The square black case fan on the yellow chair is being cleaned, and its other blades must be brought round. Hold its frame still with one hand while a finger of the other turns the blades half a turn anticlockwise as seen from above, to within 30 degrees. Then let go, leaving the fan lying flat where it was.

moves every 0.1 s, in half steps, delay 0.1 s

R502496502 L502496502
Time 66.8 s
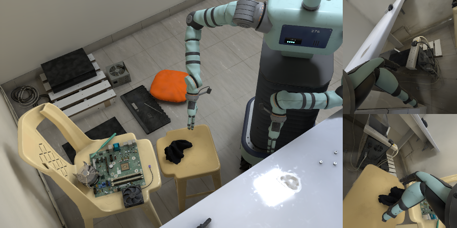C553 R496890533500600500478500402081t513490603i518589604m503590605e505801614 L582870484500600500522500598081t513510603i518411604m503411605e661834518

R502488500 L502488500e499494504
R500474498498500500500e502484502 L502472500498500500500e498476511
R500458500e505472503 L500458500e497458517
R502454502e502464502 L502454502e495450521
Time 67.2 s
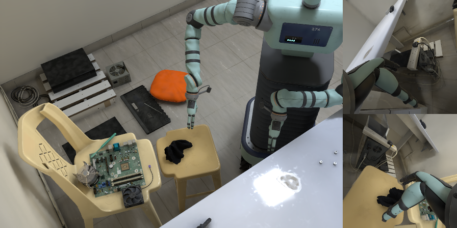C553 R496886533500600499478499402081t513490603i518589604m503590605e505799614 L582866484500600499522501598081t513510603i518411604m503411605e661832519

R503462504e502466500 L503462504e497454521
R503476504e502478498 L503478504e497470517
R502492502502500500500 L502496502502500500500e498490511
hold
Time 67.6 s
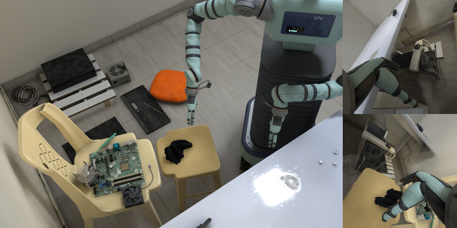C553 R496880533500600499478499402081t513490603i518589604m503590605e505793615 L582859485500600500522500598081t513510603i518411604m503411605e660822523

hold
hold
hold
hold
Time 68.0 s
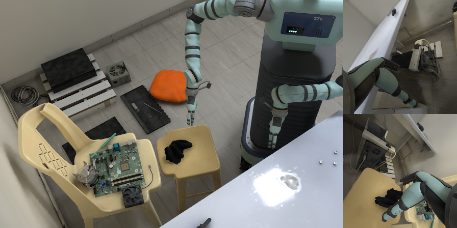C553 R496880533500600500478500402081t513490603i518589604m503590605e505792615 L582860484500600500522500598081t513510603i518411604m503411605e660822524

L496490490494500503500
L485476472485498510500
L474458449475498518500e491490479
L461438431463498524500e489484467
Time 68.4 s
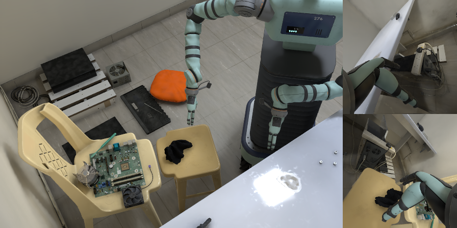C553 R496880533500600500478500402081t513490603i518589604m503590605e505792615 L579857480495600493521508597081t513510603i518411604m503411605e660822523

L449416419457502533500e486482462
L434390413448508543500e483476458
L422364419443514550500e480470453
L411342435442526554500e477464447
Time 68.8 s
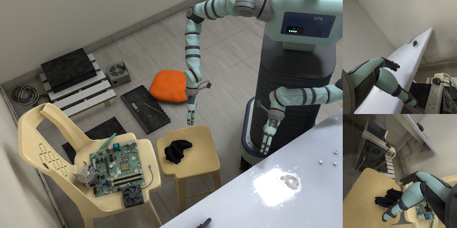C553 R496880533500600500478500402081t513490603i518589604m503590605e505792615 L565836461469587461516545588081t513510603i518411604m503410605e656818515

L402326459442538554500e475458443
L399320490445552551500e473450444
L401328524450566544500e473442444
L407346553456576531500e471436444
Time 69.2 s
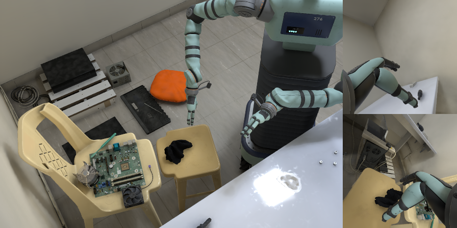C553 R496880533500600500478500402081t513490603i518589604m503590605e505792615 L542798454428548450515581556081t513510603i518411604m503410605e650808503

L418372572464580514500e469432448
L430404582473580496500e468428454
L446438581480574477500e467424461
L465468570483564458500e468426467
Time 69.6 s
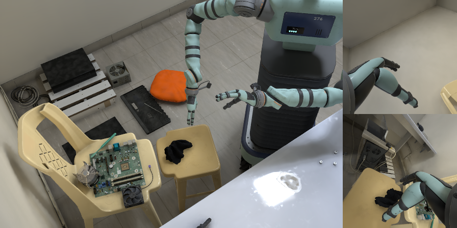C553 R496880533500600500478500402081t513490603i518589604m503590605e505792615 L523774470407536490533592522081t513510603i518411604m503410605e644793491

L480486554488550447500e469426472
L494502527490530439500e470426478
L507504505492514436500e473428484
L518504487492500438500e476432488
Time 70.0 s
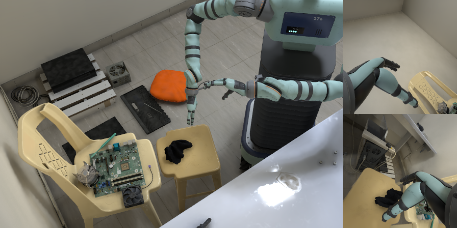C553 R496880533500600500478500402081t513490603i518589604m503590605e505792615 L520774479430570512570571498081t513510603i518411604m503410605e638777485

L522500474491490445500e478436491
L525494468492484453500e481444495
L524490470492482463500e484454499
L522488474494484473500e488464500
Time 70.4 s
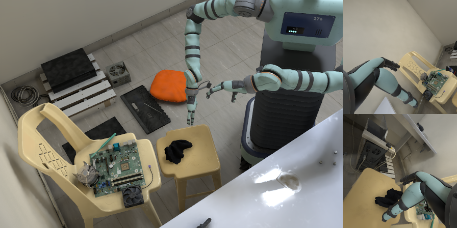C553 R496880533500600500478500402081t513490603i518589604m503590605e505792615 L525775473461592504592539502081t513510603i518411604m503410605e634764482

L517488481495486481500e490474502
L511492490496492488500
L506494499
hold
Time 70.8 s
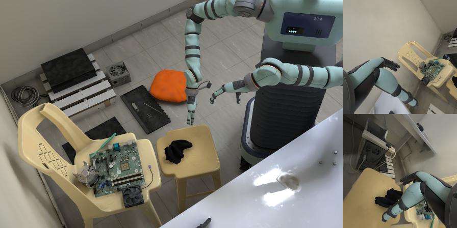C553 R496880533500600500478500402081t513490603i518589604m503590605e505792615 L528774469473596498596527509081t513510603i518411604m503410605e632758482

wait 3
L503496504
L505494505
hold
hold
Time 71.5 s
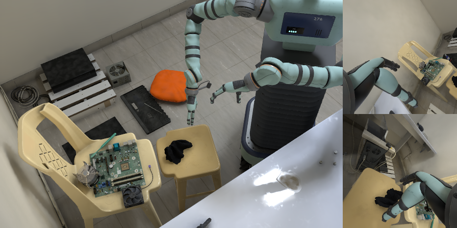C553 R496880533500600500478500402081t513490603i518589604m503590605e505792615 L528774469473596498596527509081t513510603i518411604m503410605e632758482

hold
Lt502499500i500499500
Lt523485502i501492496m500495499
Lt545460494i502484491m500484496
Lt547436477i504473481m500472490
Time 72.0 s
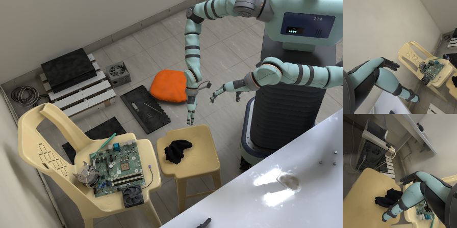C553 R496880533500600500478500402081t513490603i518589604m503590605e505792615 L528774469473596498596527509081t527503605i518408603m503407605e632758482

Lt520425463i504473479m500472487
Lt490439465
Li501493492m500491492
Lt486486492i500500499
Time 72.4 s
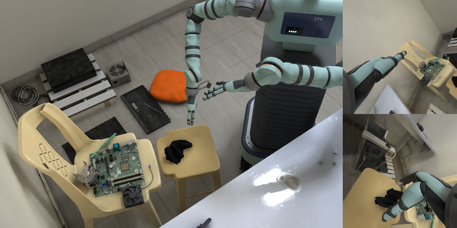C553 R496880533500600500478500402081t513490603i518589604m503590605e505792615 L528774469473596498596527509031t558422568i522381584m503376592e632758482

Lt494499502i501503503m500512509
Lt494507510i502512510m501557516
Lt489513513i503516511m501587489
Lt482515511i502516510m501572453
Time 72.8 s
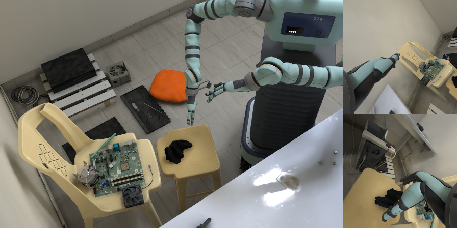C553 R496880533500600500478500402081t513490603i518589604m503590605e505792615 L528774469473596498596527509004t546419571i523391593m504413607e632758482

Lt484512507i501510505m501533450
Lt490506501m500505473
Lt496503500i500502500
Lt499502500i500501500m500500497
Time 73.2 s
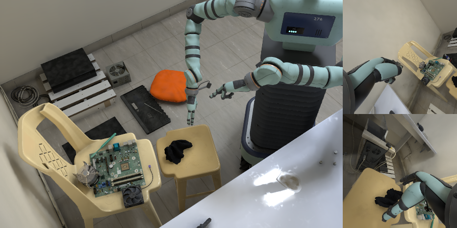C553 R496880533500600500478500402081t513490603i518589604m503590605e505792615 L528774469473596498596527509000t528432579i524408603m505467556e632758482

Ri500501500 Li500499499
Rt500495498i500506497m500503498 Li500498498
Rt499488494i500513493m500510495 Li500497498
Rt500483489i500518488m500516490 Li500497498
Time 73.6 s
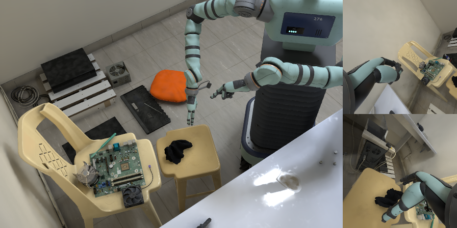C553 R496880533500600500478500402081t513487602i518591604m503591604e505792615 L528774469473596498596527509000t527434579i524411604m505467553e632758482

Rt500485489i500517487m500513490 Li501497498
Rt500490491m500512490 Li501497498
Rt500495495i500505495m500507494 Li501497498
Rm500504497 Li500497498
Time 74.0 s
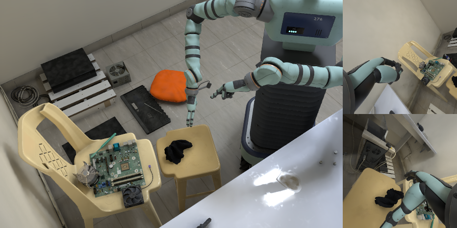C553 R496880533500600500478500402081t512470590i518609591m503608592e505792615 L528774469473596498596527509000t527434579i524411604m505467553e632758482

Li500497498
R498496498500502500500 Li500497498
R490490489498510498500 Li501496498
R480484477493518497500
R468480465491524495500
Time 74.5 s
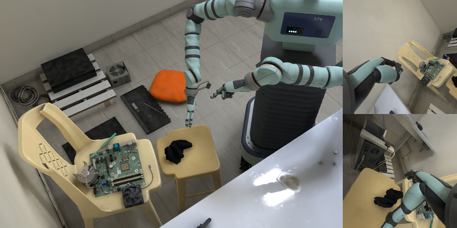C553 R495879532501600499475500403081t513469589i518610590m503610591e505793615 L528774469473596498596527509000t527434579i524411604m505467553e632758482

R461478456491530493500 Li500497498
R458476454491534493500 Li500497498
R458476454489534494500 Li500497498
R458476454489532496500 Li500497498
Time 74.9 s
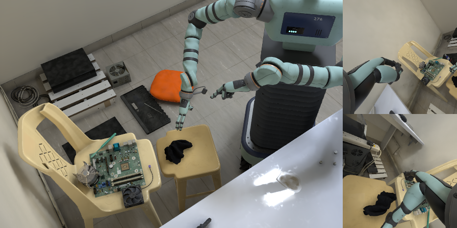C553 R487875522505600492455495411081t513469589i518610590m503610591e507798611 L528774469473596498596527509000t527434579i524411604m505467553e632758482

R460476454489532496500 Li500497498
R460476454489534494500 Li501497498
R460476454489534494500 Li501497498
R458476454489532496500 Li501497498
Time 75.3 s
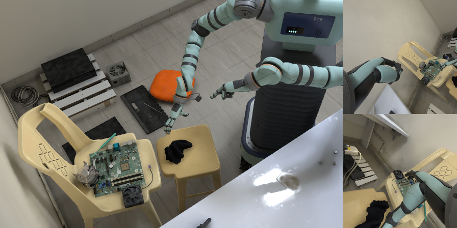C553 R478871512507598482434492426081t513469589i518610590m503610591e511806604 L528774469473596498596527509000t527434579i524411604m505467553e632758482

R458474454489532496500 Li500497498
R460474454489534494500 Li500496498
R460476454489534494500
R460476454491534495500
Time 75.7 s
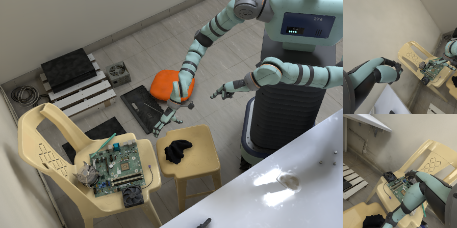C553 R468866501507596473417491445081t513469589i518610590m503610591e514812593 L528774469473596498596527509000t527434579i524411604m505467553e632758482

R460476454491532495500
R460476454489532496500
R460474454489534496500
R460474454491534495500
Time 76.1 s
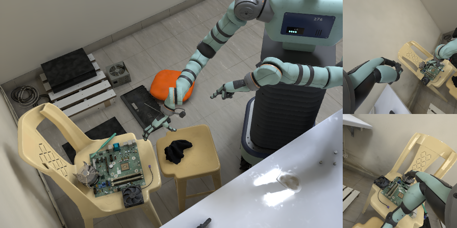C553 R459862490505593464406492468081t513469589i518610590m503610591e516816578 L528774469473596498596527509000t527434579i524411604m505467553e632758482

R460474454491534495500
R460474454489534496500
R460474454489532496500
R460476454491532493500
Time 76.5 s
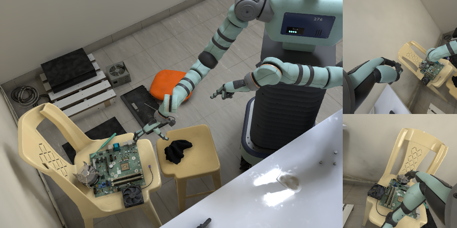C553 R449857479499590456400496494081t513469589i518610590m503610591e517815561 L528774469473596498596527509000t527434579i524411604m505467553e632758482

R465476457491532495500
R473478468493524497500
R482484478496516499500
hold
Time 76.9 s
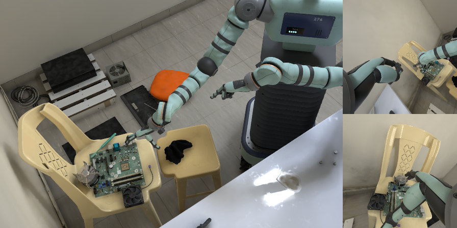C553 R441853470494587451401501515081t513469589i518610590m503610591e515808546 L528774469473596498596527509000t527434579i524411604m505467553e632758482

R500492500
hold
hold
hold
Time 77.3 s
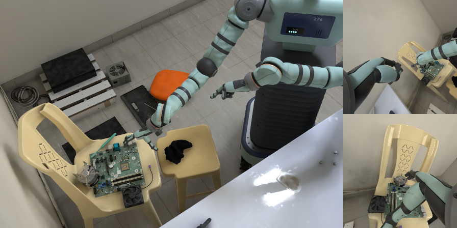C553 R440853469492587451402501518081t513469589i518610590m503610591e515807543 L528774469473596498596527509000t527434579i524411604m505467553e632758482

hold
R503492504
R503490504
hold
hold
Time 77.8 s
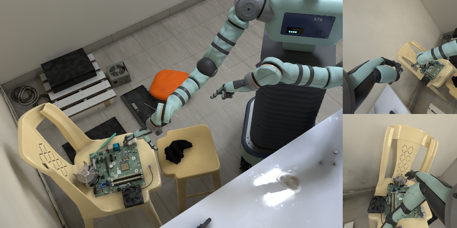C553 R440852469492587451402501518081t513469589i518610590m503610591e515807544 L528774469473596498596527509000t527434579i524411604m505467553e632758482

hold
R504500501 L502500502
R504508501e501510494 L502510502e496516501
R503522504e505530491 L504522499e495534495
R502534502e508550489 L504534499500498500500e494548489
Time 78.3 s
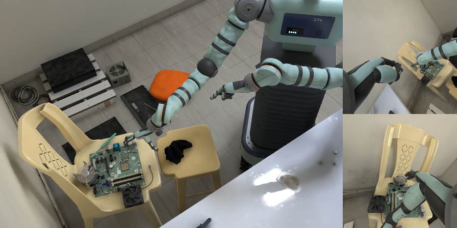C553 R440854469492587451402501518081t513469589i518610590m503610591e515808543 L528776470473596498596527509000t527434579i524411604m505467553e632759482

R502542500502500500500e508556487 L502542500e496556485
R502550502e508558487 L502550500502500500500e496560485
R502546502e508558489 L502548502e496558485
R502538502e506558489 L502540502e495552483
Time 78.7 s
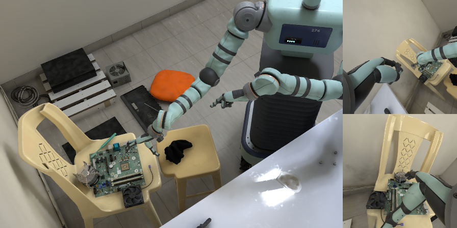C553 R440866469492587452402502518081t513469589i518610590m503610591e517820542 L528787469473596499596527510000t527434579i524411604m505467553e632771479

R503536504e506558489 L502536502e495552483
R503538504e506558489 L504536501e495552483
R502534500e504556489 L504534501e497550480
R500534500e504558487 L502538502e495550481
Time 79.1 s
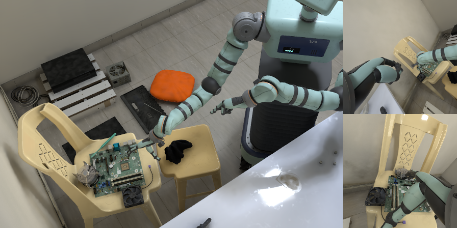C553 R440875469492587452402502518081t513469589i518610590m503610591e519834540 L528796469473596499596527509000t527434579i524411604m505467553e632783474

R502534502e506560487 L502536502e495550481
R502534502e506560487 L503534504e495550481
R502534502e506558485 L503536504e495550481
R502536502e506558485 L502536502e495550481
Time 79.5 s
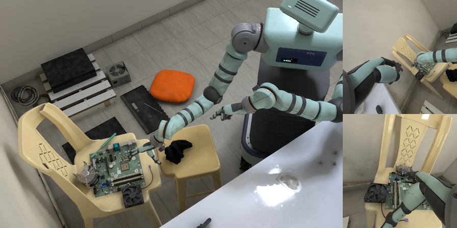C553 R440884469492587452402502518081t513469589i518610590m503610591e521847538 L528805469473596499596527509000t527434579i524411604m505467553e631794470

R502534502e506558485 L502534502e493550479
R502530500e505560483 L503532504e493548479
R502532500e505560481 L503534504e493550479
R500532502e507560481 L503532504e493548479
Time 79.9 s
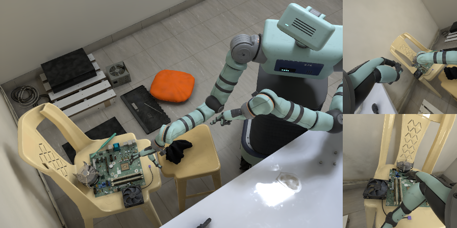C553 R440892469492587452402501518081t513469589i518610590m503610591e523861536 L528814469473596499596527509000t527434579i524411604m505467553e630805465

R502530502e507560479 L503530504e492546477
R502522500e508560474 L503524504498500500500e492542477
R500512500498502500500e508552472 L505514503e491532479
R502498498e506528477 L503500506e494514487
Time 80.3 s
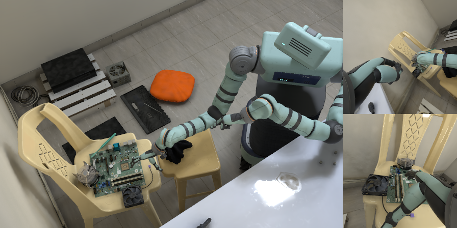C553 R440899469492587451402502519081t513469589i518610590m503610591e525875531 L528821469473596498596527509000t527434579i524411604m505467553e628815460

R502490500498500502500e504506485 L503492506
hold
hold
hold
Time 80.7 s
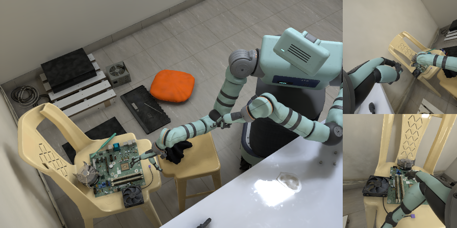C553 R440898469491586450402501519081t513469589i518610590m503610591e526879528 L528820470473596498596527509000t527434579i524411604m505467553e627815458

R500502498
R492502489498500500500
R482506477496498501500
R471514460492496501500
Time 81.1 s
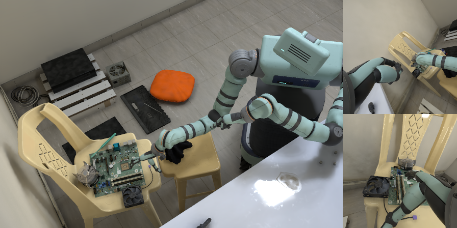C553 R438899467491586450402501519081t513469589i518610590m503610591e526878528 L528820469473596498596527509000t527434579i524411604m505467553e627816458

R464518449490496504500
R459518446490496504500
R459518444490496504500
R459520446488496504500
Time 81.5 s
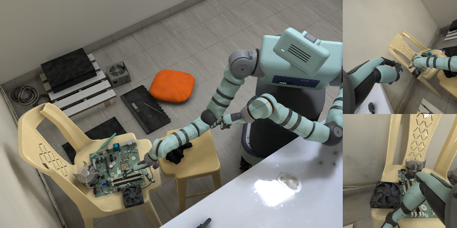C553 R430904455492582444401501515081t513469589i518610590m503610591e517872523 L528820469473596498596527509000t527434579i524411604m505467553e627816458

R462526451490498504500
R475536472494500503500
R493544493
R505542503
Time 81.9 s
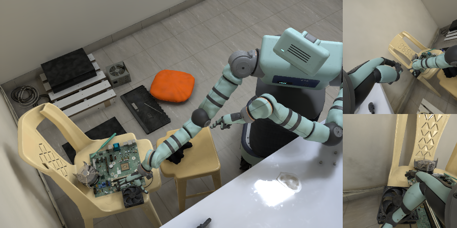C553 R423912446491579440401500514081t513469589i518610590m503610591e507860516 L528820469473596498596527509000t527434579i524411604m505467553e627816458

R509532505
R511522506
R513512508e487468484
R511502506e492480489
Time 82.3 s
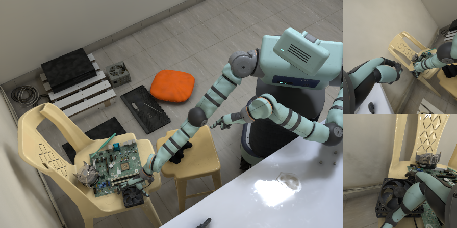C553 R423920446491579439401500514081t513469589i518610590m503610591e503854512 L528820469473596498596527509000t527434579i524411604m505467553e628816458

hold
hold
R507492505
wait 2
R507490505t500505505i500495505m500495505
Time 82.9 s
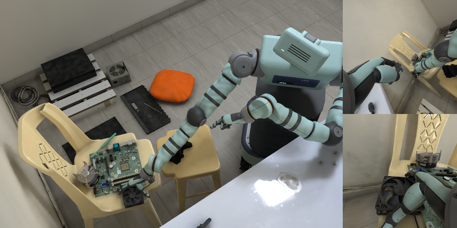C553 R424921446491579440401500514081t513469589i518610590m503610591e502851511 L528820469473596498596527509000t527434579i524411604m505467553e628816458

R507488505t500510509i500489509m500489509
R507486505t500511508i500487509m500488509
Rt500508505i500485509m500502498
R507488505t500503502i500487507
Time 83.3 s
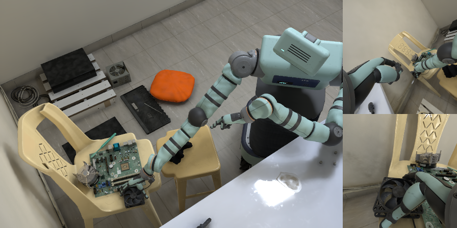C553 R424920446491579440401500514081t513478597i518599599m503601599e503854512 L528821469473596498596527509000t527434579i524411604m505467553e628816458

Rt500495496i500499500m500497501
R505492505t500497497i499501499m500492505
R505492505i499500499
Rt500504501i500496501m500494503
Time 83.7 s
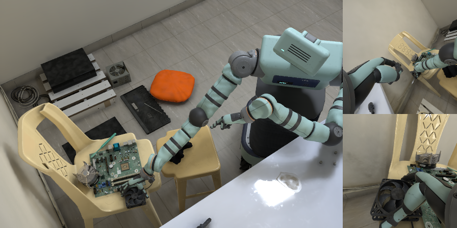C553 R424920446491579440401500514081t513476595i518595601m503600599e504856513 L528821469473596498596527509000t527434579i524411604m505467553e628816458

R505490505498498500500t500505503i500494503m500495503
R509490505t501502502i500498502m500497502
R509492507500498502500t501507505i500494503m500493504
R507494505i500503498m500489503
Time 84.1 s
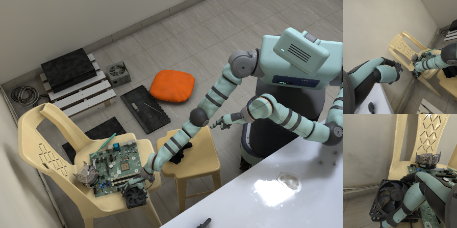C553 R424919446492579439401500513081t513480598i518592603m503594602e505857514 L528821469473596498596527509000t527434579i524411604m505467553e628816458

Rt500499499i500502499m500493502
Rt499502500i500497501m500504498
Rt499507502i500493503m500504499
R505492503t499510504i500492503m500502500
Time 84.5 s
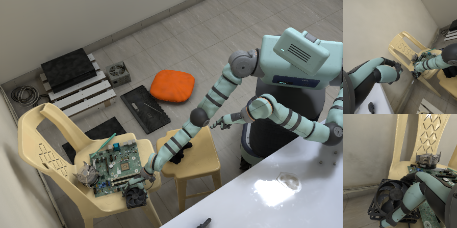C553 R425919447491579439401499513081t513481599i518591603m503591603e505858515 L528821469473596498596527509000t527434579i524411604m505467553e628816458

Rt500508503m500498500
Ri499492503
Rt500506501i499490503m500497501
hold
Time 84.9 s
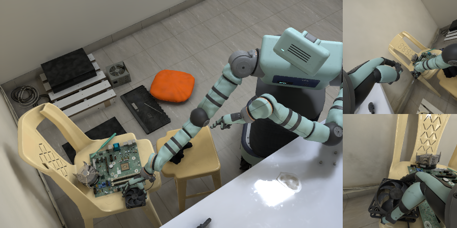C553 R425919447491579439401499513081t513486601i519592603m503591603e505858515 L528821469473596498596527509000t527434579i524411604m505467553e628816458

Rt499504501
hold
hold
hold
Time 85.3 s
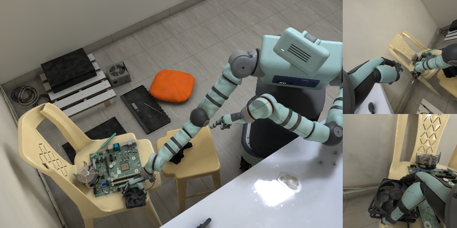C553 R425919447491579439401499513081t513486601i519590604m504591604e505858515 L528821469473596498596527509000t527434579i524411604m505467553e628816458

R507494505500498500500
R511494508500496500500
R516494512500494500500
R518494511500494498500
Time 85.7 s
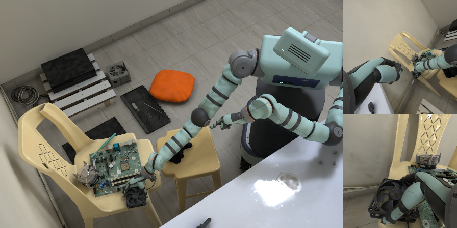C553 R426919447492579439401498511081t513486601i519590604m504591604e506860516 L528821469473596498596527509000t527434579i524411604m505467553e628816458

R518494511500492498500
R518494511498492500500
R516494510498494500500t501504501i498490503
R511494508500494500500
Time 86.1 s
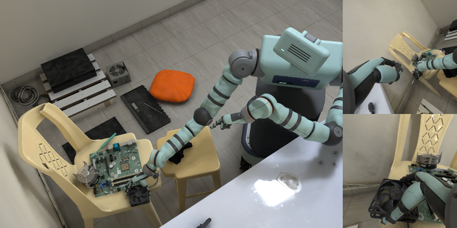C553 R429919450496579439400499505081t513486601i519590604m503591604e509866522 L528821469473596498596527509000t527434579i524411604m505467553e628816458

hold
R505496503
hold
hold
Rt499502500i499493502 L504492497
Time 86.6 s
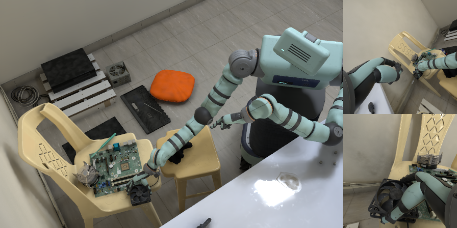C553 R430919450497579439400498503081t514486601i518590604m504590604e510867524 L528821469473596498596527509000t527434579i524411604m505467553e628816458

Rt500501500i500498501m500499500 L507486491e509486493
Rt500499500i500501500m500501500 L510480484
R502496500502502498500t500499499i500501499m500502499 L513474480
R504496497510508496500t500498499i499501499m500503499 L513472480
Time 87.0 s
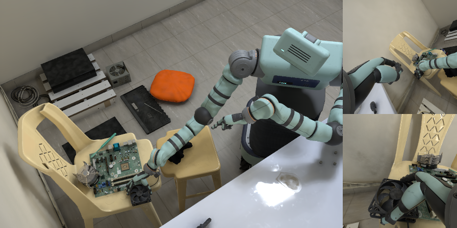C553 R430919450497579439400498503081t513484600i519592603m504591604e510868524 L529818467473596498596527509000t527434579i524411604m505467553e629813457

R505496495517512495500t499498499i499502498m500503498 L513474480
R507496493523514494500t501496498i499510494m500506496 L513474478
R505496493525516494500t504491493i499512490m500509494 L511474480498500502500
R505496493523516494500t500493494i499513488m500508495 L510480484
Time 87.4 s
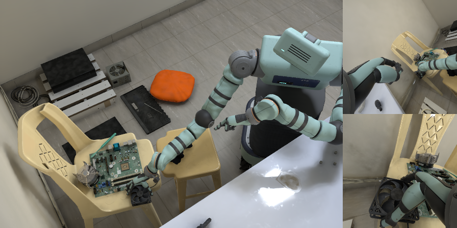C553 R430919449495587451401501512081t513480598i519596601m504596601e511865518 L532813462473596498596527509000t527434579i524411604m505467553e631810456

R505492495521516495500t499497497i500506493m500506497 L508484489
R506492499514510498500t498500500i500502499
Ri500499503
R503492504502500500500
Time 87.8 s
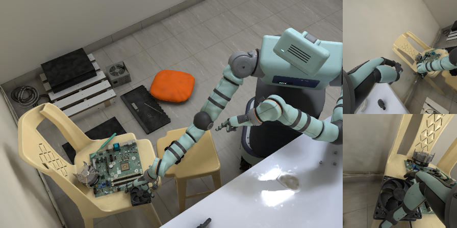C553 R431920448493593463402502521081t513475594i518605593m504603597e509858509 L533810459472596497596528509000t527434579i524411604m505467553e632809455

Ri500498501
hold
hold
hold
R507492505
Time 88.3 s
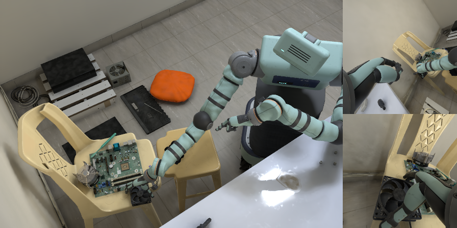C553 R430920448494593463402502521081t513475595i518603595m504604597e509857509 L533810459472596497596528509000t527434579i524411604m505467553e632809455

hold
hold
hold
R506498501500506500500t500504503i500496503m500495504
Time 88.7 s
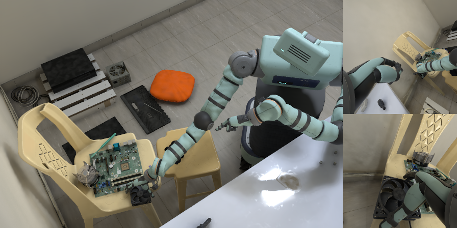C553 R431919448494593463402502521081t513475595i518603595m504604597e509858509 L533810459472596497596528509000t527434579i524411604m505467553e632809455

R508500499500512500500t500511507i500491507m500489508
R506496499500510500500t500511506i500490507m500488507
Rt500505503i500488507m500496502
R505494505t500498498i500497501
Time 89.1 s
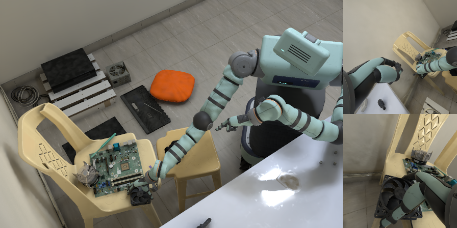C553 R431920447491593464404502527081t513480599i518597601m504596603e509855507 L533810459472596497596528509000t527434579i524411604m505467553e632809455

Rt499502500i499496501m500498500
R505494503t500508502i499495501m500497500
R505490503t500509503
Rt500509503i499494502m500495501
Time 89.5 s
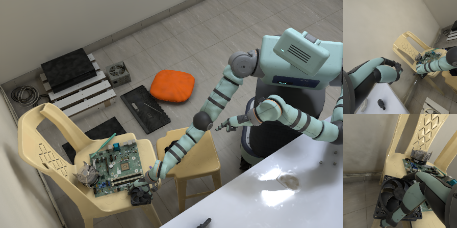C553 R431920447491593464404502527081t513483599i518593601m504594602e509855507 L533810459472596497596528509000t527434579i524411604m505467553e632809455

Ri499494503m500495502
Rt500505502i499493503
hold
Rt499504501
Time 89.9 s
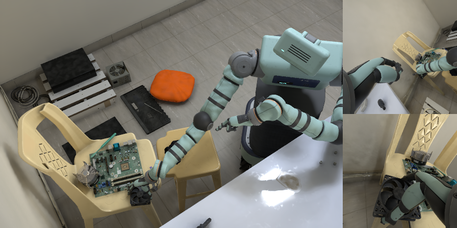C553 R431920447491593464404502527081t514485600i518594602m504593603e509855507 L533810459472596497596528509000t527434579i524411604m505467553e632809455

hold
R505492505498500500500
L502496502
R505490503
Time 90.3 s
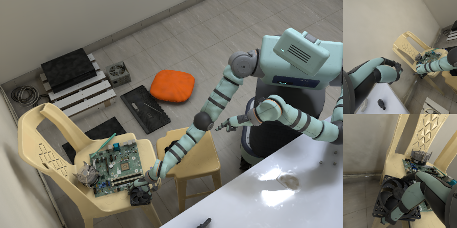C553 R431920448491593463404502527081t514485600i518593602m504593603e509856508 L533811459472596497596528509000t527434579i524411604m505467553e632809455

R505488503
R505486503
R505486505
hold
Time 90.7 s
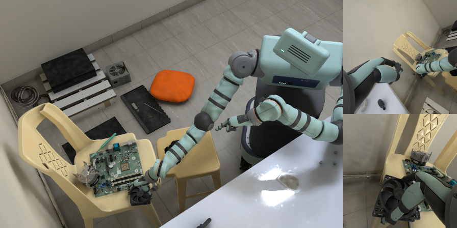C553 R431919448491593463404502527081t513485600i517593602m504592603e510857508 L533810459472596497596528509000t527434579i524411604m505467553e632809455

R505490503t499505502i500495502
hold
hold
hold
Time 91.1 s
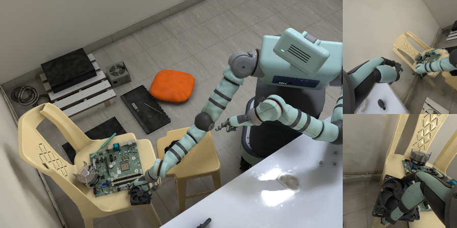C553 R431918448491593463404502527081t513485601i517593602m504592604e510858508 L533810459472596497596528509000t527434579i524411604m505467553e632809455

hold
hold
Rt498506501i500493502m500496501
R503492504t498507502i500492503m500495501e488486500
Rt499508502e479486507
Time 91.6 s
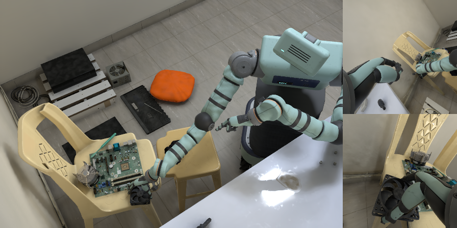C553 R431918447491593463404502527081t513486601i518593602m504592604e510858508 L533810459472596497596528509000t527434579i524411604m505467553e632809455

Re478488512
Rt500509502i500491503m500492502e479488509
Rt499511503i500489504e479486507
Re481486505
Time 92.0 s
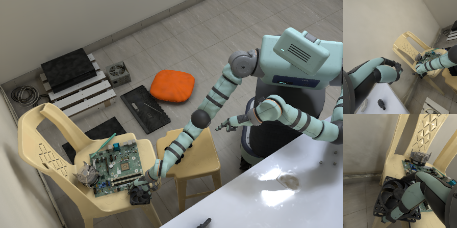C553 R431918447491593463404502527081t513487602i518592603m503592604e506856511 L533810459472596497596528509000t527434579i524411604m505467553e632809455

Re482486503
R505490503
R505484503t500512503i498491503
R505478503
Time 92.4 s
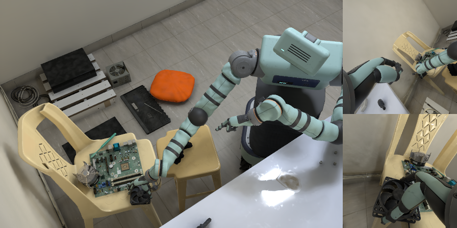C553 R431917448491593463404502527081t513486601i519591604m503591604e503855514 L533810459472596497596528509000t527434579i524411604m505467553e632809455

R505470503
R502466502500496500500
R502460502500492500500t500513502i499492502m501491501
R507448503500488500500
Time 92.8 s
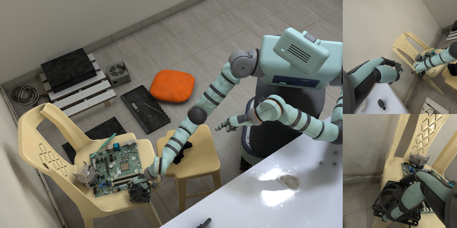C553 R431912448492593463403502525081t513489603i518586605m503590605e502857517 L533810459472596497596528509000t527434579i524411604m505467553e632809455

R511436502500482500500t499511502i499497501m502488501e485502531
R521422503500474500500m502486502
R535414507500468500500
R550416510500466502500
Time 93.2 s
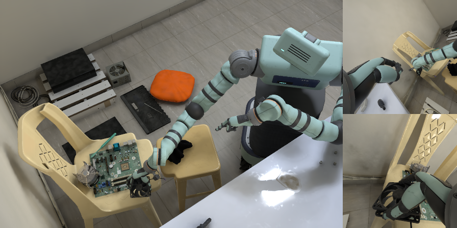C553 R434898448498593462400502510081t513492603i518582606m503591605e499858525 L533810459472596497596528509000t527434579i524411604m505467553e632809455

R560424511500464502500
R564428510502464500500
R565428512502464500500e487498532
R563428512500464500500
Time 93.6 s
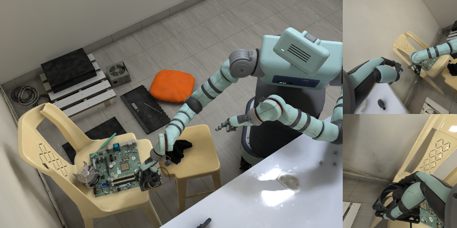C553 R448882450506593464401500484081t513491603i518582606m503591605e498861536 L533810459472596497596528509000t527434579i524411604m505467553e632809455

R563428512500464500500
R564428510502464500500
R564428510502464500500
R564428510500462500500
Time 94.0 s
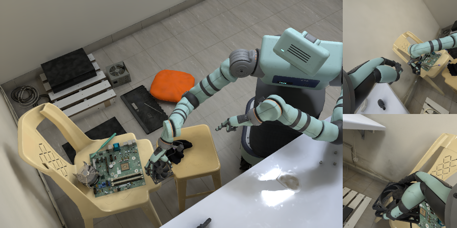C553 R462867452514593467409499458081t513491603i518582606m503591605e495860542 L533810459472596497596528509000t527434579i524411604m505467553e632809455

R565428512500462500500t497510502
R565428512502464500500
R564426510502464500500
R564426510500464500500
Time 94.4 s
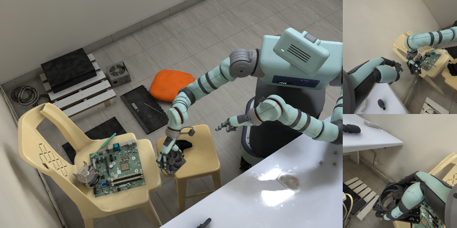C553 R476853455522594473424498435081t512490603i517581607m503591605e491855544 L533810459472596497596528509000t527434579i524411604m505467553e632809455

R564428510500464500500t500511502
R564428510502464498500
R564426510502464498500e479454481
R564426510500464500500e482454477
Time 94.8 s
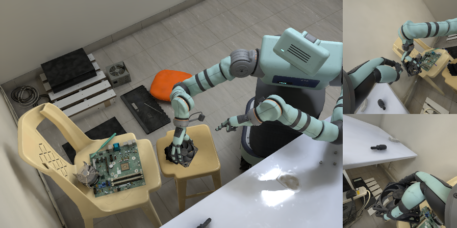C553 R490838457527594480445499417081t512491603i518582606m503591605e485845543 L533810459472596497596528509000t527434579i524411604m505467553e632809455

R564428510500466500500m502488501e484450478
R556436509502470500500e486452478
R546446507500474500500
R535460505500480498500
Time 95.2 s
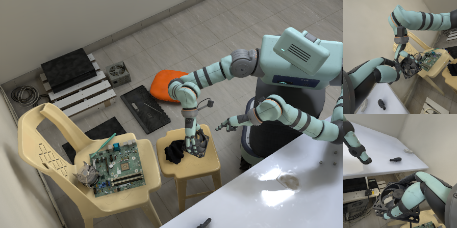C553 R503825459530595488466499406081t513492603i518583606m503592605e481834540 L533810459472596497596528509000t527434579i524411604m505467553e632808455

R525468504500486498500
R515480504
hold
hold
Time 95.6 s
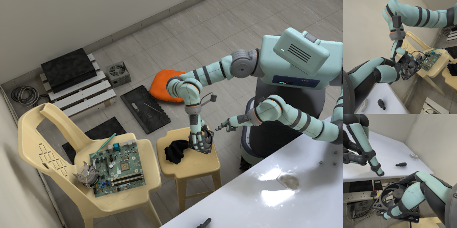C553 R507820460531594490474499403081t513492604i518584606m503593604e480829538 L533810459472596497596528509000t527434579i524411604m505467553e632809455

hold
hold
hold
R500498500
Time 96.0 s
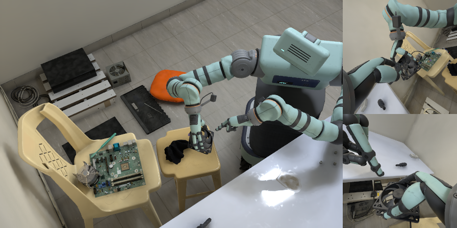C553 R507820460532594490474499403081t513492604i518584606m503593604e480829538 L533810459472596497596528509000t527434579i524411604m505467553e632809455

hold
hold
hold
hold
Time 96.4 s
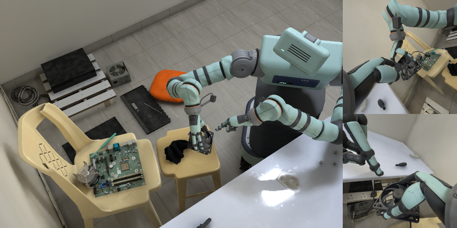C553 R507821459532594490474499403081t513492604i518584606m503593604e480829538 L533810459472596497596528509000t527434579i524411604m505467553e632809455

hold
hold
R508498497500498498500 L513500490
R513500490499496496500 L525502476500498500500
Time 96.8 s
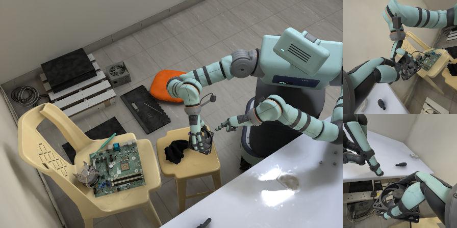C553 R507821459532594490474499403081t513492604i518584606m503593604e480829538 L533810459472596497596528509000t527434579i524411604m505467553e632809455

R517502481499496494500 L538506460
R522504474496496490500 L548510448500496500500
R527506467496494488500e520532460 L552512443
R533510462496492486500 L550510445500496498500
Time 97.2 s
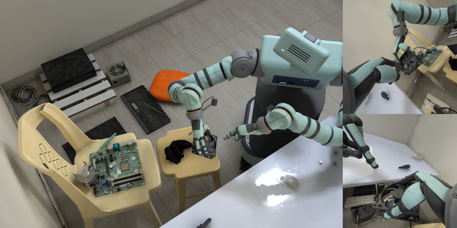C553 R511822454538592490478499403081t513493604i518584606m503593604e481832534 L541813449472596497595528511000t527434579i524411604m505467553e639812452

R537514454495490483500 L550510445500496498500
R542516449493490481500 L552510443500496500500
R546516446493490481500 L552510443500496500500
R546514446493490481500t500508501m501486502e548542444 L550510443500496500500
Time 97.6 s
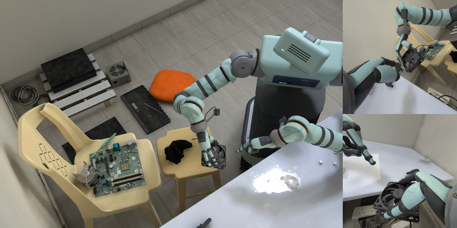C553 R520826443550586491485498401081t513493604i518584606m503593604e487839524 L552816436472596496595528514000t527434579i524411604m505467553e648815449

R544514446493490479500e552542445 L550510445500494500500
R544516446495490479500e553538449 L550510447
R546518446495490481500 L543508453498496498500
R546518446493490481500 L536506462
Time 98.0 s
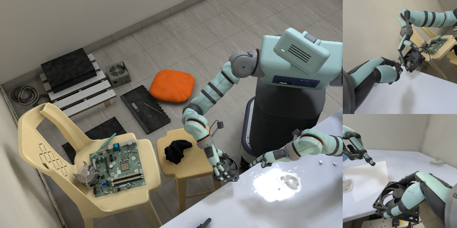C553 R530830431564576493493496400081t514493604i518584606m503593604e497847513 L562819424473596495595528517000t527434579i524411604m505467553e657818448

R540524449493490481500 L528504471500498500500
R537534456493490481500t497507501 L519502481
R529538465493492483500 L511498490500498500500
R519538477496492485500
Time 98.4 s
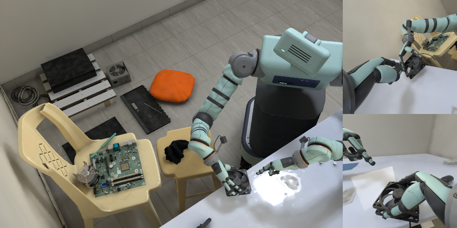C553 R538837420575566495501492400081t513493604i518584606m503593604e508852505 L567820418473596495594527518000t527434579i524411604m505467553e660819448

R512530486496494488500 L503496504
R511522490497498492500m501485502
R507514495
R502508500
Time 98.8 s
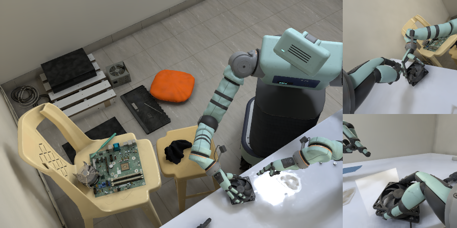C553 R541843416580560497504490401081t512492603i517583606m503593605e514857504 L568820417473596495594527519000t527434579i524411604m505467553e661819448

R500504502500500500500e512504496
R500502502
hold
hold
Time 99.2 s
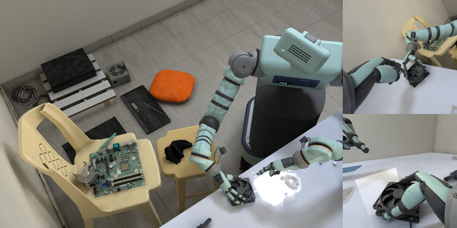C553 R541845416580560497504490401081t512492603i517583606m503592605e515858504 L568820418473596495594527519000t527434579i524411604m505467553e661819448

hold
hold
hold
hold
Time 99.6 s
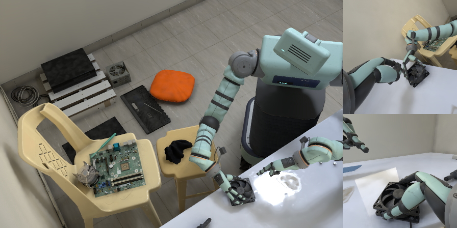C553 R541845416580560497504490401081t512492603i517583606m503592605e515858504 L568820418473596495594527519000t527434579i524411604m505467553e661819448

hold
hold
hold
hold
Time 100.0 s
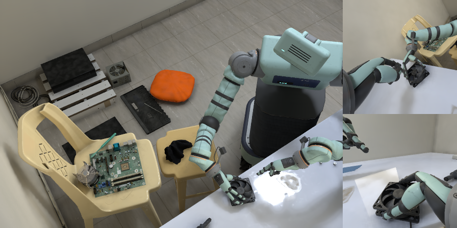C553 R541845416580560497504490401081t512492603i517583606m503592605e515858504 L568820418473596495594527519000t527434579i524411604m505467553e661819448

hold
hold
hold
Rt499507501m502487501
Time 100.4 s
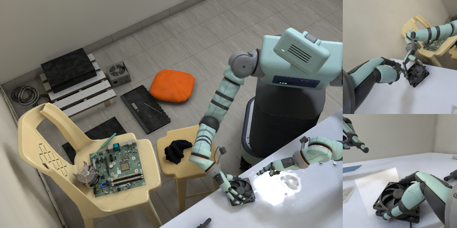C553 R541845416580560497504490401081t512492603i517583606m503592605e515858504 L568820418473596495594527519000t527434579i524411604m505467553e661819448

Rt499503501i500499500m501494501
R502494502t500499500i500501500m500501500
R502492502500500502500
R502494502504506510500t501500500i500504499m500502499
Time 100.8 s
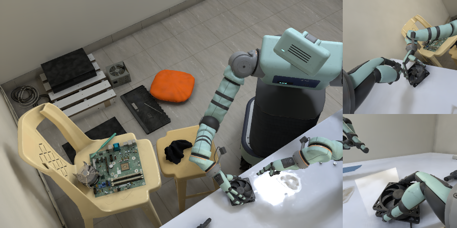C553 R541845416580560497504490401081t512489603i517582606m503594604e515858504 L568820418473596495594527519000t527434579i524411604m505467553e661819448

R504498501505514519500t500499500i500504499m500502498
R506498501508516525500t500497499i500505498m500503497
R506500501508516527500t500491496i500513493m500508494
R506502499508516525500t502488493i499523486m501511490
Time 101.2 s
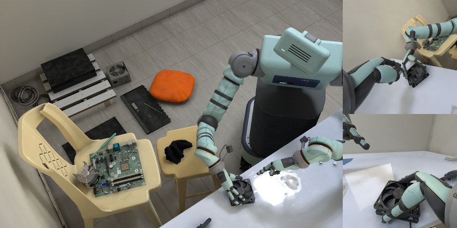C553 R542845416570571493495494400081t512487602i519586605m503598602e513856504 L568820418473596495594527519000t527434579i524411604m505467553e661819448

R506504497510516525500t502490493i498522484m501513488
R506502497510516525500t501494496i498516484m501508491
R506500501510514525500t498498498i498511485m501504495
R506500501510514527500t499499499i498507490m501500499e507484481
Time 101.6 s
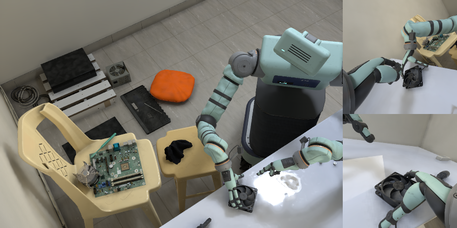C553 R542847415554583490484499401081t514476596i518608590m504612589e512853503 L568821417473596495594527519000t527434579i524411604m505467553e661819448

R506498499508516525500i500498503m500496504
R506496499507512519500i501492510m500494506
R504498501504508515500i501491510m499494506
Ri500493507m499495504
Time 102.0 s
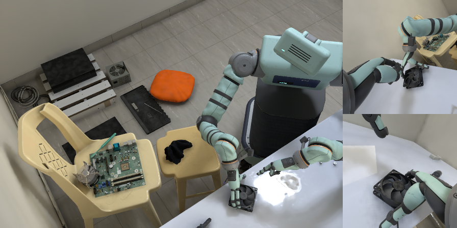C553 R542848415539592491474502403081t513475595i518608591m504608592e512850499 L568820418473596495594527519000t527434579i524411604m505467553e661819448

R502496502500502502500i500495504m500496503
R502496502i500496503
hold
Ri500498502
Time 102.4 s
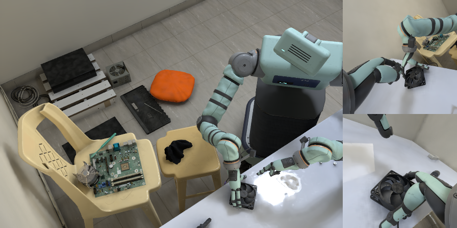C553 R542848415536593491472501404081t513475595i518602596m504604596e512849499 L568820418473596495594527519000t527434579i524411604m505467553e661819448

hold
hold
Ri500499500
Ri500500499
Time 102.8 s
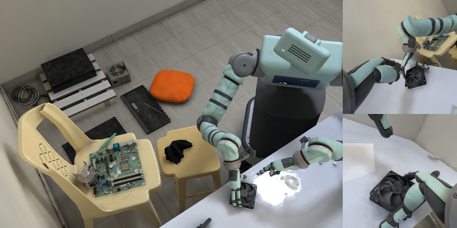C553 R542848415537593491473501404081t513475595i518601597m504603596e512850499 L568820418473596495594527519000t527434579i524411604m505467553e661819448

Le504490497
Ri500502499 L500496502e517466495
Le525450494
Le524444496
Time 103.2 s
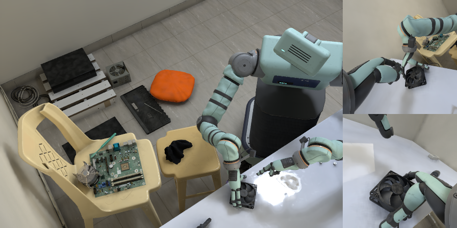C553 R542848415537593491473501404081t513475595i518602596m504603596e512850499 L567820418473596495594527519000t527434579i524411604m505467553e663815447

Le520446499
Le514446502
hold
hold
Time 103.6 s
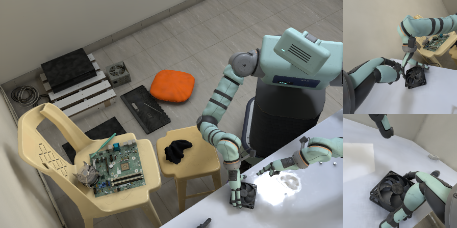C553 R542848415537593491473501404081t513475595i518603596m504603596e512850499 L568820417473596494594527519000t527434579i524411604m505467553e668802447

hold
hold
hold
R504496499500514500500
R505496495500528500500
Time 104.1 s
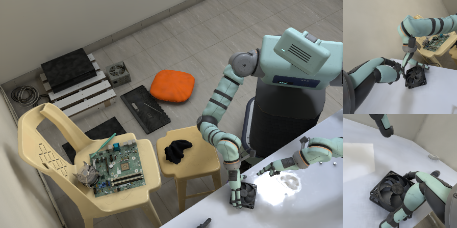C553 R542848415537593491473501404081t513475595i518603596m504603596e512849499 L568820417473596495594527519000t527434579i524411604m505467553e668801447

R507496493500532500500
R509498494500534500500
R509496494500534502500
R509496493500532502500
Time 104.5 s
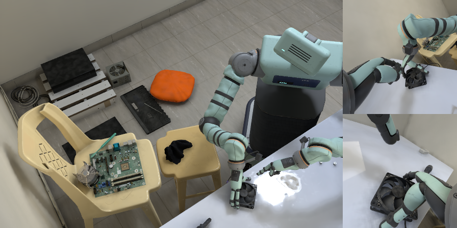C553 R543848413534593483451502413081t513475595i518603596m504603596e515850497 L568820417473596495594527519000t527434579i524411604m505467553e668801447

R507496495500526500500
R504496497500518500500
R502496500500510500500
hold
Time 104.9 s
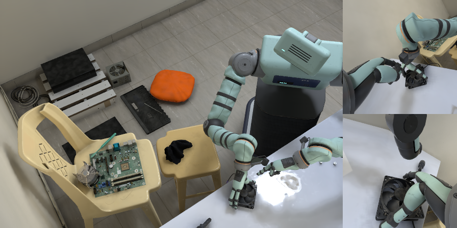C553 R545848411530593477435502424081t513475595i518603596m504603596e520850494 L568820417473596495594527519000t527434579i524411604m505467553e668801447

hold
hold
hold
R501498504t500501500
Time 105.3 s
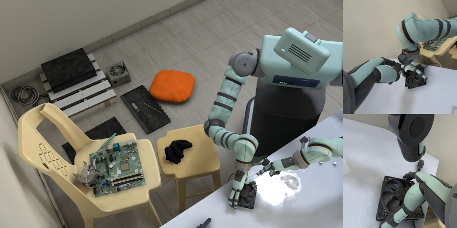C553 R545848411529593476434502425081t513475595i518603596m504603596e520850494 L568820417473596495594527519000t527434579i524411604m505467553e668801447

hold
hold
hold
R500498502t500498499i500496503m500498502 L502504500500502500500
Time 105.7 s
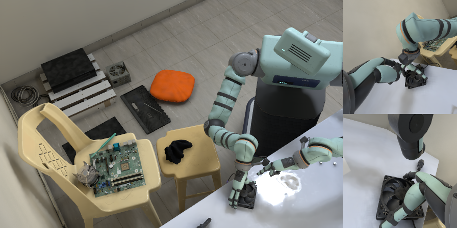C553 R545848411529593477434502425081t513475594i518603596m504603596e520850494 L568820417473596495594527519000t527434579i524411604m505467553e668801447

R500500502500502502500i500490506m500493506 L503512495500504500500
Ri500486508m500489508 L505518493500506500500e496516499
Ri500487507m500487507 L507524491500508500500e496518499
Ri500501499m500485504 L506526489498508500500
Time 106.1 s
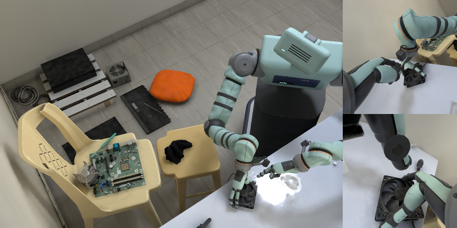C553 R544848411528593476433501426081t513473593i518594602m504598602e520850494 L568824416473596496595527515000t527434579i524411604m505467553e668803447

R502500502t500502501i499496501m499498499 L506528489498508500500
R502500502t499506504i499493502 L506528487500508500500
Rt499507504i499492503m499504499 L504528487500508500500
R503498504i499495502m500499501 L504528489500508500500
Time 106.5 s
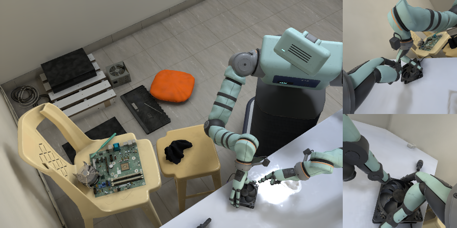C553 R544848411528593476433501426081t513473594i518592603m503593603e520850494 L569831413473596497596527509000t527434579i524411604m505467553e668808447

Rt500505503m500498501 L507526491500506500500
Rt500502501i499495501 L505522493500506500500
Ri499493502m500499500 L503514493
L502506498500502500500
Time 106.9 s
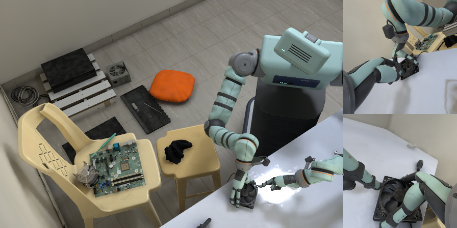C553 R544847411528593476433501426081t514478596i519593603m504592603e520850494 L570837411472596499596528504000t527434579i524411604m505467553e667813447

Rt499503501i499492502m500499500
Rt499504502i499491503m500498500
hold
hold
hold
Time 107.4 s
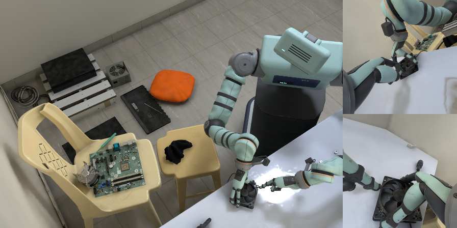C553 R544847411528593476433501426081t513479597i519592603m504590603e520850494 L570837410472596499596528504000t527434579i524411604m505467553e666814447

hold
Rt500501500i498491503 L498496500
hold
hold
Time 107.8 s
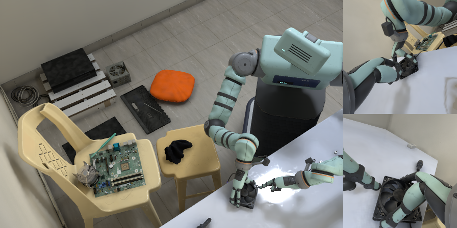C553 R544847411528593476433501426081t513479598i519592603m504590603e520850494 L570837410472596499596528504000t527434579i524411604m505467553e666814447

hold
L491500497
L478506491
Rt499500500i498490503 L465510483
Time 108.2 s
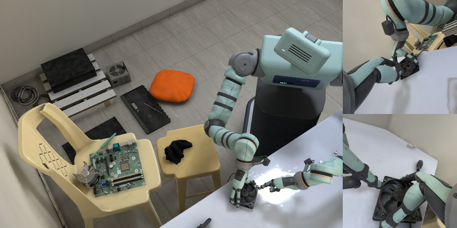C553 R544847411528593476433501426081t514479597i519592603m504590603e520850494 L569838409472596499596528504000t527434579i524411604m505467553e665814447

L458512478
L454514477498500500500
L454514479
L460514490i501497498
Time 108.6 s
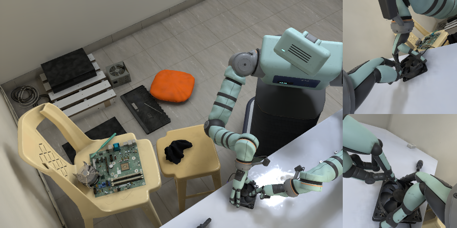C553 R544847411528593476433501426081t514478597i519592603m504590603e520850494 L559841404473596500596527503000t527434579i524411604m505467553e652814449

L468516503i501497498
L478516512i501497498
R502502502 L486516512i500497498
L494514511i500497498
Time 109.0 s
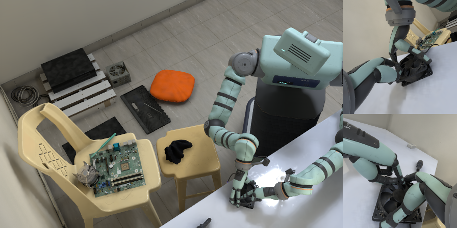C553 R544847411528593476433501426081t514478597i519591603m504590603e520850494 L552845404473596499596527504000t527434579i524411604m505467553e642815451

L499512506i500497498
L506504501i500497498
L512498498i501497498
Rt500501500i498490502 L517496495i501497498
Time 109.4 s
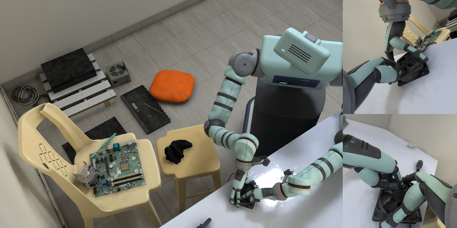C553 R544847411528593476433501426081t514478597i519591603m504590603e520850494 L552848405472596499596528504000t527434579i524411604m505467553e642817452

L521498495i501497498
L526498496i500496498
L527496502
L526496508
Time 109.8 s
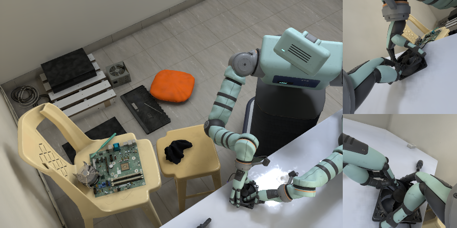C553 R544847411528593476433501426081t514478596i519591603m504590603e520850494 L557848403472596499596528504000t527434579i524411604m505467553e645817451

L524496512
L523498517e532502495
L520498521i501497498
L514496524i501497498
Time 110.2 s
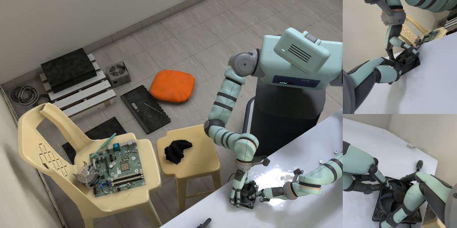C553 R544847411528593476433501426081t514478596i519591604m504590603e520850494 L561848406472596498596528504000t527434579i524411604m505467553e653818449

L508496527i501497498
L502498528500500500500i500497498
L498498527i500497498
L492496524i500497498
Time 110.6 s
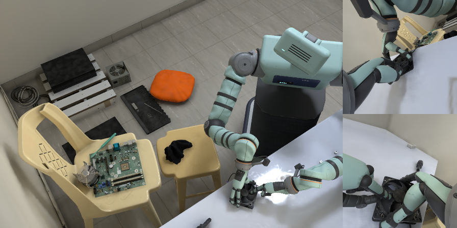C553 R544847411528593476433501426081t514478596i519591604m504590603e520850494 L563848411472596498596528504000t527434579i524411604m505467553e659819448

L489496522i500497498
L491498518i501497498
L492498511i501496497
L497494507i501496498
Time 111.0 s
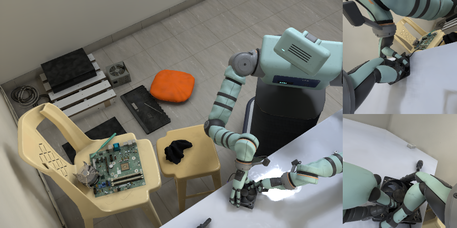C553 R544847411528593476433501426081t514478596i519591604m504590603e520850494 L560848415472596498596528504000t527434579i524411604m505467553e660819448

L501492504
L504486499i500497498
L509478494i500497498
L518474487i500497498
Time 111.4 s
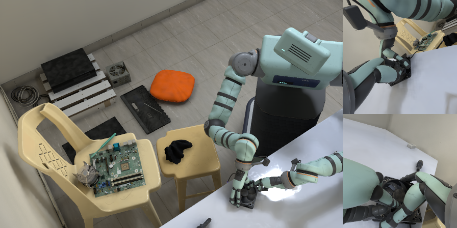C553 R544847411528593476433501426081t514478596i519591604m504590603e520850494 L561846415472596498596528504000t527434579i524411604m505467553e659818448

L527472481i500497498
L542464485i501497498
L552462494i501497498
L546468497502500500500i501497498
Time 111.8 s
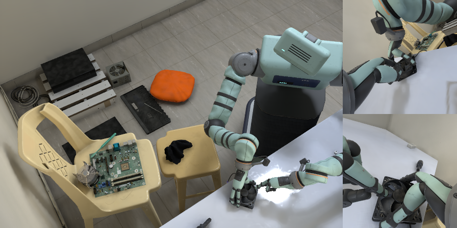C553 R544847411528593476433501426081t514478596i519591604m504590603e520850494 L568840411472596498596528504000t527434579i524411604m505467553e663815447

L534476499i500497498
L516486501i500496498
hold
R500502502 L500496502
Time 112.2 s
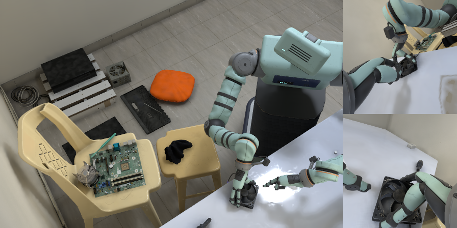C553 R544847411528593476433501426081t514478596i519591604m504590603e520850494 L574836411472596499596528504000t527434579i524411604m505467553e670813447

hold
Rt499502501i498490502
R500500502t499503501i498489502 L505492503
L507486503
R502498502m500499500 L511478502
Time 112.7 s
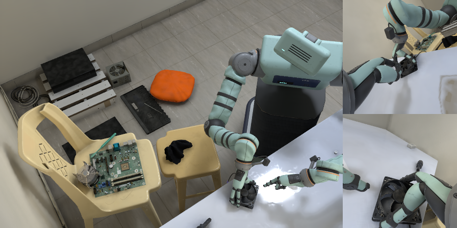C553 R544847411528593476433501426081t514478597i519590604m504590603e520850494 L574835411473596499596528504000t527434579i524411604m505467553e670813447

R500496502t499502501 L512472502
R500496502 L514468502
R500494502 L514468502e506482499
R503490504t501502501i499494501 L515470504
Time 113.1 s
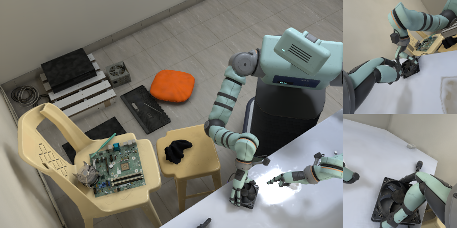C553 R544846411528593476433501426081t513478597i518587605m504589603e520849493 L577829411472596499596528504000t527434579i524411604m505467553e672810447

R503488504 L515468504
R502486502t501508504i499494502m500497502 L513474504
R500484502t500505503i500499501m500498502 L509482503
Rt499508504i500499500m500496502 L504490501
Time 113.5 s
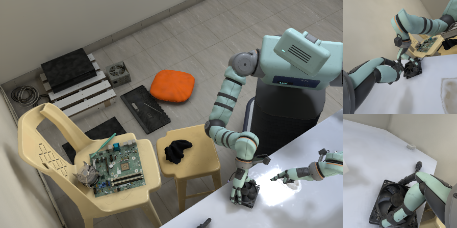C553 R544844411528593476433502426081t514482598i517580607m504588604e521848492 L580824411472596499596528504000t527434579i524411604m505467553e674807447

Rt499507503i500498500 L502494502
Rt500507502
Rt500505502i500499500m500498500
Rt500504501
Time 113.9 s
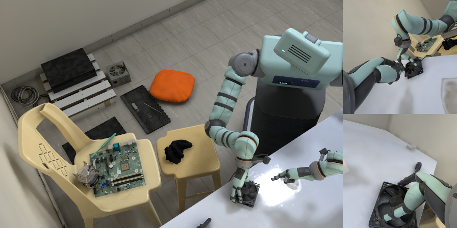C553 R544843411528593476433502426078t513490602i517575608m504585606e521848492 L580823411473596499596528504000t527434579i524411604m505467553e675806447

hold
R500496502
Rt500509503i500493497m500490499
Rt500502502i500510498m500499500
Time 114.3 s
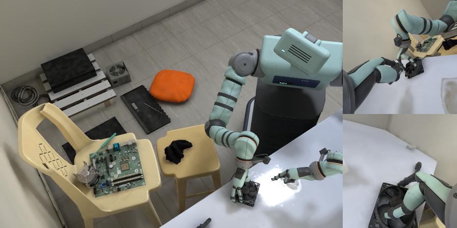C553 R544843411528593476433502426072t513493603i517573608m504583606e521848492 L580823411473596499596527504000t527434579i524411604m505467553e675806447

Rt501501501i500510498m500502500
Rt500499500i500512498
hold
Ri500502499
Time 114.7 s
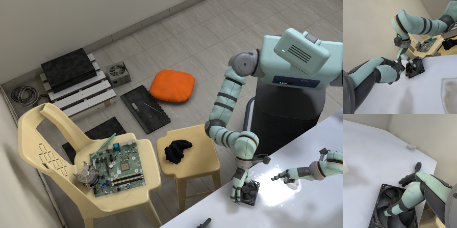C553 R544843411528593476433502426074t513496605i517582606m504583606e521848492 L580823411473596499596527504000t527434579i524411604m505467553e675806447

hold
hold
hold
hold
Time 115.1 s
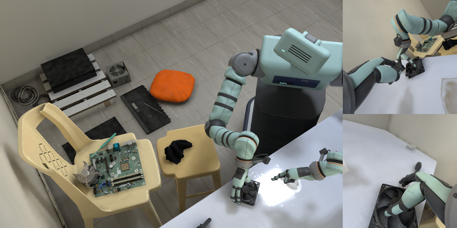C553 R544843411528593476433502426074t513496605i517583605m504583605e521848492 L580823411473596499596527504000t527434579i524411604m505467553e675806447

hold
hold
R503496506500502502500t500494499i500505499m500506500
R506496509503504506500t500489496i500511496m500512497
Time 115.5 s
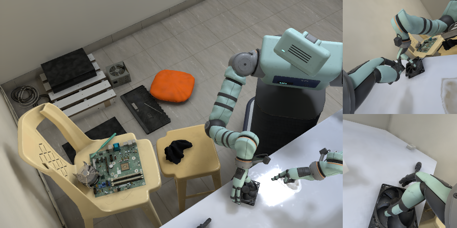C553 R544843411528593476433501426075t513496605i517583605m504583606e521848492 L580823411473596499596527504000t527434579i524411604m505467553e675806447

R508496513505508507500t500485493i500515493m500516493
R508496515506510509500t500485492i500515492m500515492
R508494515506510511500t499488493
R508494515506510511500t499494496
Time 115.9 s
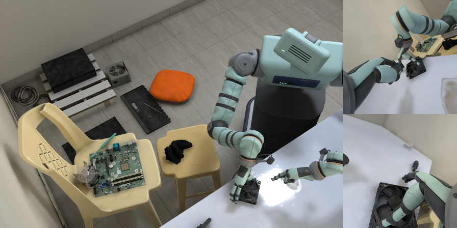C553 R545843413521595478428500430081t513479598i517600598m504601599e524848490 L580823411473596499596527504000t527434579i524411604m505467553e675806447

R508494511504508510500t500498498
R506496509503506506500
R503504508
R503514504500502502500
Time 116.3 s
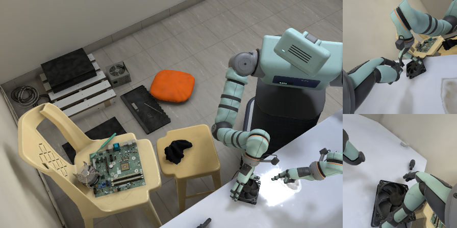C553 R546843415514597480425498434081t513475595i517603596m504604597e528849489 L580823411473596499596528504000t527434579i524411604m505467553e675806447

R501516504
R501514504
R500510502t500501501
R500508502
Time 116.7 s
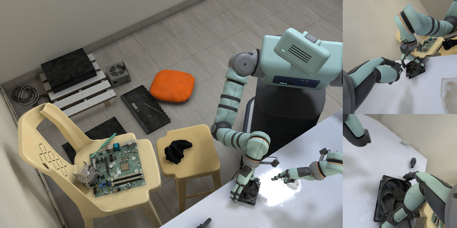C553 R547847415513597480424497435081t513475594i517603596m504604597e528851490 L580823411473596499596528504000t527434579i524411604m505467553e675806447

hold
hold
hold
R501496506492496487500
R503494508486492478500
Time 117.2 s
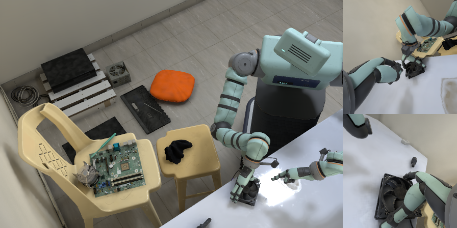C553 R547848415514597480424497435081t513475595i517603596m504604597e527851491 L580823411473596499596528504000t527434579i524411604m505467553e675806447

R501492506490494485500
R501494504495498495500
hold
hold
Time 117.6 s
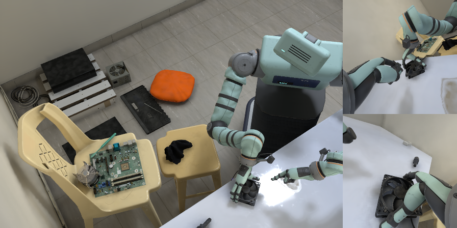C553 R547848416525593474427500432081t513475595i517603596m504604597e523853494 L580823411473596499596527504000t527434579i524411604m505467553e675806447

Rt500503502i500493504m500496502
R502496502500502500500t500508505i500488507m500491506
Rt500511507i500485508m500487508
Rt500507505i500498501m500487506
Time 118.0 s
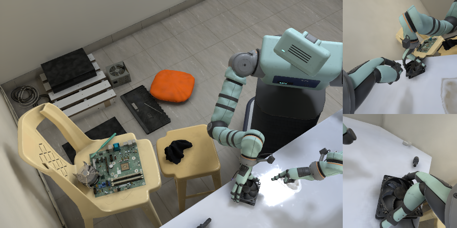C553 R547848416525593474426500432081t513479598i518597600m504598601e524853494 L580823411473596499596527504000t527434579i524411604m505467553e675806447

Rt500500499i500496501m500501498
R500502502t500504500i499495501
Rt499508502i499493502m500502498
R501496504m500498500
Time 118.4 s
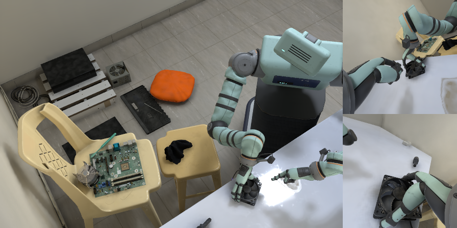C553 R547848416524593474426500432081t513481599i518593601m504597601e524853494 L580823411473596499596527504000t527434579i524411604m505467553e675806447

Rt500507503i499493503m500495502
Ri499492503
Rt501506502
R500498502
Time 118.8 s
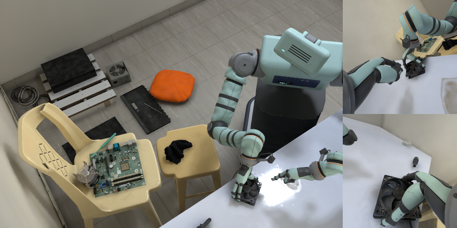C553 R547847416524593474426500432081t513483600i518593602m504594602e524853494 L580823411473596499596528504000t527434579i524411604m505467553e675806447

hold
R500496502
R500494502 L500496502
R500492502
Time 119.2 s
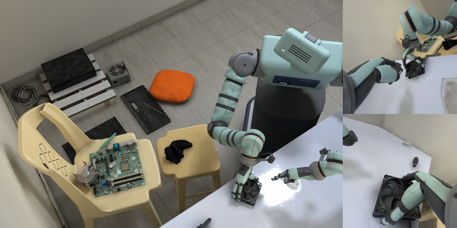C553 R547847416524593474426500432081t513485600i518593602m504594602e524853494 L580823411473596499596528504000t527434579i524411604m505467553e675806447

R500490502e495490495
R500488502t499504501i500491503m500498501
R501486504
R501486504t499505502i500491504m500496502
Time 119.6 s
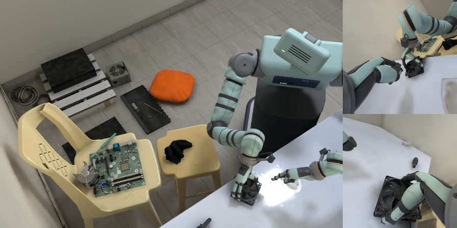C553 R547846416524593474426500432081t513486601i518592602m504594602e523852493 L580823411473596499596527504000t527434579i524411604m505467553e675806447

hold
hold
Rt499508502i499491503m500495502
hold
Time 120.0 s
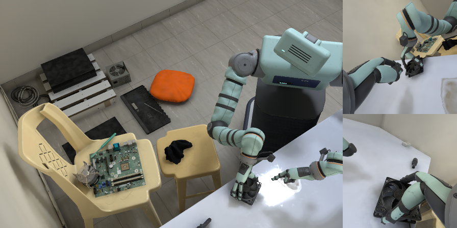C553 R547845416524593474426500432081t513486601i518590604m503593604e524851493 L580823411473596499596528504000t527434579i524411604m505467553e675806447

hold
Rt500506501m501494501
hold
hold
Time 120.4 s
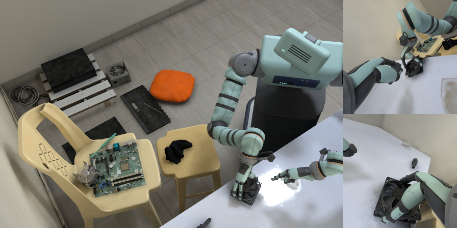C553 R547845416524593474426500432081t513487602i518590604m504593604e524851493 L580823411472596499596528504000t527434579i524411604m505467553e675806447

hold
hold
hold
hold
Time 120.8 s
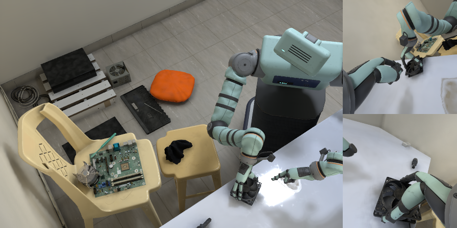C553 R547845416524593474426500432081t513487601i518590604m504593604e524851493 L580823411473596499596528504000t527434579i524411604m505467553e675806447

hold
R500502502
R500506502
R500508502502500500500
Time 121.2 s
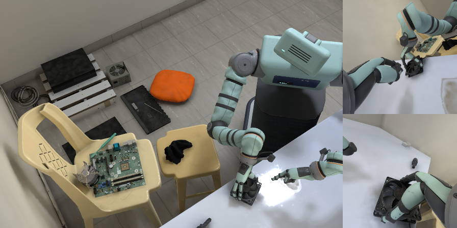C553 R547845416524593473426500432081t513487601i518590604m504593604e523851493 L580823411472596499596528504000t527434579i524411604m505467553e675806447

R500512502
hold
hold
hold
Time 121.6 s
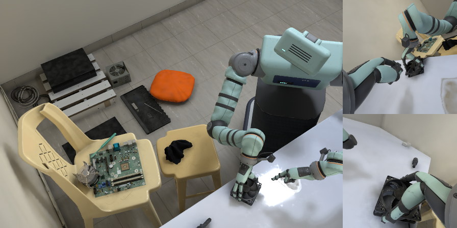C553 R547846416524593473426499432081t513487601i519592603m505591604e523852493 L580823411472596499596528504000t527434579i524411604m505467553e675806447

hold
hold
hold
hold
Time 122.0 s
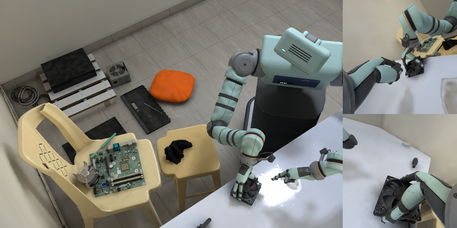C553 R547846416524593473426499432081t513487601i519592603m505591604e523852493 L580823411472596499596528504000t527434579i524411604m505467553e675806447

R500496502500500500500
hold
hold
R500498502
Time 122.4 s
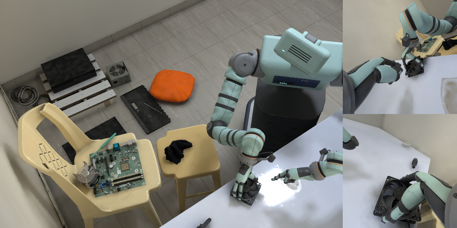C553 R547846416523593473426498432081t513487601i519591603m504591604e523852493 L580823411473596499596528504000t527434579i524411604m505467553e675806447

hold
R501496504500500500500
hold
R500496502
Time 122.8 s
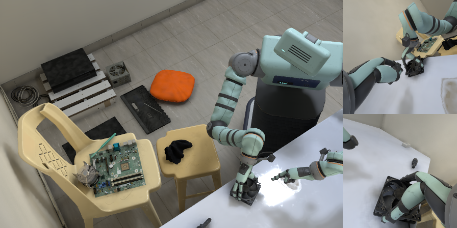C553 R547846416523593473427498432081t513487601i519591603m504591604e523852493 L580823411472596499596528504000t527434579i524411604m505467553e675806447

hold
R501496504500500500500
hold
hold
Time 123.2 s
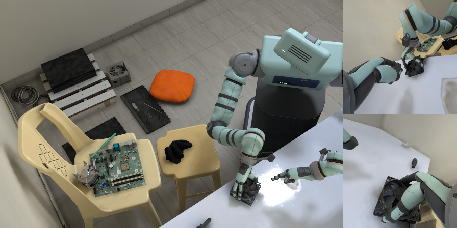C553 R547846416523593472427498432081t513487601i518591604m504591604e523852494 L580823411473596499596528504000t527434579i524411604m505467553e675806447

hold
Rt500504501i498492503m500497501
Rt500501500i499498501m500499500
Rt500499500i500501500m500501500
Rt500499499i500501499m500501499
Rt500498499i500502499m500502499
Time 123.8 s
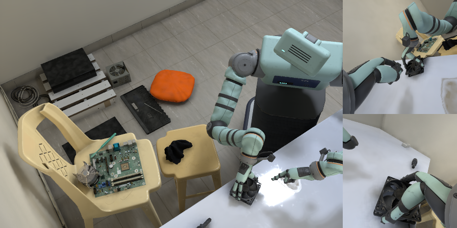C553 R547846416523593473427498432081t513486601i518592603m504593604e523852494 L580823411473596499596528504000t527434579i524411604m505467553e675806447

Rt499498498i500502498m500502498
Rt500495498i500507496m500507496
Rt501494497i500508495m500507495
Rt499496498i500506496
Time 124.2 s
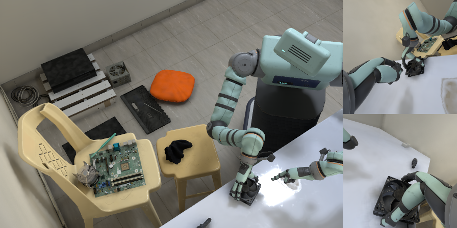C553 R547846416523593473427498432081t513482599i518597600m504597601e523852494 L580823411473596499596528504000t527434579i524411604m505467553e675806447

Ri500502498
R500498502t499499499
R500502502502492500500
R500506502504486499500
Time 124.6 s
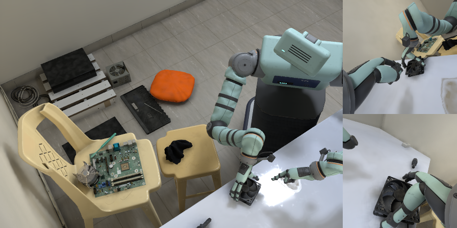C553 R547846416523593473427498432081t512479597i518600597m504601598e523852494 L580823411473596499596528504000t527434579i524411604m505467553e675806447

R498502502504484499500
R496498503502484500500
R498496502500488500500
hold
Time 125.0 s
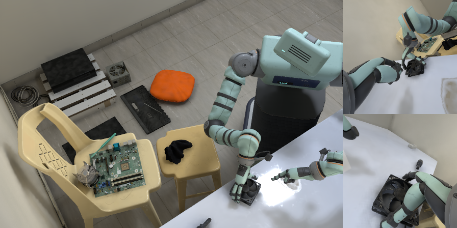C553 R547847416526594478436500423081t513478597i518600597m504601598e520851495 L580823411473596499596528504000t527434579i524411604m505467553e675806447

hold
R499500504t500502502i500498502m500498502
R497500505t500508505i500492505m500492505
R497498505t500512506i500488507m500488506
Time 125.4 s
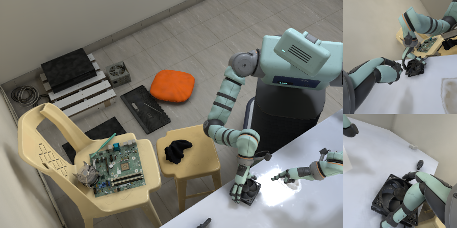C553 R546848416527594478437500423081t512479598i518600598m504600599e519852495 L580823411473596499596528504000t527434579i524411604m505467553e675806447

Rt500510505i500487506m500488505
Rt500497499i500496502m500493502
Rt500499499i499497501m500503499
R502498502502500502500t500503500i499497500
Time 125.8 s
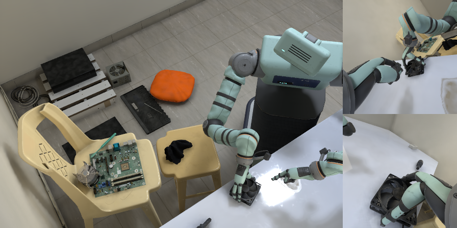C553 R546847417526594478437500423081t513482600i518592603m504589605e519852496 L580823411473596499596528504000t527434579i524411604m505467553e675806447

Rt500506501i499497501m500502499
R500496502500500500500t500511503i500492503m500494502
Rt500510503i500491503
Rt501510503i500490504m500494502
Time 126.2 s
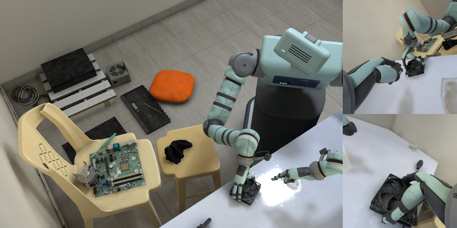C553 R546847416526594479437500423081t512487601i518591603m504589605e519851495 L580823411473596499596528504000t527434579i524411604m505467553e675806447

hold
R502498502i499490503
R502496502t500509502
hold
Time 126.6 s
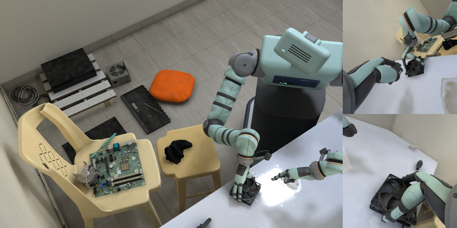C553 R546847417526594478437500423081t513488602i519591603m504589605e519851495 L580823411473596499596528504000t527434579i524411604m505467553e675806447

R500494502
R500490502
R500488502
R500486502
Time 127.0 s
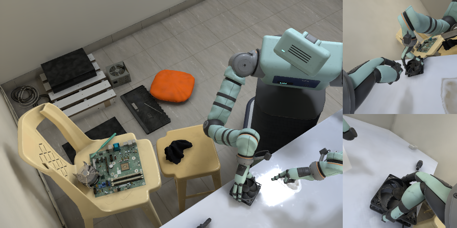C553 R546846416526594479437500423081t513489602i518591603m503589605e519851495 L580823411473596499596527504000t527434579i524411604m505467553e675806447

R503486504
R503490504
Rt498508502
hold
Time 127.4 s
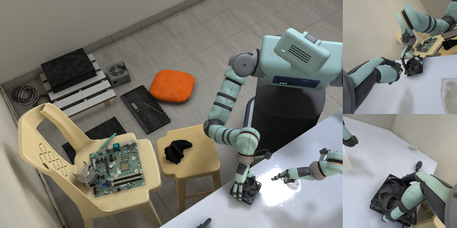C553 R546845416526594479437500423081t513489602i518591603m503589605e520850494 L580823411473596499596528504000t527434579i524411604m505467553e675806447

hold
hold
hold
hold
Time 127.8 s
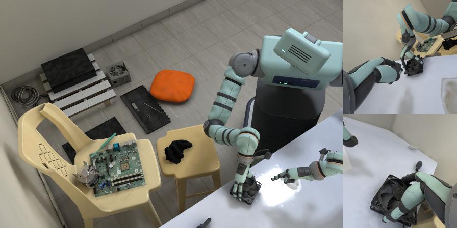C553 R546845416526594479437500423081t512488602i518591603m503589605e520850494 L580823411473596499596527504000t527434579i524411604m505467553e675806447

Rt501509502i498490503
R500494502
R495488507
R490480512
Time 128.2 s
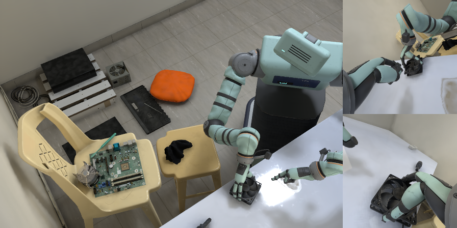C553 R546845416526594479437500423081t513489602i517592603m503589605e520850494 L580823411473596499596527504000t527434579i524411604m505467553e675806447

R478474518500502500500
R467472523500504500500
R452478532500506500500
R435486537500508500500t499508502m501495501
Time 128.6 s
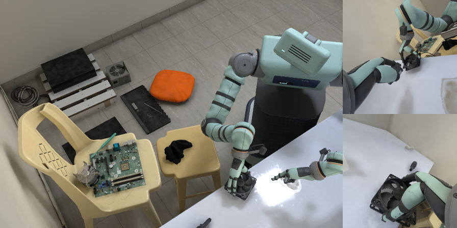C553 R540840420526594478435500424081t513489602i517592603m503589605e517849495 L580823411472596499596528504000t527434579i524411604m505467553e675806447

R419494541500510500500
R410496545500512500500
R406498547502512500500
R404502548502514502500
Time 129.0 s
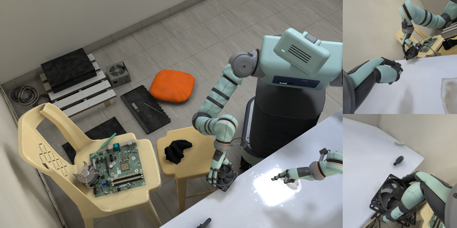C553 R522840429524594476429500429081t513488602i517591603m504589606e507851504 L580823411473596499596528504000t527434579i524411604m505467553e675806447

R406514545500514502500
R410528543500512500500e479526560
R411538540500510500500e487532561
R413544538498510502500
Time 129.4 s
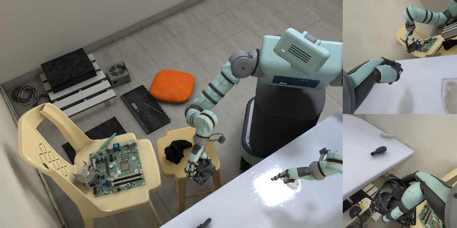C553 R501845439522594474423500436081t513488602i517591603m504589606e499853517 L580823411473596499596527504000t527434579i524411604m505467553e675806447

R413546536498512502500t498509501i500490503
R413546538500512500500
R413546538500512500500
R415546538498512502500
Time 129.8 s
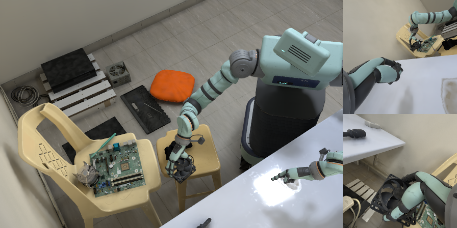C553 R481856447520594471418500443081t512490602i518592603m504590606e497859531 L580823411473596499596527504000t527434579i524411604m505467553e675806447

R415546538498512502500
R415546538498510502500i499490503m501494500
R415546536498510502500t500506502
R413546536498512500500
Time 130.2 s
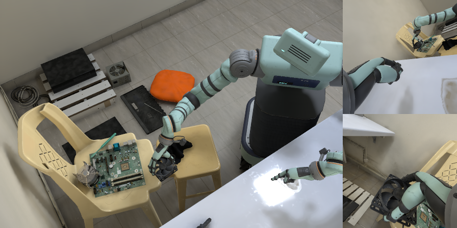C553 R461867455517593469414499449081t511489602i518591603m504589605e496861542 L580823411473596499596527504000t527434579i524411604m505467553e675806447

R415544536498512500500
R415544538498512502500t501510503m500496501
R415546538498512502500
R417548536500512500500
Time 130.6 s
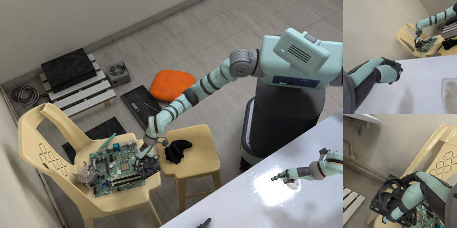C553 R441878463514593466410498457081t512487602i518590604m504589606e495861547 L580823411473596499596527504000t527434579i524411604m505467553e675806447

R428556520500514500500
R441568501498518502500
R466580477498522502500
R489584455500524502500
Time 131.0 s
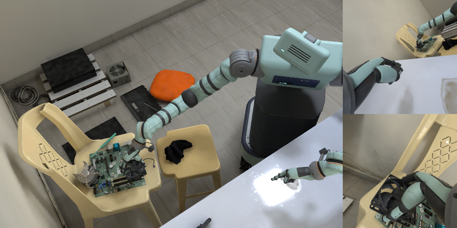C553 R426892466511593464406498467081t512488602i518591603m504589606e494859544 L580823411473596499596527504000t527434579i524411604m505467553e675806447

R505572442500524502500
R514554437500520502500
R518542445498514502500
R515536457498510502500
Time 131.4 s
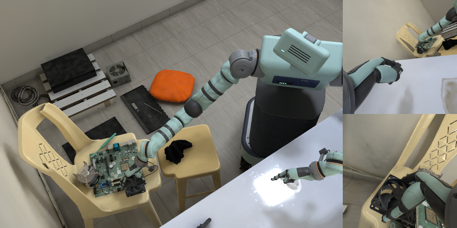C553 R426908454505593463402498482081t512488602i518591603m504590606e498859529 L580823411473596499596527504000t527434579i524411604m505467553e675806447

R512530474500506500500
R510520486
R507512495
R506508499
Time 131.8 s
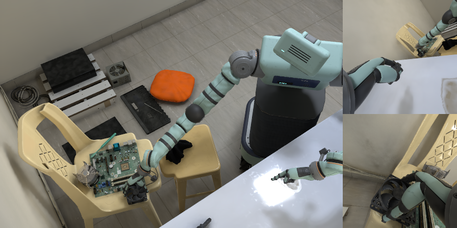C553 R427916449504593463401498486081t513488602i518591603m504590606e500856520 L580823411473596499596527504000t527434579i524411604m505467553e675806447

R504504501
R504500501
R505496503
R505494503
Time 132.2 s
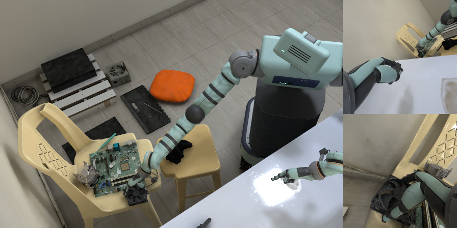C553 R427918448503593463401498486081t513488602i518591603m504590606e500855518 L580823411473596499596527504000t527434579i524411604m505467553e675806447

hold
hold
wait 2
R505492503t499508501m500494500
R507490505
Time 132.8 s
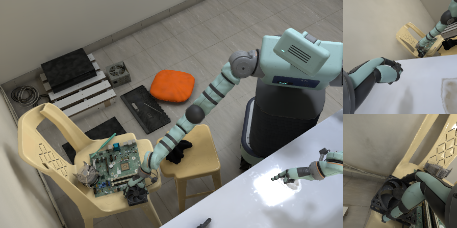C553 R427918448503593463401498486081t513488602i518591603m504590606e500855517 L580823411473596499596527504000t527434579i524411604m505467553e675806447

hold
hold
hold
R506496499498500500500
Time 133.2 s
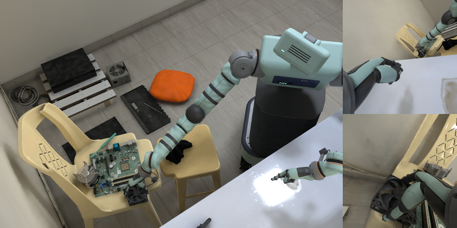C553 R427918449504593463401498486081t513490602i518592603m503590605e500856519 L580823411473596499596527504000t527434579i524411604m505467553e675806447

R506498499496500501500
R506496501
R504494501
hold
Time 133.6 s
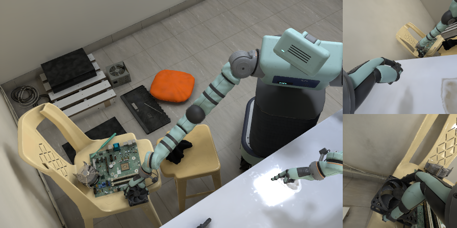C553 R428918448503592462401498486081t512489602i518591603m503589605e500856518 L580823411473596499596527504000t527434579i524411604m505467553e675806447

hold
Rt500505501i500493502m501495501
Rt500502500i500498501m500498500
Rt500499500i500501500m500501500
Rt500499499i500501499m500501499
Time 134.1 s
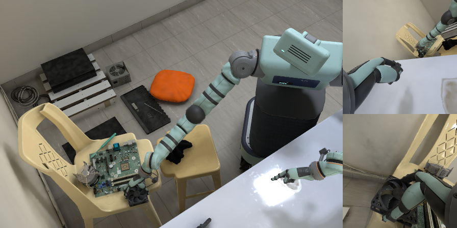C553 R428919448503592462401498486081t512489602i518592603m503590605e500855518 L580823411473596499596527504000t527434579i524411604m505467553e675806447

Rt500498499i500501499m500502499
R505494503t500498499i500502498m500503499
Rt499497498i500507496m500504498
Ri500508495
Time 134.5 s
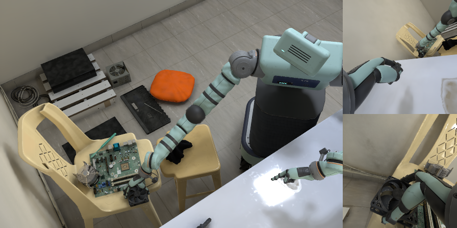C553 R428918448503592462401498486081t512486601i518592603m503592604e500855518 L580823411473596499596527504000t527434579i524411604m505467553e675806447

Ri500505496
Rt501499500i500502498m500503498
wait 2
Rt500499500i500502498
Ri500503498
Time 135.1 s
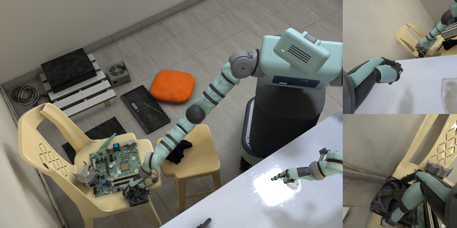C553 R428919448503592462401498486081t513483599i518594602m503597601e500855518 L580823411473596499596527504000t527434579i524411604m505467553e675806447

R505492503499498504500i500503498
R504488510496496515500i500503498
R502484514492494526500i500503498
R504484514489494530500i500503498
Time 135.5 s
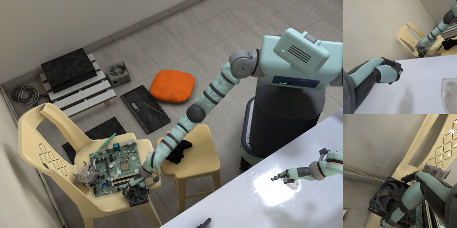C553 R427918449497592460402490484081t513482599i518594602m503597601e501858521 L580823411473596499596527504000t527434579i524411604m505467553e675806447

R502484514489494530500
R497488509493494519500
R490492502
R488496498
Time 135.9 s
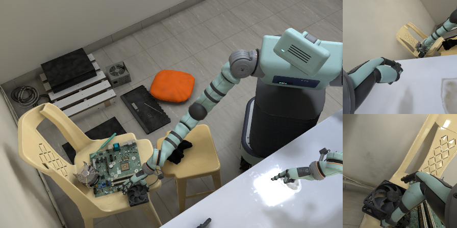C553 R426916450484588455406473481081t513482599i518594602m503597601e503865529 L580823411473596499596527504000t527434579i524411604m505467553e675806447

R485494496
R486494498
R490494500
R494492501
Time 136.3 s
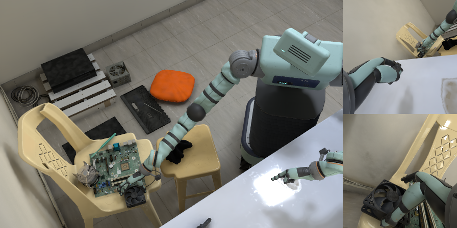C553 R423916449484587454406472481081t513482599i518594602m503597601e501861525 L580823411473596499596527504000t527434579i524411604m505467553e675806447

R496492503
hold
hold
hold
R509488503t500497498i500509494m500504498
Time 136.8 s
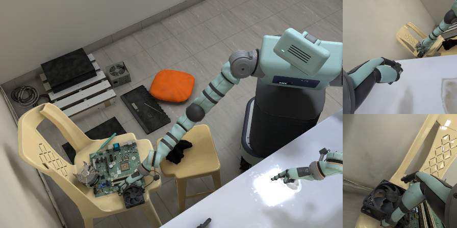C553 R421916449484587454406472481081t513482599i518594602m503597601e500859523 L580823411473596499596527504000t527434579i524411604m505467553e675806447

R515478506t500491494i500512491m500509493
R519466507t499488490i500515488m500513490
R522454509t500491492i500511490
R528440522i500506495
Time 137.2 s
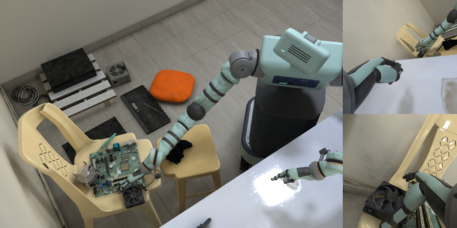C553 R424912450484588454406473481081t512473594i517604595m503606595e501862528 L580823411473596499596527504000t527434579i524411604m505467553e675806447

R535432539t501498498
R537434555
R537440565
R537444569
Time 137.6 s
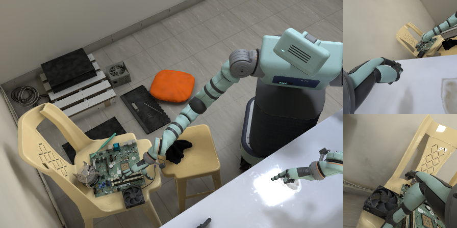C553 R430899457483587454406472481081t513469589i518611590m503611590e503869543 L580823411473596499596527504000t527434579i524411604m505467553e675806447

R533446568
R527456556500500500500
R520468539
R511482520
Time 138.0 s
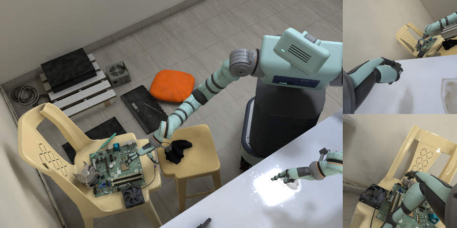C553 R437888471483587454406472481081t513469589i518611590m503611590e506872558 L580823411473596499596527504000t527434579i524411604m505467553e675806447

R505494507
hold
hold
hold
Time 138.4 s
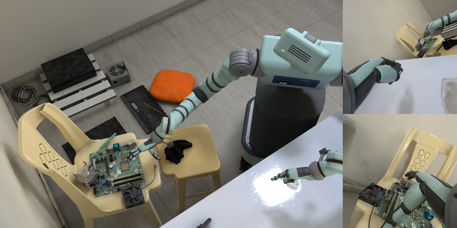C553 R439887474483587454406472481081t513469589i518611590m503611590e507872560 L580823411473596499596527504000t527434579i524411604m505467553e675806447

hold
R500496500
R498498498
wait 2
R502494502
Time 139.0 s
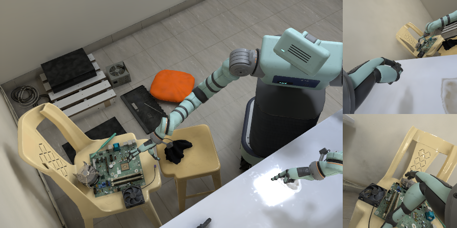C553 R438887473483587454406472481081t513469589i518611590m503611590e507872560 L580823411473596499596527504000t527434579i524411604m505467553e675806447

hold
hold
hold
hold
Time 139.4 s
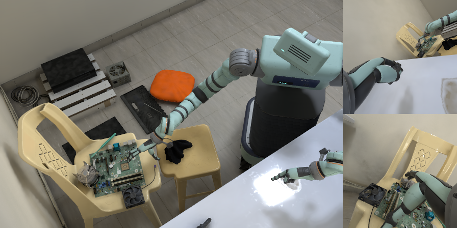C553 R438887474483587454406472481081t513469589i518611590m503611590e507872560 L580823411473596499596527504000t527434579i524411604m505467553e675806447

hold
hold
hold
hold
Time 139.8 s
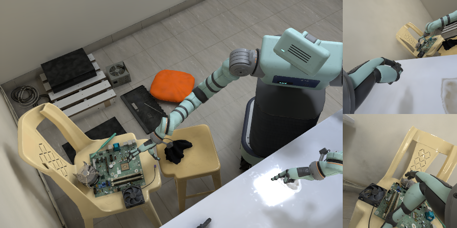C553 R438887474483587454406472481081t513469589i518611590m503611590e507872560 L580823411473596499596527504000t527434579i524411604m505467553e675806447

done
